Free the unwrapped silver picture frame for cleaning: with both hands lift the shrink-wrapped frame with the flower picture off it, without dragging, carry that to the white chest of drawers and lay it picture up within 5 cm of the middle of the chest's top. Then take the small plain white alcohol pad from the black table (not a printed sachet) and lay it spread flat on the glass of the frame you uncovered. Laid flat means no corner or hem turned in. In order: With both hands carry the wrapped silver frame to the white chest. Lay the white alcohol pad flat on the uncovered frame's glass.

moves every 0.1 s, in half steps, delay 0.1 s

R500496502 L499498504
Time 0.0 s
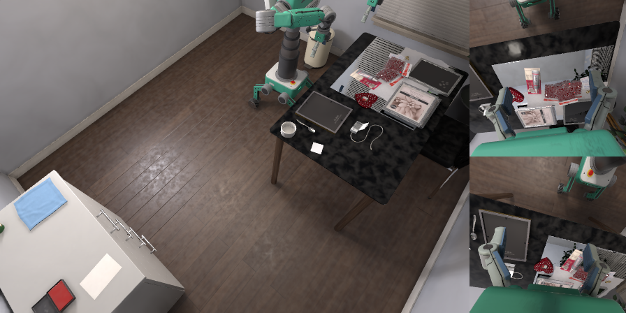C561 R598765573500600500563500578116e517700554 L678750624500600500563500578116e659668702

B503498500
B511494499
B522489498
R501502496 L501500494 B533483498
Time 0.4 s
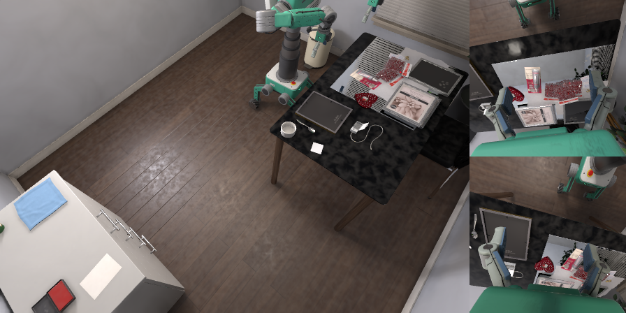C561 R599764570500600500563500578116e517700552 L679750621500600500563500578116e660668700

B543478497
B550475496
B554473496
B557471496
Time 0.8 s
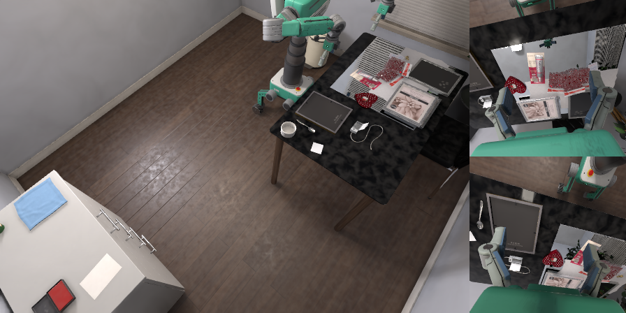C561 R607765550500600500564500577116e524700535 L688750600500600500564500577116e668669681

B557471496
B555473497
B550475497
B543479497
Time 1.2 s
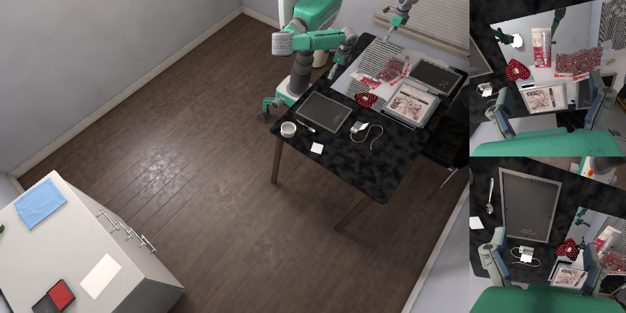C561 R616765524500600501565500576116e533700510 L697750573500600501565500576116e679669655

B534483497
B525488498
B513493499
hold
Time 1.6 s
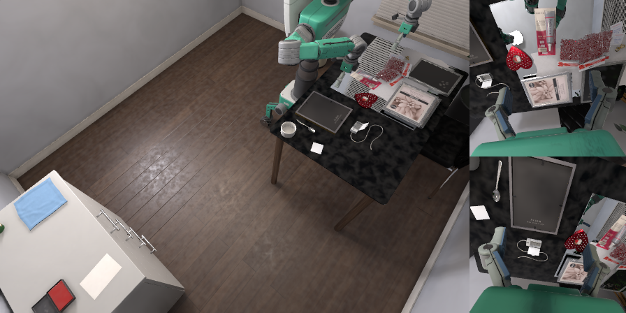C561 R622765510500600501565500576116e539699495 L703750558500600500565500576116e686668640

hold
hold
hold
hold
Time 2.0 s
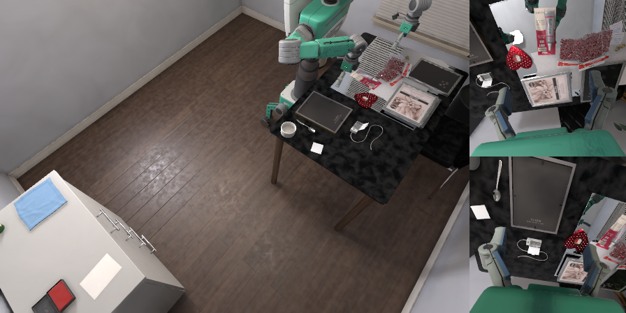C561 R622765511500600500565500576116e540699494 L703750559500600500565500576116e686668639

hold
hold
hold
hold
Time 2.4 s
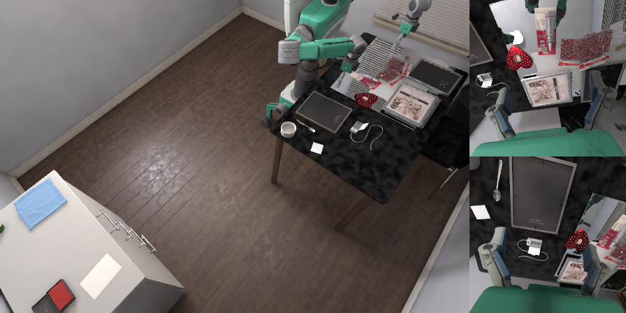C561 R621765510500600500565500576116e539700494 L703750559500600500565500576116e686668638

hold
R517502498500492500500 L512506501498508500500
R534510493500482498500 L525516499498518500500
R552516487501474496500 L540526496498526500500
R561520485499470496500 L546532494496530501500
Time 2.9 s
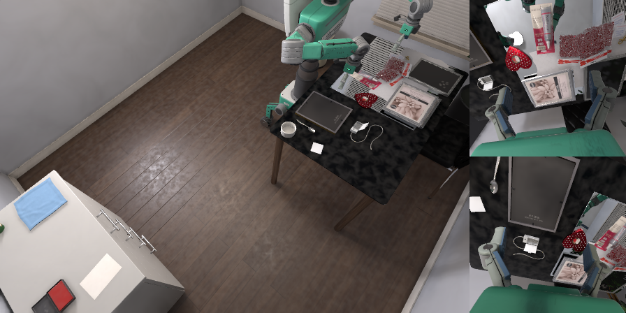C561 R626767509501600501558499581116e543699493 L706753558500600500572500570116e689670638

R567522484499468496500 L548534494494532501500
R569522483499466496500e563512485 L550536495496534499500
R570522481499464494500 L551534493496536499500
R570524481499464494500 L551536493494536499500
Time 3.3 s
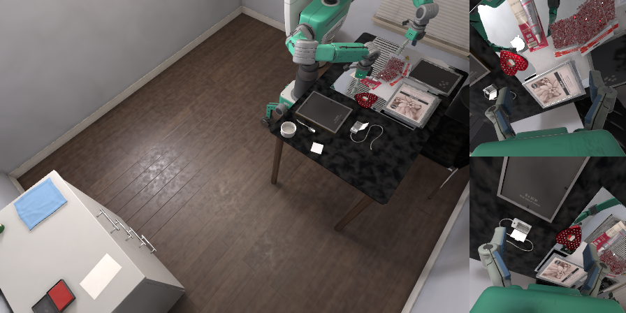C561 R641773504503600501536498593116e556699491 L718761556499600497587502549116e699676636

R569522483499464494500 L550536495494536499500
R569522483499464494500 L550536495496536499500
R570522481499464494500e562528489 L551534493496536499500
R570522481499464494500 L551536493494534499500
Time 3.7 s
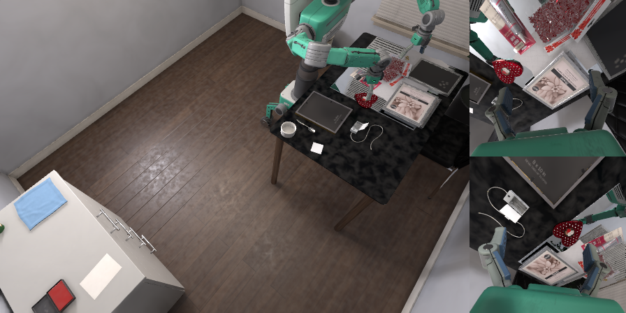C561 R657778500506600503510497599116e570702490 L729769554498600494597503524116e709684635

R568524480499466494500 L548536494494534499500
R569524483499466494500 L548536494494536499500
R569522483499464494500 L548538494494536499500
R570524481499464494500e565542502 L548540494496536499500
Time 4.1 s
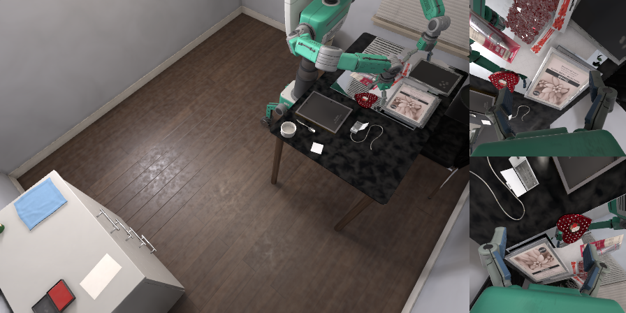C561 R672784495508600505483496598116e583708489 L740778552496600491600504496116e718693634

R568526480499464496500e565546504 L546540494496534499500
R567528482499464496500e566546508 L544542493494534499500
R565530484499466494500e565548510 L542544495494536499500
R563532483499466494500e564552514 L542546497496536499500
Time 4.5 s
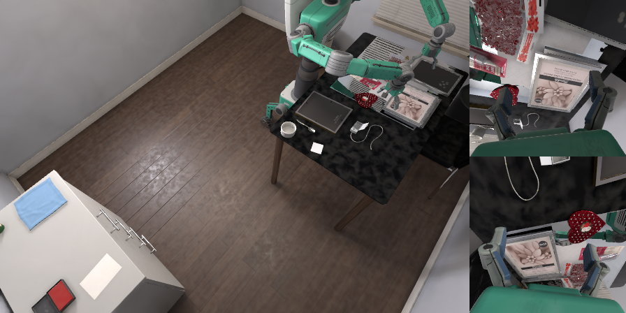C561 R687791490509599508457497590116e597716490 L750788550494599489595503470116e725705632

R563534483499464494500 L538548496496534499500
R561538485499466494500 L536548496494534499500
R554534485499470494500 L531544499494532499500
R544530487499474496500 L525538499496526499500
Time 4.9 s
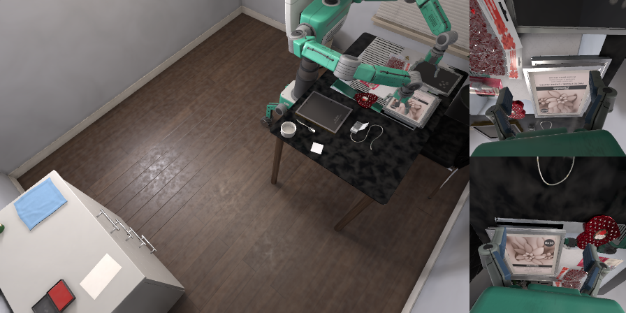C561 R700800486510599511435498576116e611727494 L759799548491599489584502446116e729718630

R532524493499478496500 L516528500498520500500
R522516495499484496500 L510520500498516500500
R509506498 L504510501
R502498502498498500500 L500500502
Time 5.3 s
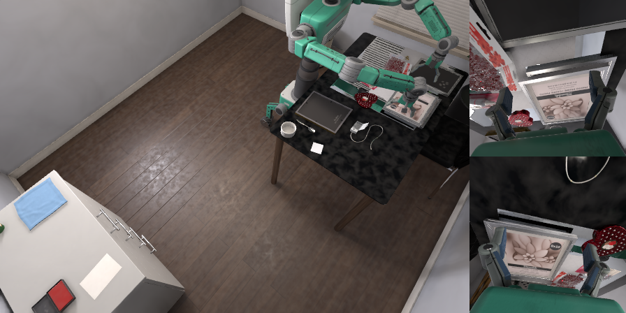C561 R707805484510599513425499566116e620735498 L763805548489599488575501434116e731727627

hold
hold
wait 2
R496496501 L497494503
R495494503 L495494503
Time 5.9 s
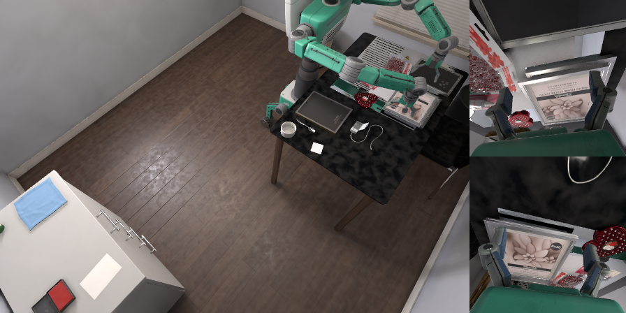C561 R708805484510599512425500566116e620735499 L763805548489599488575500434116e731727627

R495494503 L495494503
hold
hold
hold
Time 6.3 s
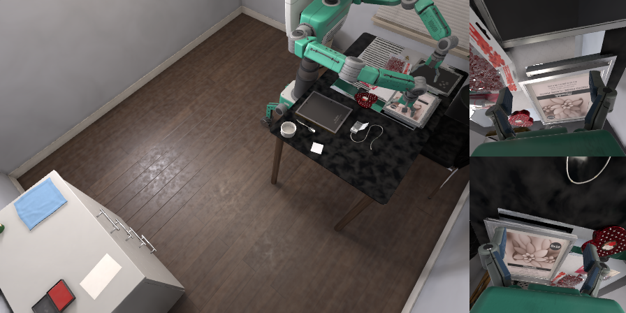C561 R707805484510599512425500566116e620735498 L762805548489599488575500434116e731727627

R499514504500500500460 L494514501500500500460
R500534508 L490534498
R502546511 L489546494
R504548509 L489548494
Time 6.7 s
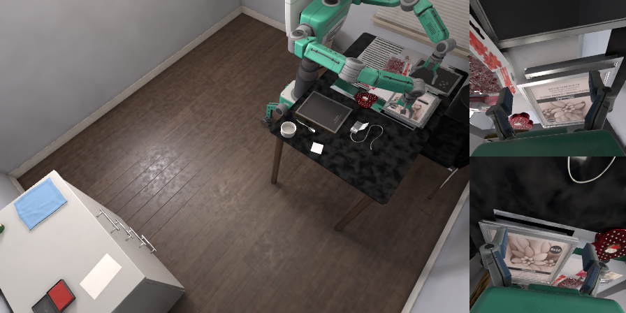C561 R707810485510599512425500566105e620737499 L761810547489599488575501434109e730729626

R504542511 L489544495498500498500
R502534511e514536509 L491534496
R500526508 L493524496
R501520506 L494516499
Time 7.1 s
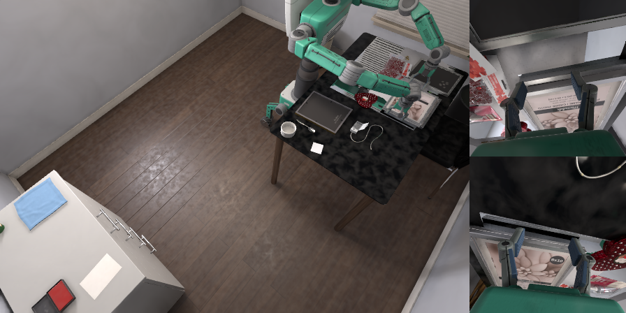C561 R709819487510599512425500566076e623742500 L759819545490599488575500434076e729734624

L494510501
hold
R498496502
hold
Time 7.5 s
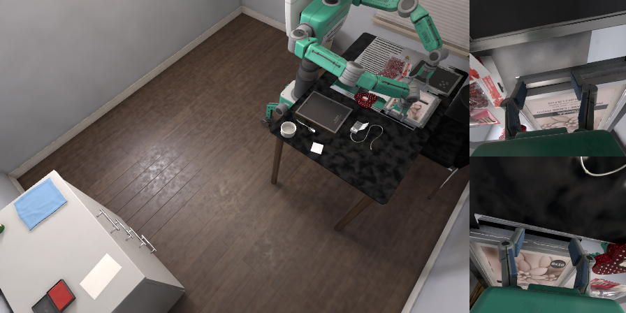C561 R709821487510599512425500566076e623744501 L759822545490599488575500434076e729736623

hold
R497496503
R500496508 L494496499
R504496511498500500500 L491496496
R507496514 L487496493
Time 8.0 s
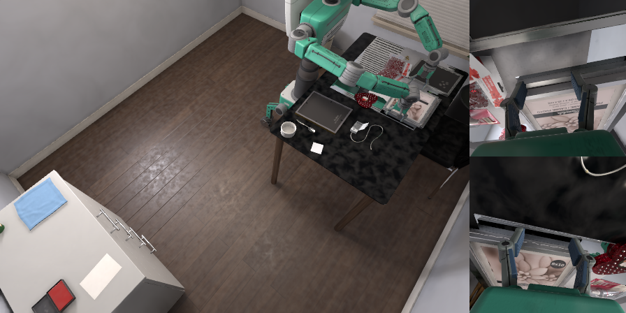C561 R709822487510599512425500566076e623745501 L759822544490599488575500434076e729736623

R509496516 L484496488
R511496517
R510494519 L484494488
R510488519 L484488490
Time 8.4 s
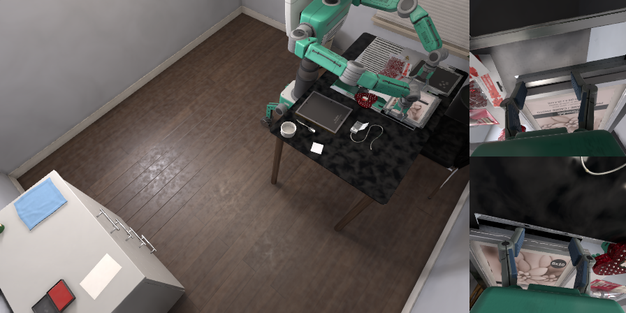C561 R710821487509599511425500566076e624744502 L759822544491599489576500434076e728736622

R510480519 L482480490
R508462518 L482464490
R508446520 L484448490
R510430521 L484432490
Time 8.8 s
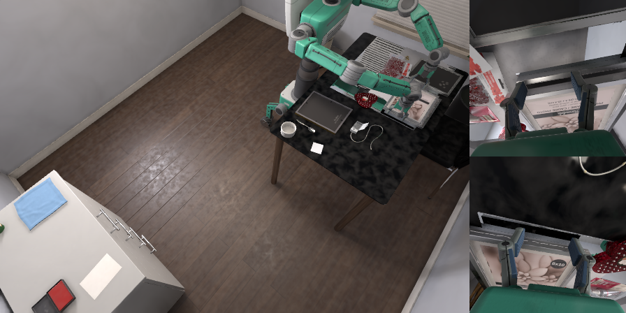C561 R709819487509599510425500566076e624742501 L759818544491599489576500434076e728734622

R510424521 L483424492
R510428519 L484430490
R510440519 L482444490
R510456519 L482460490
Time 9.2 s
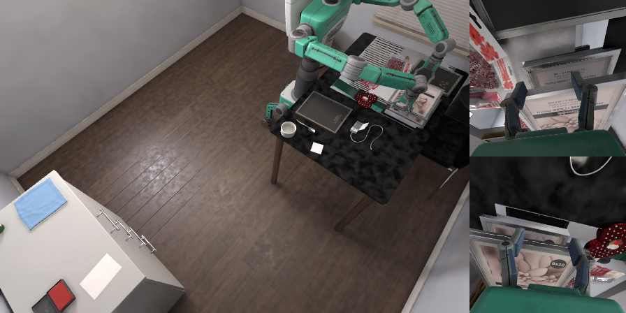C561 R710805487509599510425500566076e623734501 L759805544491599489576500434076e728725624

R508468520 L482470490
R508480520 L482482490
R510488519
R510492519
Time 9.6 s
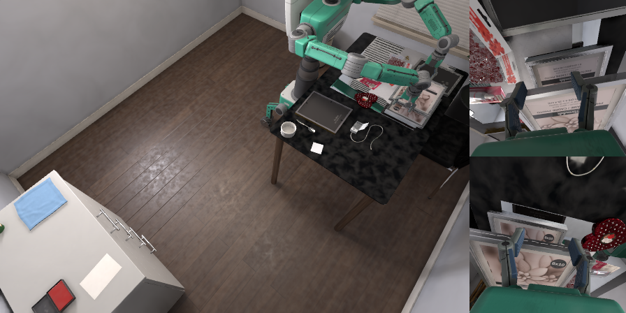C561 R709799487509599510425500566076e622731501 L759799544491599489575500434076e727722625

L484494490
L484494490
B500498498
B499493495
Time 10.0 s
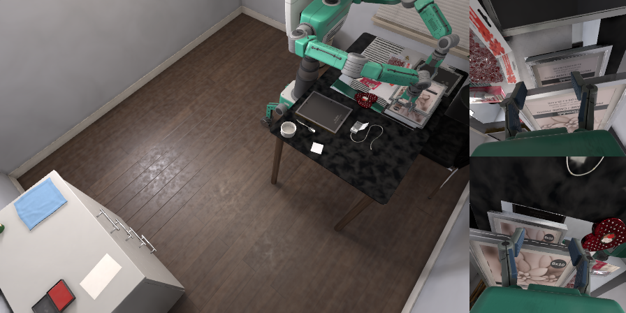C561 R709799487509599510425500566076e622731501 L759799544491599489575500434076e727723625

B497485490
B495477484
B494470478
B493464473
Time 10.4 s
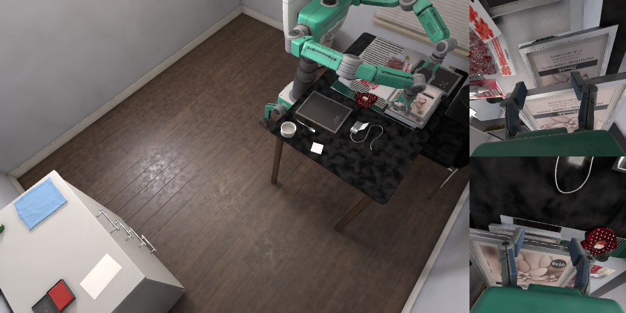C561 R699799480509599510427500569076e614731497 L750800535490599489573500431076e723723617

B492458469
B490453464
B489449460
L479492491 B487444457
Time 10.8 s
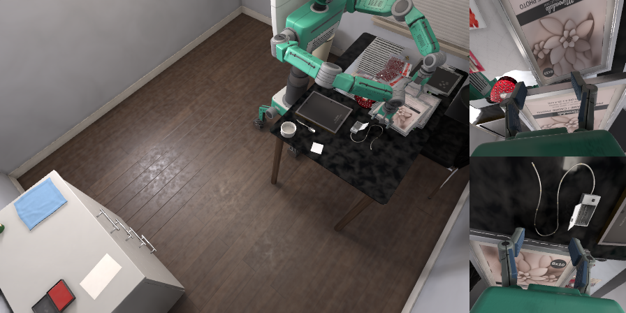C561 R667799459510599509435500576076e586731486 L724800508490599491566500425076e706723595

B486439453
B485436451
B485433449
B484431447
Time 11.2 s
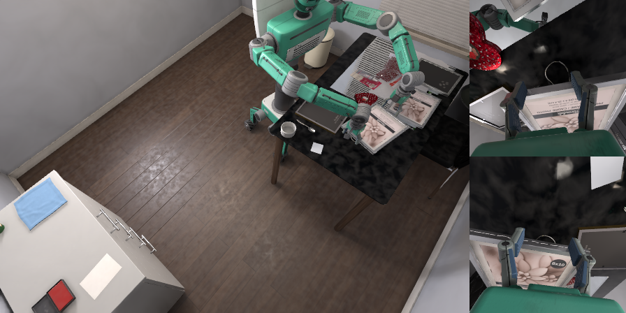C561 R620799436511599508446500584076e545731475 L683799477488599492554500416076e679723566

B484429446
B484429446
B484430446
B484432447
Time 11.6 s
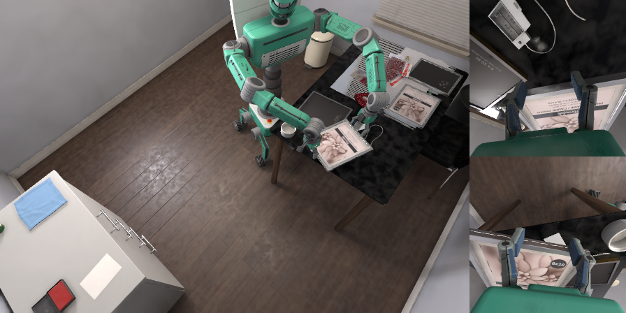C561 R563799419512599506461500592076e496731469 L632799448487599494540500408076e643723538

B485434449
B485436451
B486439454
R522492513 B488443457
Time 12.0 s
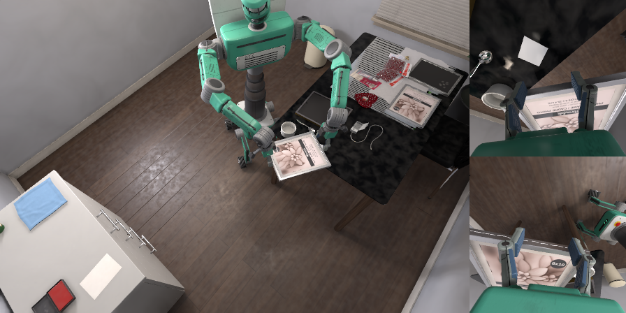C561 R507800411513599504475500597076e448731471 L580799430487599497525500403076e604723517

B489448460
B490453464
B491459469
B493465473
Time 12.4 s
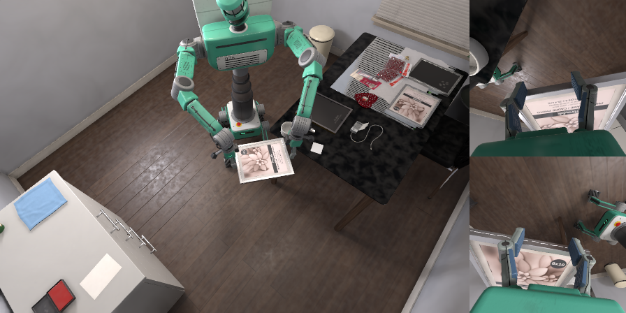C561 R464800411514599502486500599076e411731478 L538799421487599498514500401076e571723504

B494472478
B496479484
B497486489
hold
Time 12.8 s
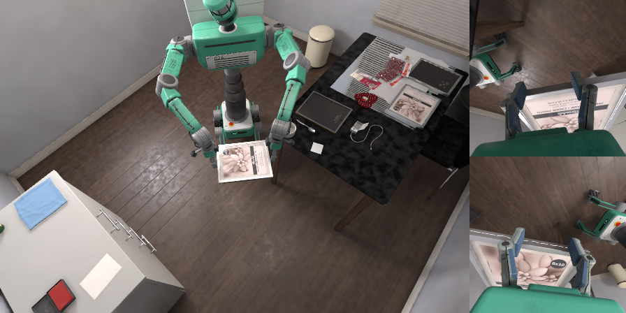C561 R442799413514599501492500600076e392731484 L517799419487599499508500400076e553723499

hold
hold
hold
hold
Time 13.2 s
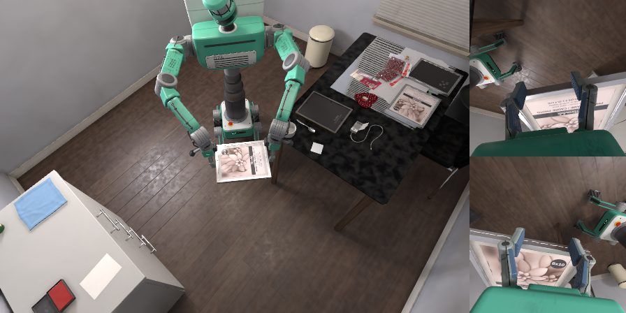C561 R442799413513599501493500600076e389731484 L517799419486599499507500400076e551723498

hold
R516488510 L476488509
R517472516 L478474516
R519454525 L480456524
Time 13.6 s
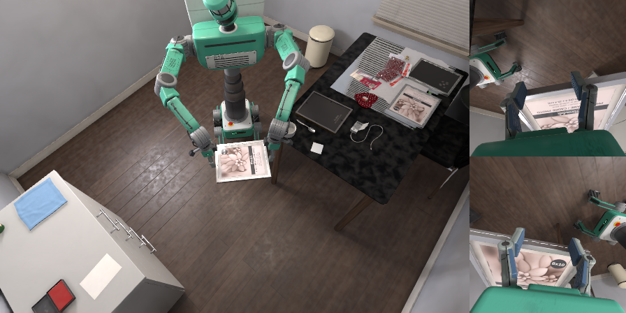C561 R441799414513599501493500600076e388731485 L516799419486599499508500400076e551722498

R519438533 L479440530
R519432537 L480432535
R517432536 L478434534
R517438533 L479440530
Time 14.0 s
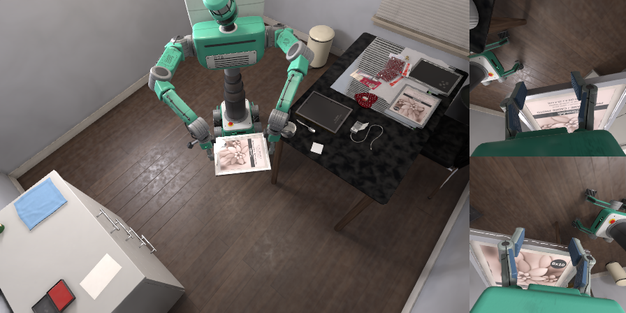C561 R441787419514599501493500600076e383722487 L516787425486599498508499400076e554712502

R516448528 L480450524
R518462522 L482464518
R519478515 L483480513
R519488508 L482490506
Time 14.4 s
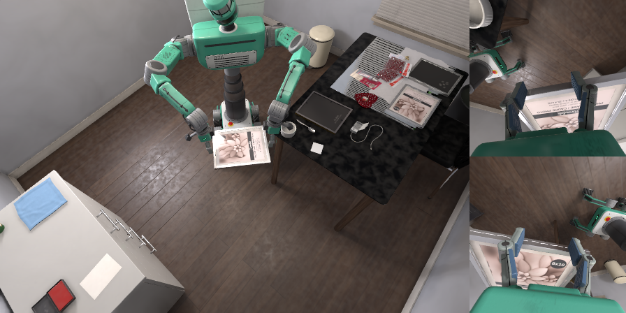C561 R440779423514599501493500600076e380716489 L515779429486599498508499400076e556704506

hold
hold
L483494504
R519492506 B505500497
B515497490
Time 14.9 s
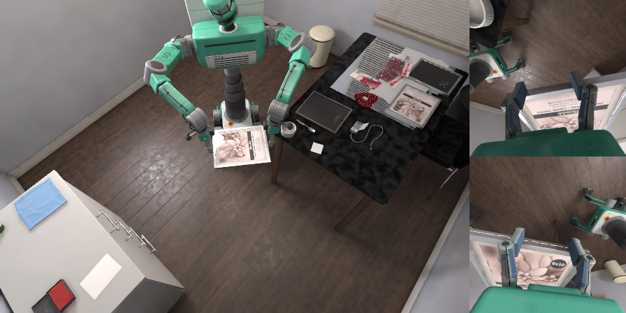C561 R440779423514599501493500600076e380715489 L515779429486599499508500400076e556704506

B528494483
L478498497 B539491476
B549488470
B556486466
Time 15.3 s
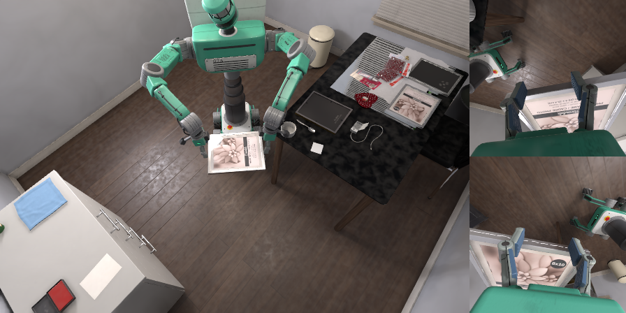C561 R432779414513599500497500600076e374716483 L507779416486599499503500400076e551704491

B560485463
B561485462
B561486463
B557487465
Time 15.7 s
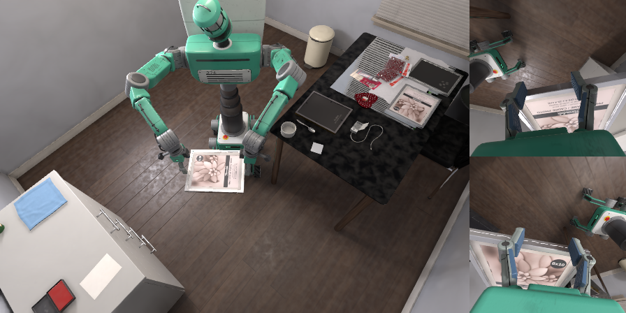C561 R408779393514599499508500600076e358716468 L483779387486599501492500400076e535704457

B550488468
B541490474
B531493481
B519496488
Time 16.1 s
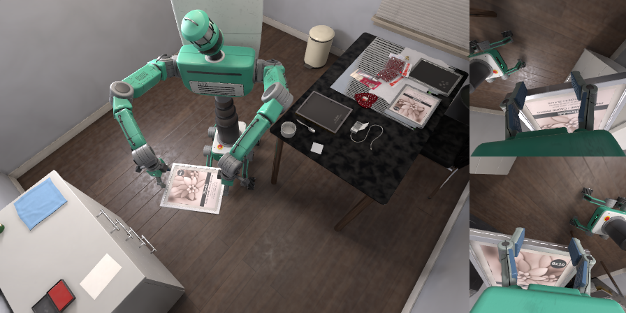C561 R386779377514599498518500598076e344715456 L460779364487599503482500402076e519704429

B508498494
B508498494
B519496488
B532493481
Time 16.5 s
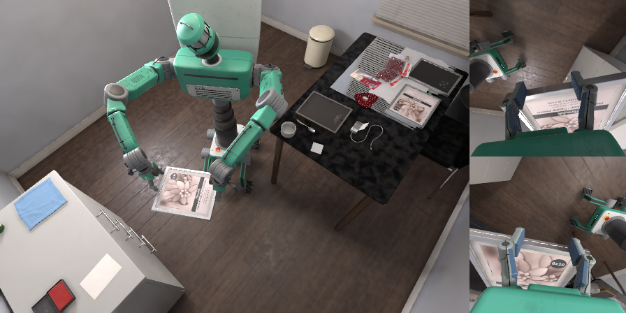C561 R380779374513599497520500598076e340715454 L453778359487599503480500402076e514704421

B543489474
B552487468
B558486464
B561485462
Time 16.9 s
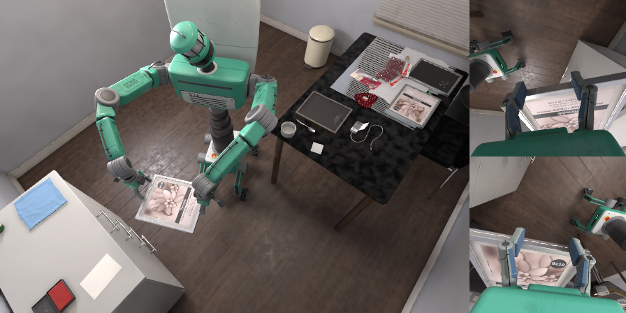C561 R362779362513599496528500596076e327716446 L434779342486599504472500404076e498704400

B562485462
B559486463
B553488466
B546489471
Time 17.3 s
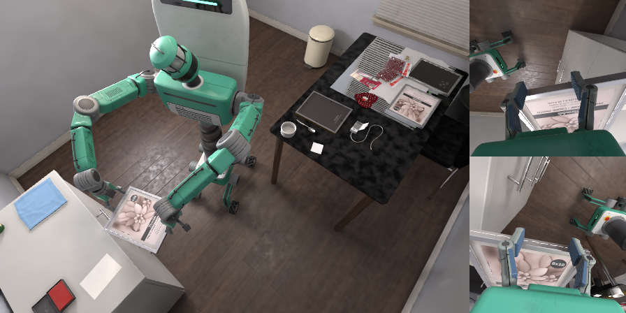C561 R331779349513599495539500592076e307716436 L401779320487599505462500408076e472704371

B536492478
B524495485
B511498492
B507498495
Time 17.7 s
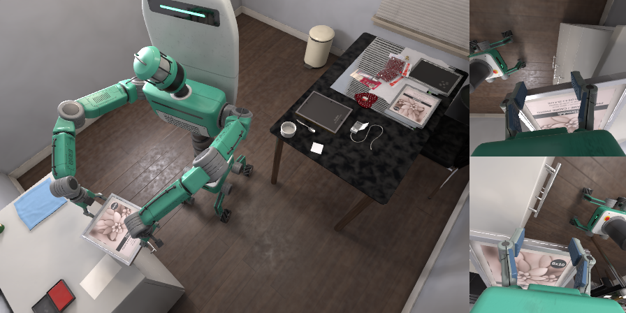C561 R312780343513599494545499589076e295715431 L379779310488599506455500411076e455704355

B514497491
B527494484
B539490477
B548487472
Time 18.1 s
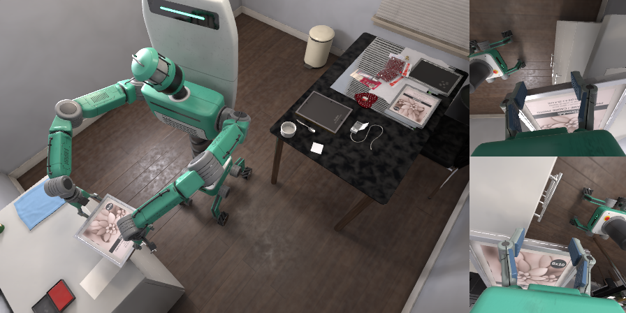C561 R306778342512599493548500588076e289715430 L372778306487599506453499412076e447704348

B555486467
B560485464
B562485463
B560486463
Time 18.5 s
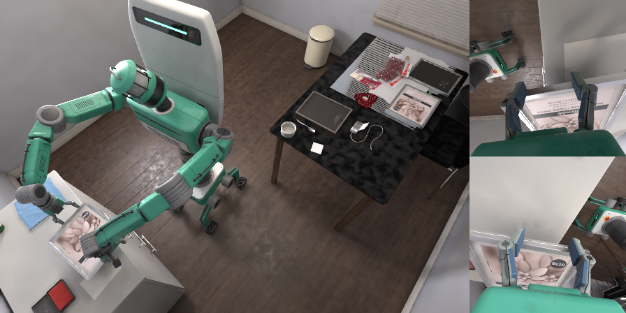C561 R277779335511599493556500583076e270716425 L340779293488599508444500417076e419704329

B556487465
B549488470
B540490476
B529493482
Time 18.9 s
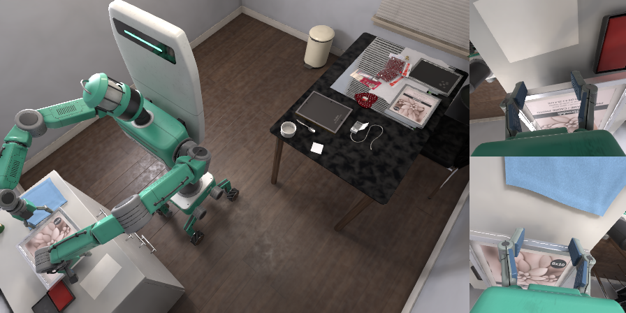C561 R247779331511599491564500577076e250715421 L305779283490599509436500423076e389704310

B518496489
hold
hold
hold
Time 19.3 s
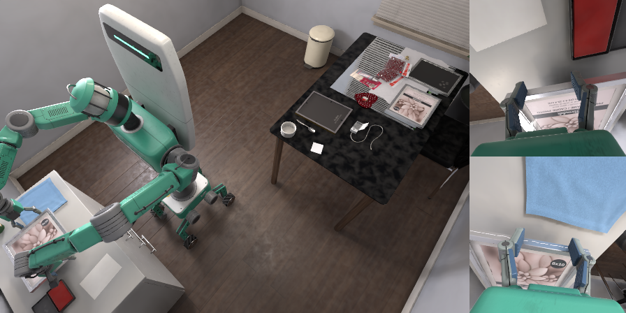C561 R236779331511599491567500574076e243715421 L292779281490599509433500426076e377704305

hold
hold
hold
hold
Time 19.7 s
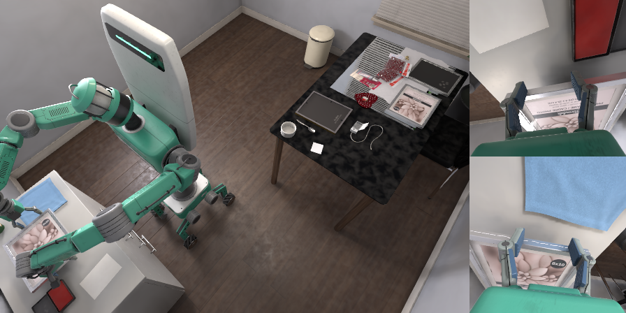C561 R237779331510599491567500574076e243715420 L293779281490599509433500425076e377704305

hold
hold
hold
R519506496 L491506521
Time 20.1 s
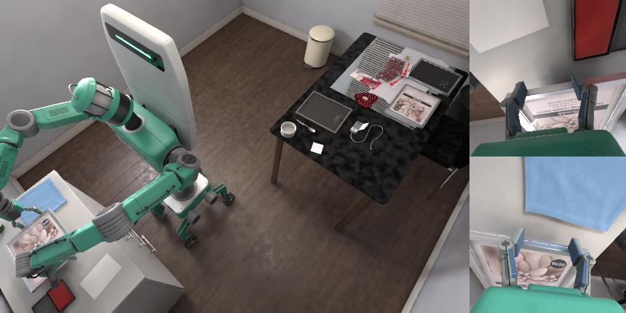C561 R237779331510599491567500574076e243715421 L293779281490599509433500425076e377704305

R520522502 L494524525
R520532504 L492536525503502505500
R518534502 L491536523
R517530498 L491532521
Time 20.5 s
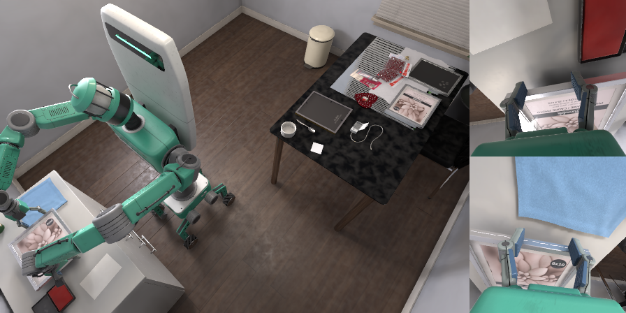C561 R238785333510599491567500574076e241717422 L293785283489599509433500426076e377705304

R519526496497500497500 L493528521
R520520494 L492522519
R518516494 L492518517
R516510491 L491512514
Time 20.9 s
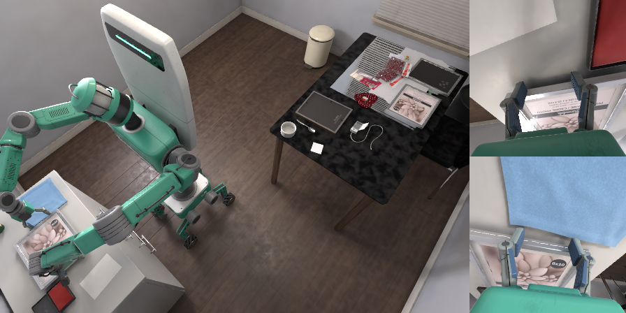C561 R238792334510599491567500574076e240719422 L294792284489599510433500426076e376708303

R516506491 L491508514
L491502514
R516500491
R517500489
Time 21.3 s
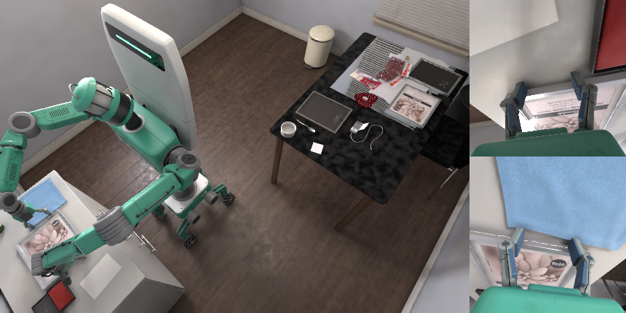C561 R238794334510599491567500574076e240720422 L294794284489599510433500426076e376709303

hold
L491498514
R514500493 L494498511
R509498498 L498496508
R506490501 L501488504
R503482503 L504478501
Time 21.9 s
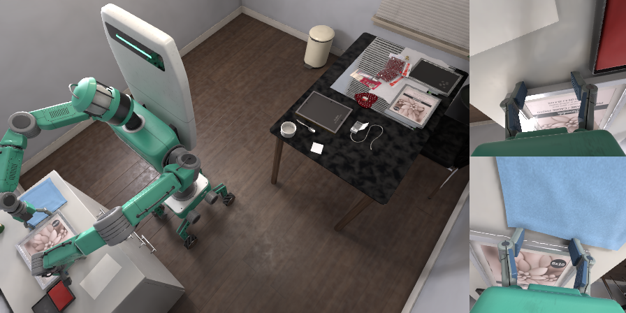C561 R238793334511599490567500574076e240720422 L294794284489599510433500426076e376709303

R501462504 L506460499
R499440506 L509442498
R499436506 L509438498500500500500
R499444504 L504444499
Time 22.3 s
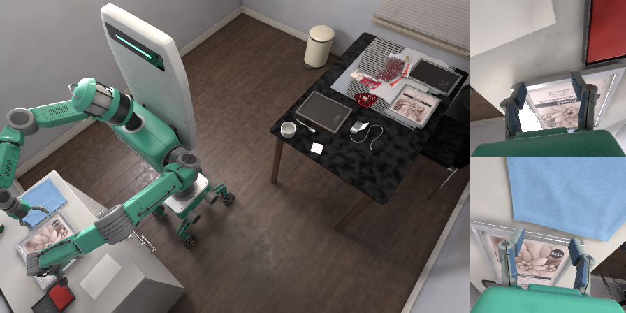C561 R238785335511599489567500574076e240717424 L295785283488599510433499426076e379705303

R500464502 L502464498
hold
hold
hold
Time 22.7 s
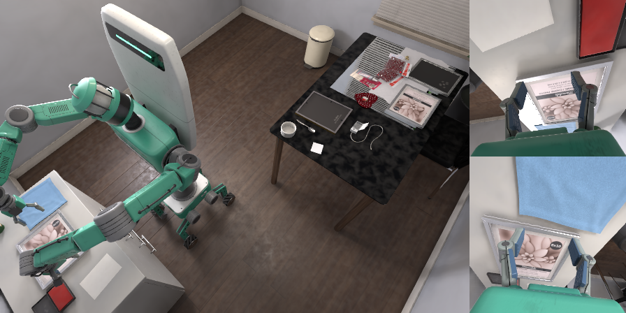C561 R237779335512599489567500574076e241713425 L295779283488599510433500426076e380702304

hold
hold
B499500500
B495501502
B489503504
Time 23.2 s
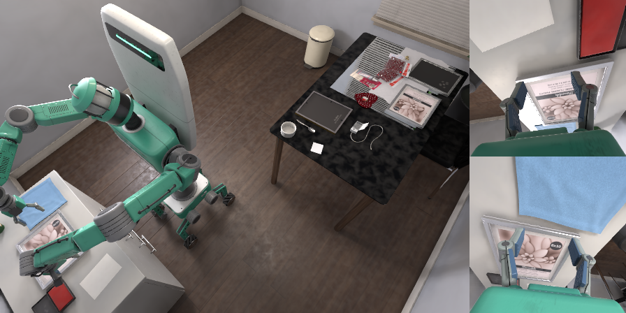C561 R237779335512599489567500574076e241713425 L295779283488599511433500426076e380702305

B481505506
B474507509
B468508512
B462510513
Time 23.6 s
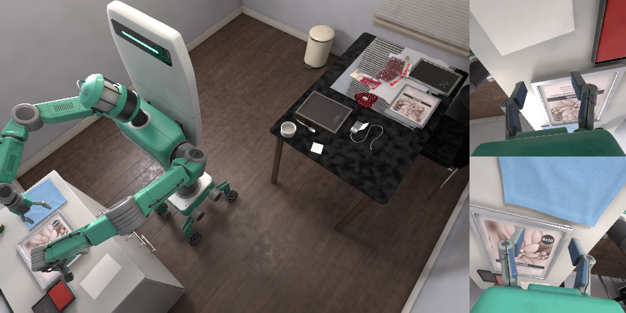C561 R247779338512599490565500576076e248713427 L306779287488599510434500425076e388702309

B456511515
B451512517
B445513519
B441514521
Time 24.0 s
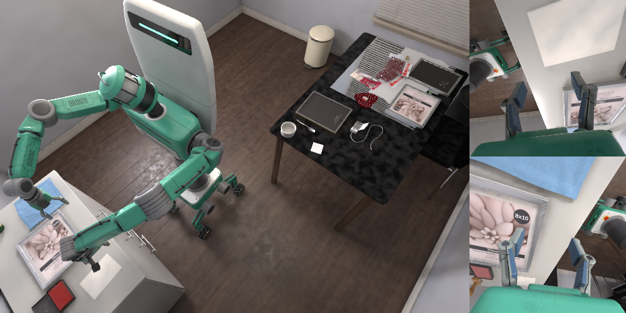C561 R268779343512599490562500579076e263713432 L329779295487599510438500421076e409702321

L503496503 B438515522
B435515523
B432516524
B431516524
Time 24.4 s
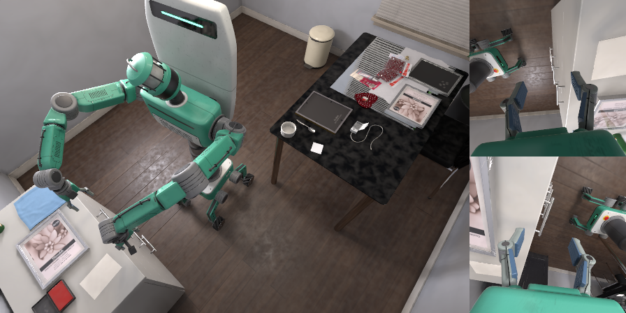C561 R297779353513599491556500583076e285713441 L361779309487599509444500417076e438702340

B430517524
B430517525
B430517525
B432516524
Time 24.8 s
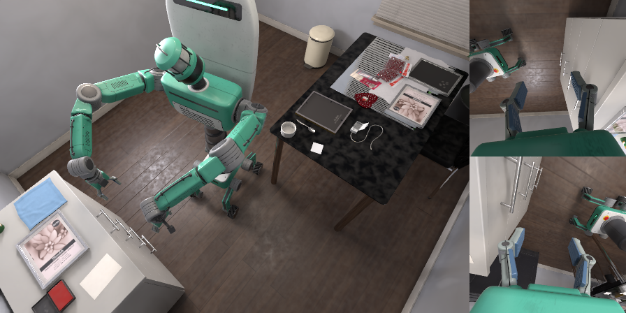C561 R328779366514599492550500587076e310713453 L395779327486599508450500413076e470702363

B432516523
B436515522
B439514522
B443514521
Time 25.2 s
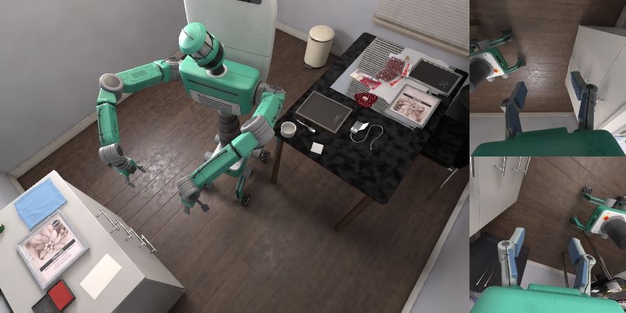C561 R356779380514599493544500590076e332713466 L426779347485599507456500410076e498702388

B447513518
B452512516
B458510515
B464509513
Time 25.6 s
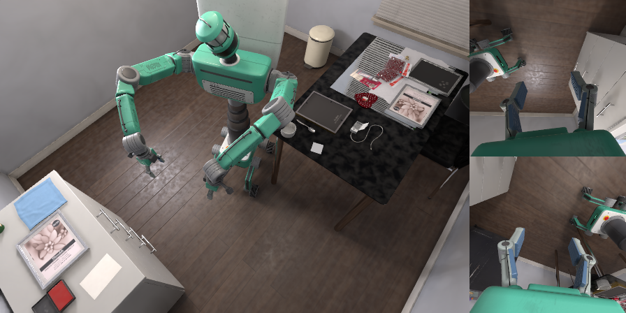C561 R377779393514599494539500592076e349713478 L449779363485599506461500408076e519702409

B470508511
B476506508
B483504506
B490502504
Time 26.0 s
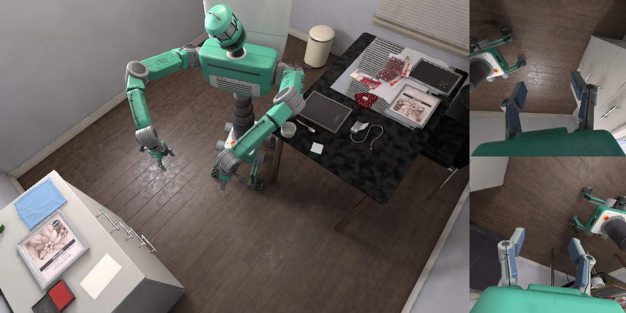C561 R389779400514599494536500593076e359713485 L461779372485599505464500407076e531702422

hold
hold
hold
hold
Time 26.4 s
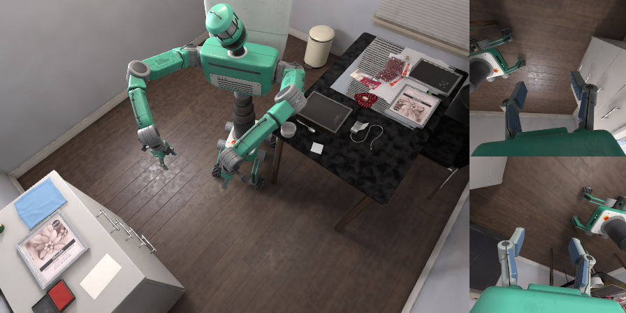C561 R390779401515599494536500593076e361713486 L462779373485599505464500407076e533702425

hold
hold
hold
L520500513498488498500
L540504523499476494500
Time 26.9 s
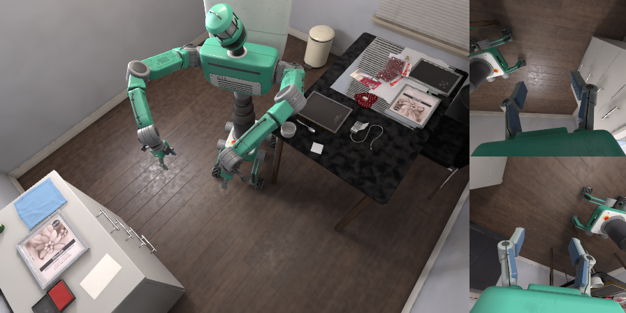C561 R390779401515599494536500593076e361713486 L462779374485599505464500407076e533702424

L559506531498466491500
L571508538498460491500
L580510544496454489500
L586512546497448487500
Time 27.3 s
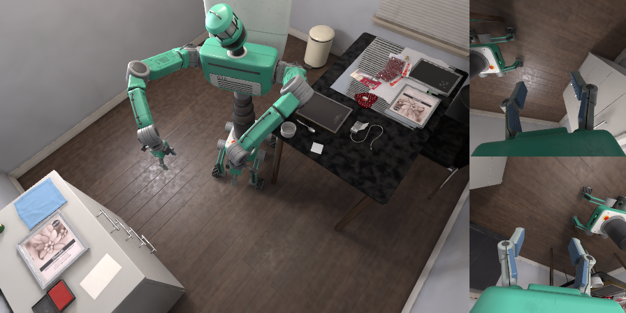C561 R390779401515599494536500593076e360713486 L474781380490599501487500401076e540693429

L588512548497448485500
L588512548499448485497
L586512548499448487500
L588514548497448485466
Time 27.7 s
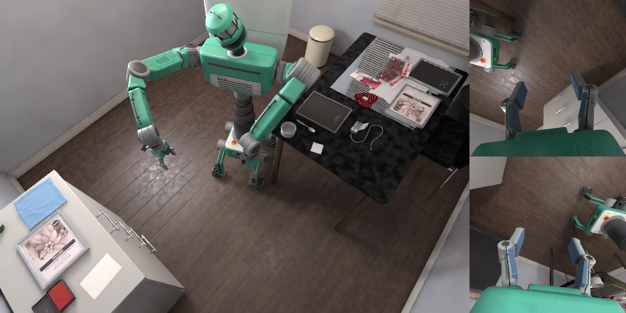C561 R390779401515599494536500593076e361713486 L492785390500600497526497404076e545681438

L588512548497448485500
L588512548499446485500e492476529
L587512550499446485500e490480526
L587514550497448485500
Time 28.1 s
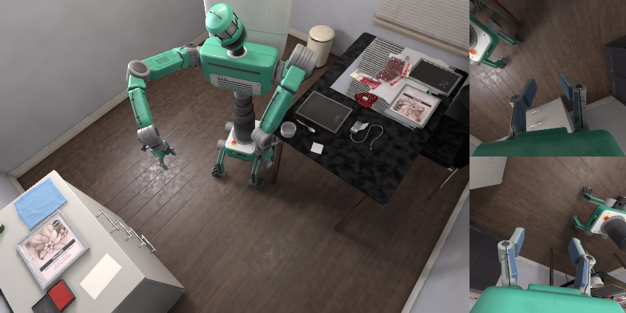C561 R390779401515599494536500593076e361713486 L511788400511599497561491422042e544673447

L585512550497448487500
L586512548497448487500
L588512548497448485500
L587514550499448485500
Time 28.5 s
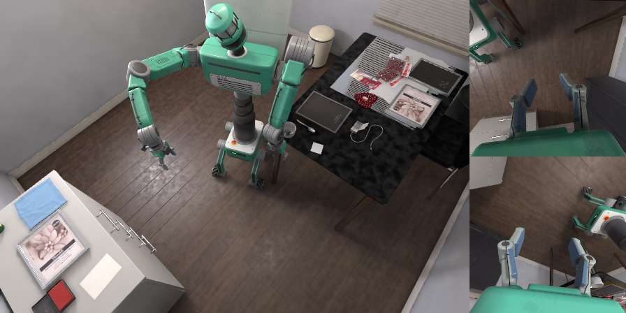C561 R390779401515599494536500593076e361713486 L530792410521598501586482452042e541669454

L587514550499448485500
L587512550497448485500
L586512548497448487500
L585514550497448487500
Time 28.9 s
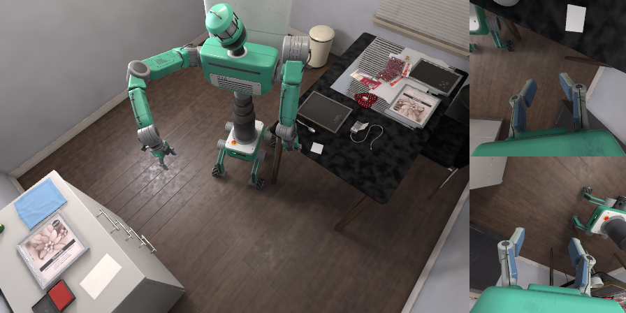C561 R390779401515599494536500593076e361713486 L549795421529595510595472489042e537668455

L587516550497448485500
L586516548497448485500
L584522547499448485500e515526460
L582528547499448485500
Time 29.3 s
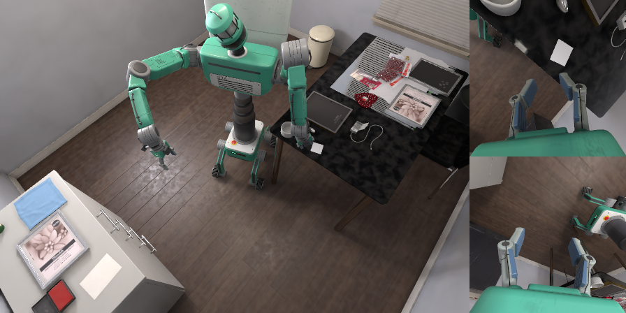C561 R390779401515599494536500593076e361713486 L568799431532593520589463527042e537671452

L578534546497448487500
L573538543497452487500
L562540536498464489500
L551540530498474491500
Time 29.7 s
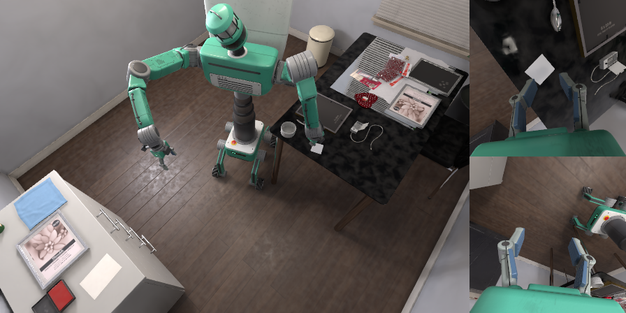C561 R390779401515599494536500593076e361713486 L585807441531590531568456559042e543678441

L540532523
L529524519
L514512511500500500500
hold
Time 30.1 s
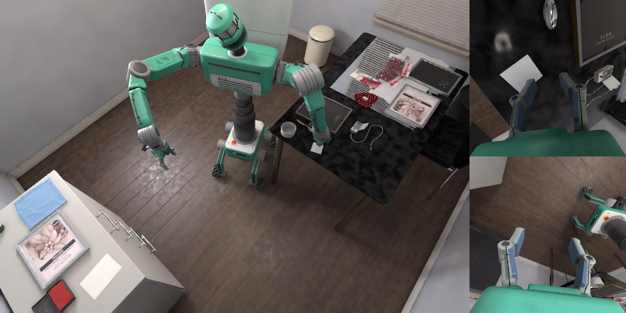C561 R390779401515599494536500593076e361713486 L594814445530589534559455566042e549686433

L500496502
hold
L498498502
L492510500
L486522499
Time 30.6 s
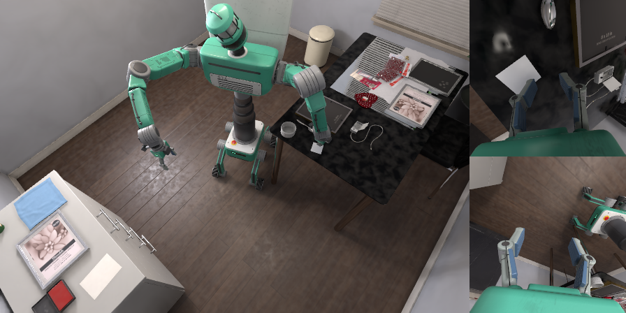C561 R390779401515599494536500593076e361713486 L595815446530589534559454566042e550687433

L486526499
L488524497
L494522501
L495518503
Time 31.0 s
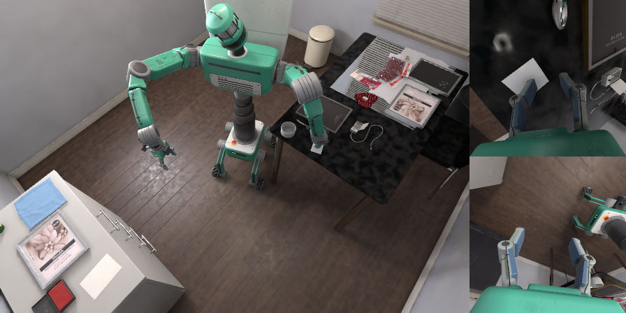C561 R390779401515599494536500593076e361713486 L592821445530589534559454566042e548693429

L497512503
L498510500500502500500
L492508490500512500500
L481502473500522500500
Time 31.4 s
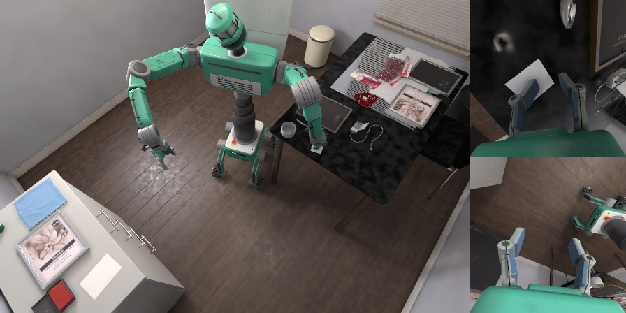C561 R390779401515599494536500593076e361713486 L592824445530589534560455566039e548696427

L465498455500526500500
L455498445500528500500
L460498450500528500500
L471496463500526500500
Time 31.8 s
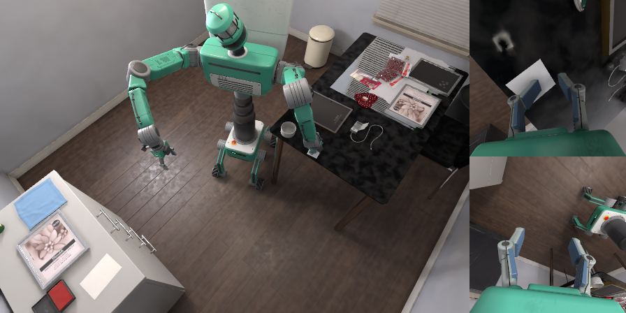C561 R390779401515599494536500593076e361713486 L585825436536589528571454554038e538696427

L486488481498516500500
L493476492500506498500
L495468493507502487500
L490468490513500476500
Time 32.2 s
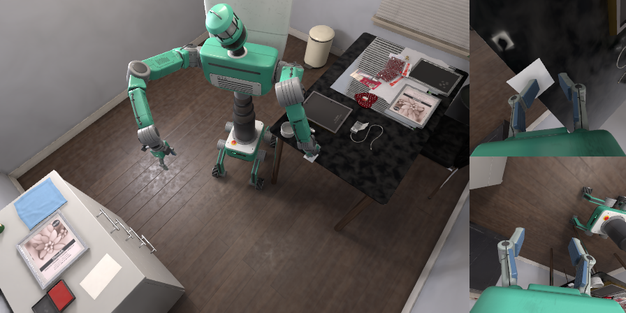C561 R390779401515599494535500593076e361713486 L581823431540589524576454545040e532695429

L489478494510500482500
L496490499
hold
hold
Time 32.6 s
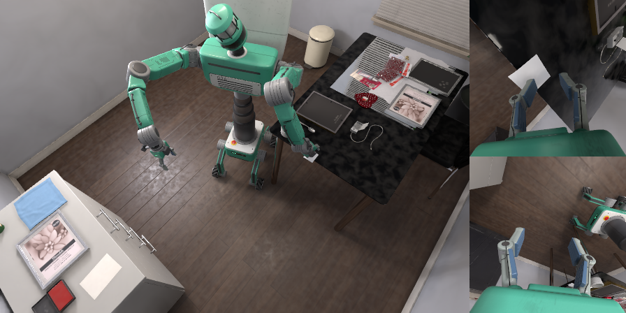C561 R390779401515599494536500593076e361713486 L580818429550582529571443542042e522697431

hold
hold
L500498500
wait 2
L500498502
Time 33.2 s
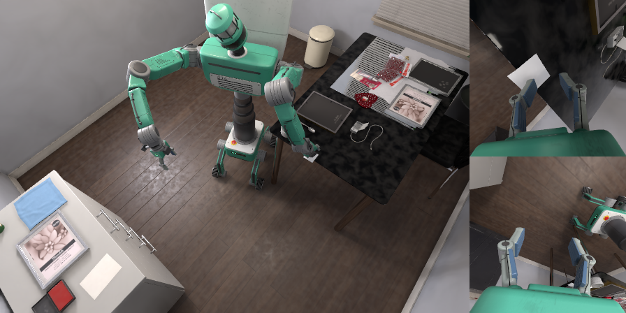C561 R390779401515599494536500593076e361713486 L580819429549582529571443542042e522697431

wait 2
L498498500505498495500e495512493
L493498494511494488500
L488498489514492483500
L484500488517490477500
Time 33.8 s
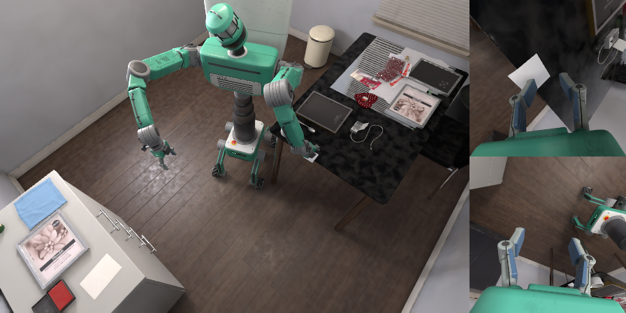C561 R390779401515599494536500593076e361713486 L579819428552579533567438541042e520699430

L482500488520488474500
L482500488522488474500
L483500486522488474500
L483500486523488472500
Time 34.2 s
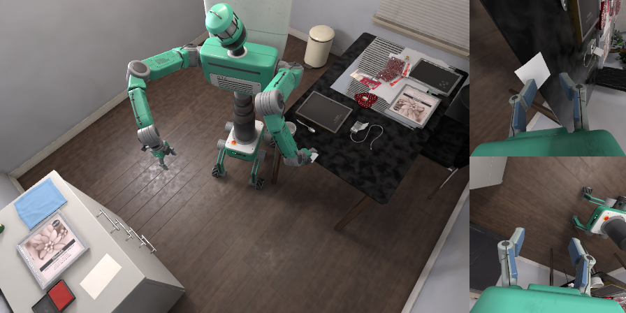C561 R390779401515599494536500593076e361713486 L575819425561562548552422535042e512711427

L483500486523488472500
L483500486523486472500
L484504488522488474500
L486508491520488476500
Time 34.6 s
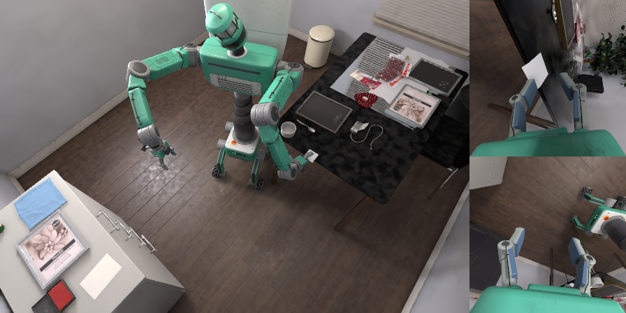C561 R390779401515599494536500593076e361713486 L571820421567540563531408525042e509726424

L491510494517490477500
L495514497517492479500
L500528500511494486500
L505538505506496493500
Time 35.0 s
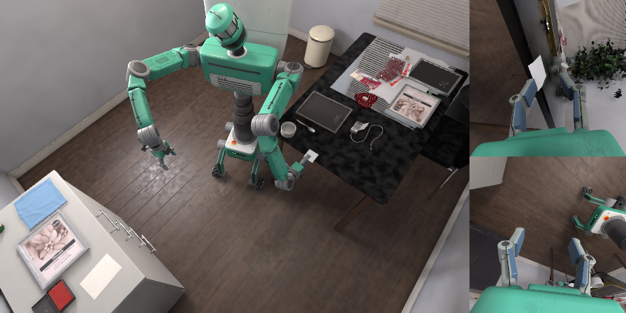C561 R390779401515599494536500593076e360713486 L569822419566518572513402513042e509742422

L513532515
L518520522
L518506522
L516498520500500502465
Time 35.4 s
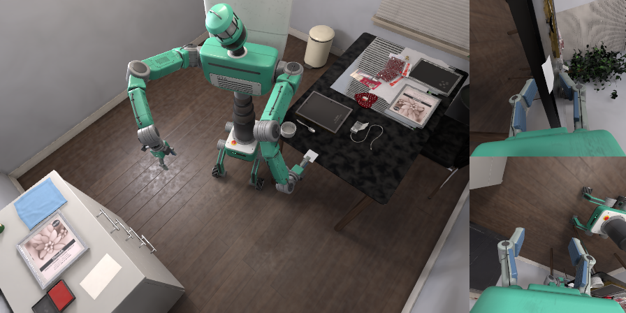C561 R390779401515599494536500593076e360713486 L571829421566514574509401511042e512750421

L510494510
L503494503
L500494500
hold
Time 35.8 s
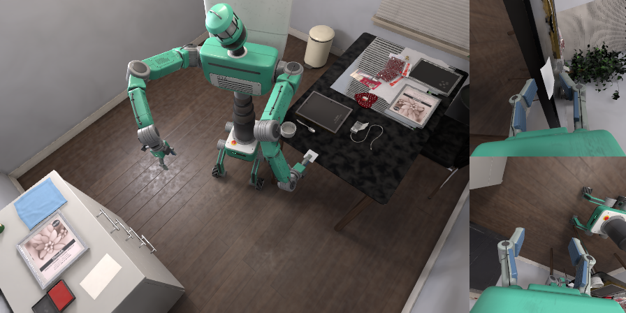C561 R390779401515599494536500593076e361713486 L573829424565515574510401511042e512749421

hold
hold
hold
hold
L500486502
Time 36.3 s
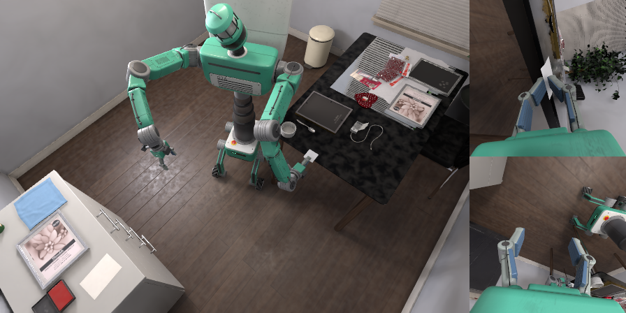C561 R390779401515599494536500593076e361713486 L573829424565515574510401511004e512749421

L501472504
L508454512
L516444520e498454502
L526440530e497450503
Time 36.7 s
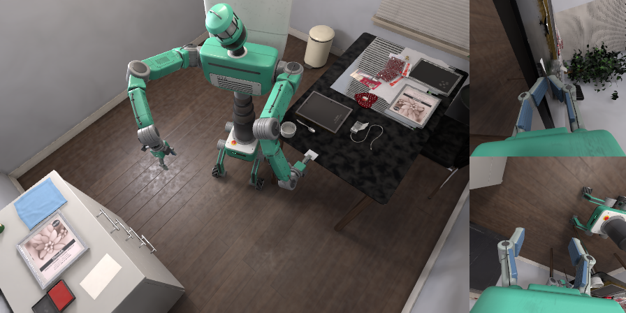C561 R390779401515599494536500593076e361713486 L574824425565515574510401511004e511744421

L533442538e497452505
L533454538e499464504
L528468533e502476502
L516482520e500488502
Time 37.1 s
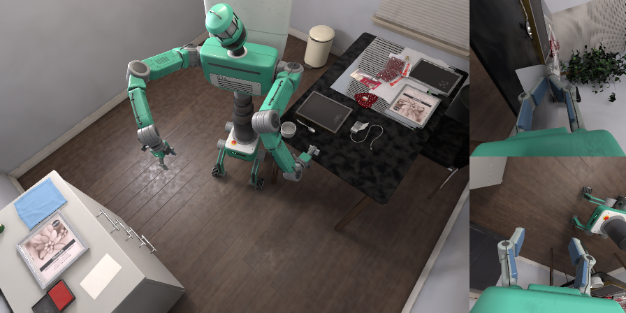C561 R390779401515599494536500593076e361713486 L580813432565515574510401511004e510733422

Le500500500
hold
hold
hold
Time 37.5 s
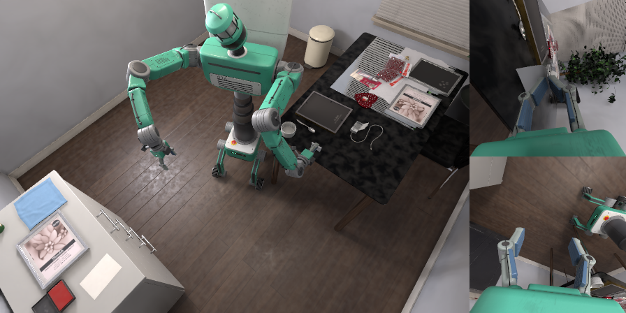C561 R390779401515599494536500593076e361713486 L582811434565515574510401511004e510731423

hold
L524488513498502500500
L548480525
L568472535500502500500
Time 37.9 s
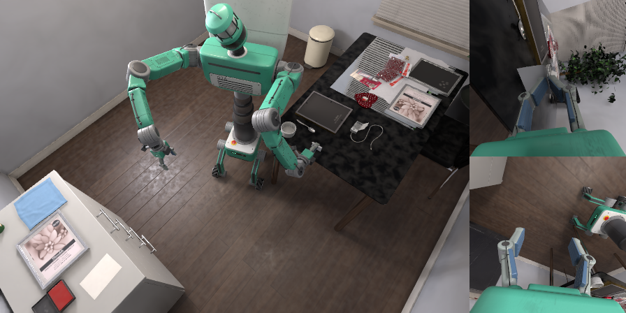C561 R390779401515599494535500593076e361713486 L584810435566515574510401511004e510731423

L581470540500504500500
L591468545500504502500
L594468547498504502500e544490485
L596472550498504502500
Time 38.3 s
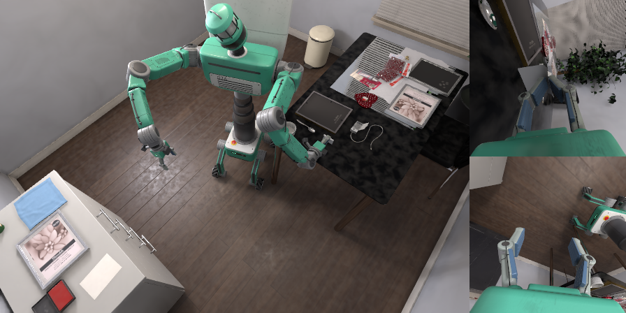C561 R390779401515599494536500593076e361713486 L601804443567515573511401511004e516728420

L596476550
L598482548500504500500
L598486548500506500500
L597490550498506500500
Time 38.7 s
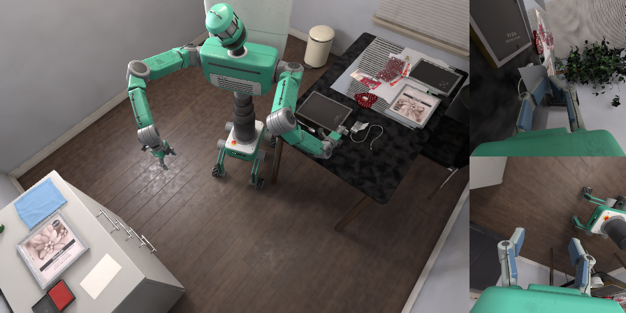C561 R390779401515599494536500593076e361713486 L622800453568516571511401512004e527729417

L597494550498506502500
L597496550
L599498551500504500500e572538489
L600498549498506500500
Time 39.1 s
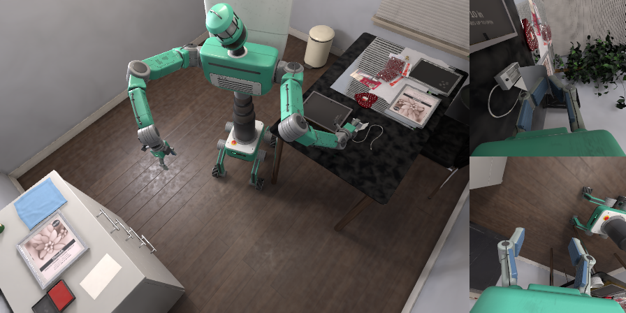C561 R390779401515599494536500593076e361713486 L643799464570517569513402512004e541736413

L598496548498506502500
L597496550
L597496550500506500500
L597496550498506500500
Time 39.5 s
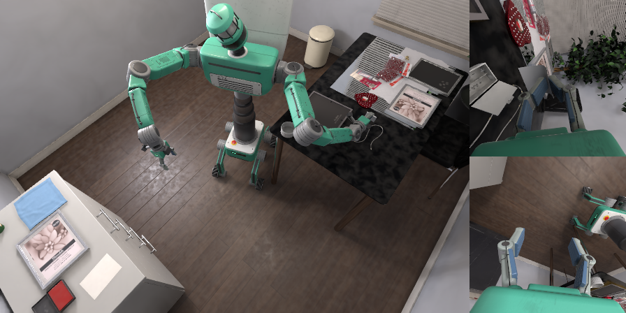C561 R390779401515599494536500593076e361713486 L664799474572518567514402512004e558745413

L598496548498506500500
L600496549
L597496550498506502500
L597498550498506502500
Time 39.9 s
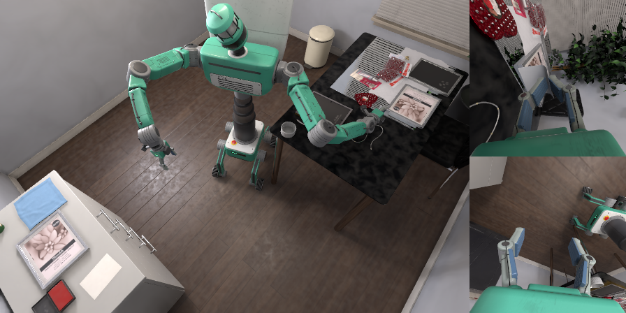C561 R390779401515599494536500593076e360713486 L686799485573518565514402512004e577753417

L597498550
L598502548498504500500
L598508548498506502500
L598512548500506502500
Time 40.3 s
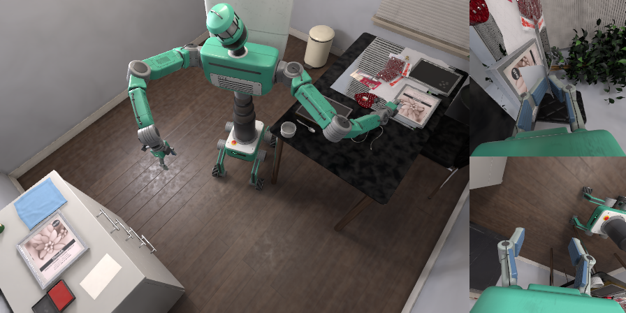C561 R390779401515599494536500593076e360713486 L707799495575520563515402513004e596758427

L596516548500506500500
L596522548498506500500e584508582
L594526547498506502500e584502592
L585524543
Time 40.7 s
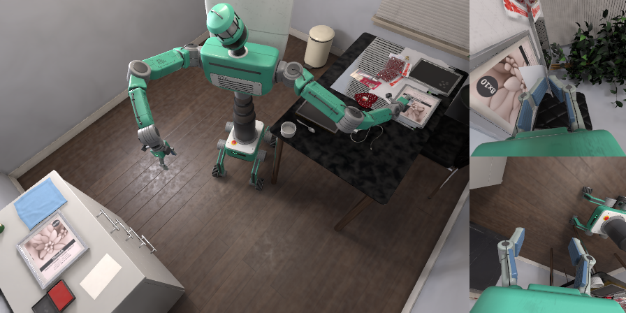C561 R390779401515599494536500593076e360714486 L728804506576520561516402512004e615760442

L573522539498504502500
L557516529498504500500
L542508522498504500500
L528506510498504502500
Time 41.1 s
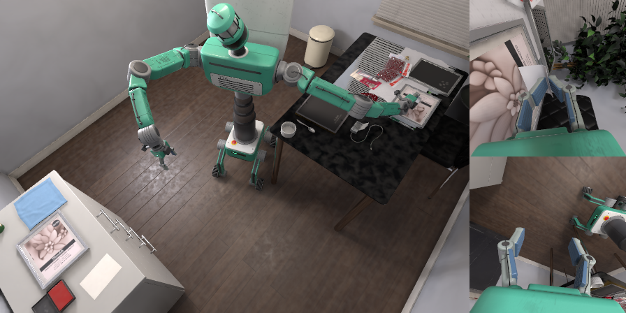C561 R390779401515599494536500593076e360714486 L744810514577521560517402513004e629760462

L508510500495502503500
L490518492492502508500
L478520487489502514500
L474514486488500516500
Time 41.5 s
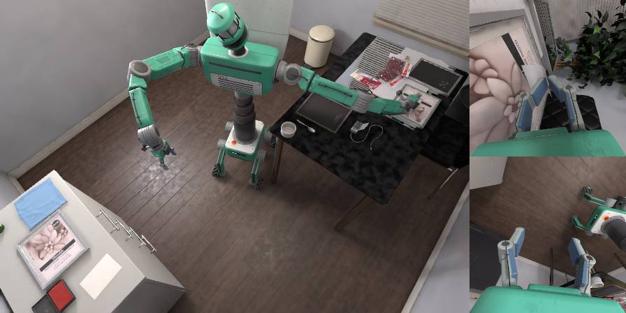C561 R390779401515599494536500593076e360714486 L747814514578526558520403516004e632759468

L474512486486500517500
L476508487485500519500
L476506487485500519500
L478506489485500519500
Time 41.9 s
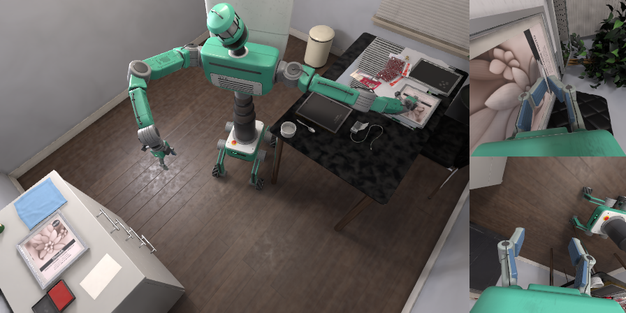C561 R390779401515599494536500593076e360714486 L743817511573541554533409525004e631753464

L480504489485500519500
L482504490485498519500
L483502492485498519500
L487502493485500521500e505480515
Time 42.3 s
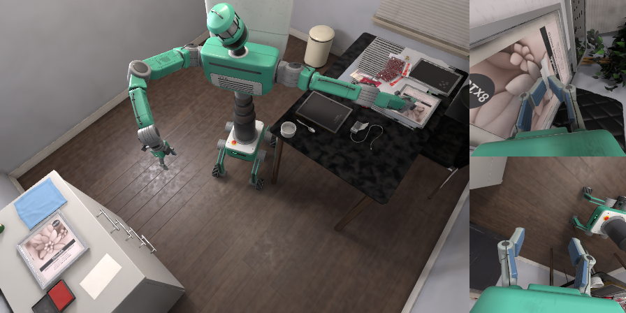C561 R390779401515599494536500593076e360714486 L739819508566556549545417534004e632744464

L489502494485502519500
hold
hold
hold
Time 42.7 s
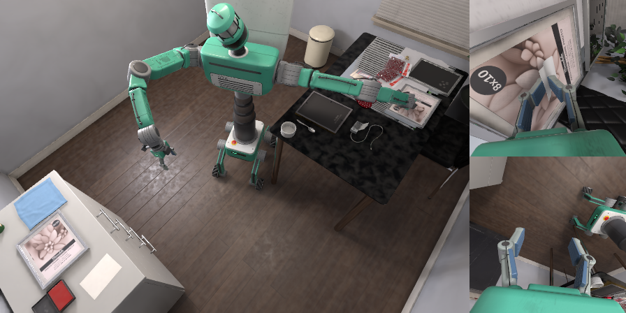C561 R390779401515599494536500593076e360714486 L737820506559568544554427541004e633740467

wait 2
L497494505
hold
L497494503
hold
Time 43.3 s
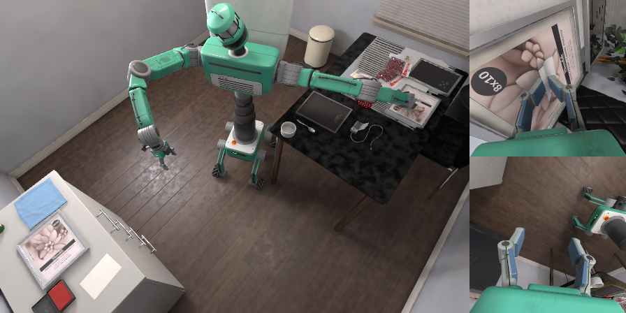C561 R390779401515599494536500593076e360714486 L737819507559568544554427541004e633740467

hold
L501496506491498512517
L502496509482498525500
L503500507477500530500
L503500505475500529500
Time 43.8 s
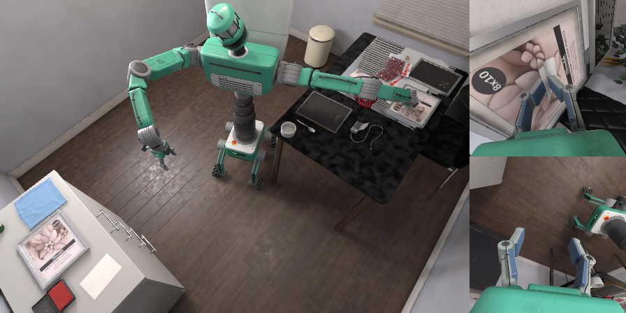C561 R390779401515599494535500593076e360714486 L737819508552575540560434546004e634740471

L502500502475500529500
L502500500477502528500
L498500498480502526500
L492500498483502521500
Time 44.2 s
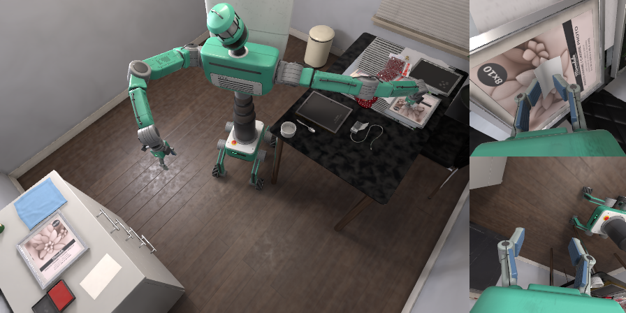C561 R390779401515599494536500593076e360714486 L738820508534591526572458555021e638751482

L484494499489500512500
L479486495495498505500
L473470484498498502540
L467452481498500502540
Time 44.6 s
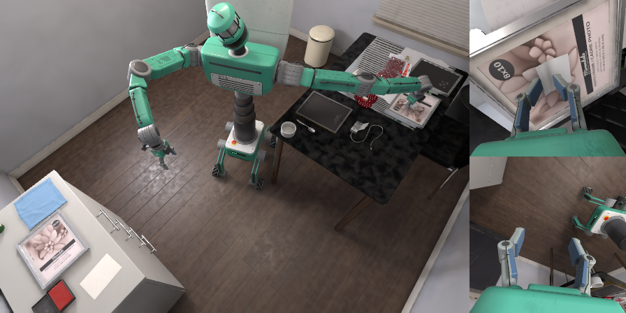C561 R390779401515599494536500593076e360714486 L736820506524596518577470557021e639754490

L462432477500500500540
L458416476502500500540
L457408472502498500540
L460410475500498500540
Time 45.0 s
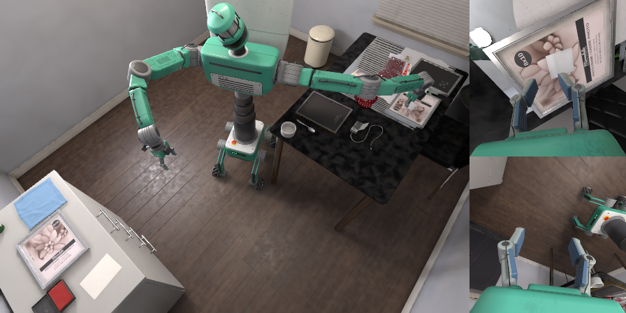C561 R390779401514599494535500593076e360714486 L728807501523596517577471557051e635739472

L465426480500500500540
L476450487502500502540
L487470493502498502540
L494488501500498500540
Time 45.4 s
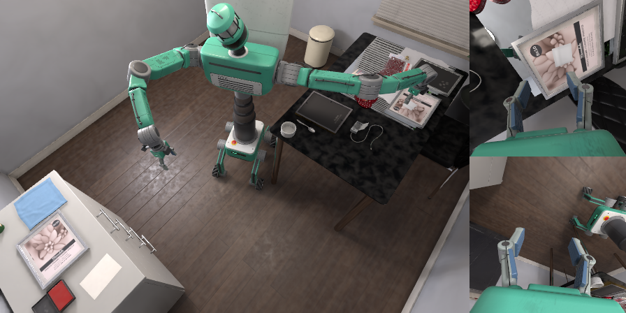C561 R390779401515599494536500593076e360714486 L721792496524596517577471557072e629728462

L497496503500500500520
hold
L500496502
hold
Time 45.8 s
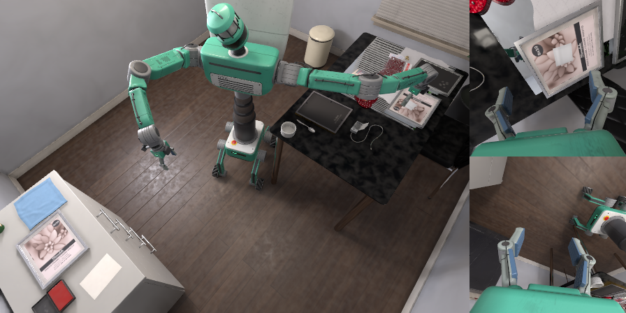C561 R390779401515599494536500593076e360714486 L721791495523596517577471558116e628727461

hold
hold
hold
hold
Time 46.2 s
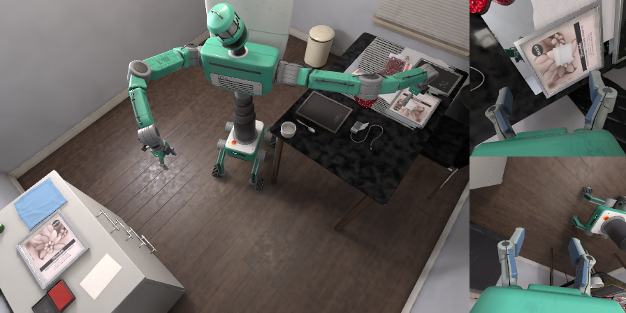C561 R390779401515599494536500593076e360714486 L721791495523596517577471558116e628727461

hold
hold
hold
hold
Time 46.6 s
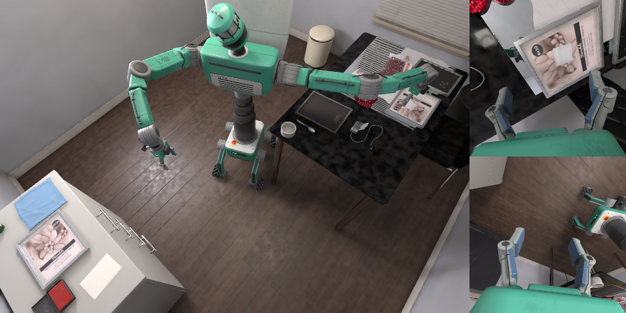C561 R390779401515599494536500593076e360714486 L721791495523596517577471558116e628727461

done
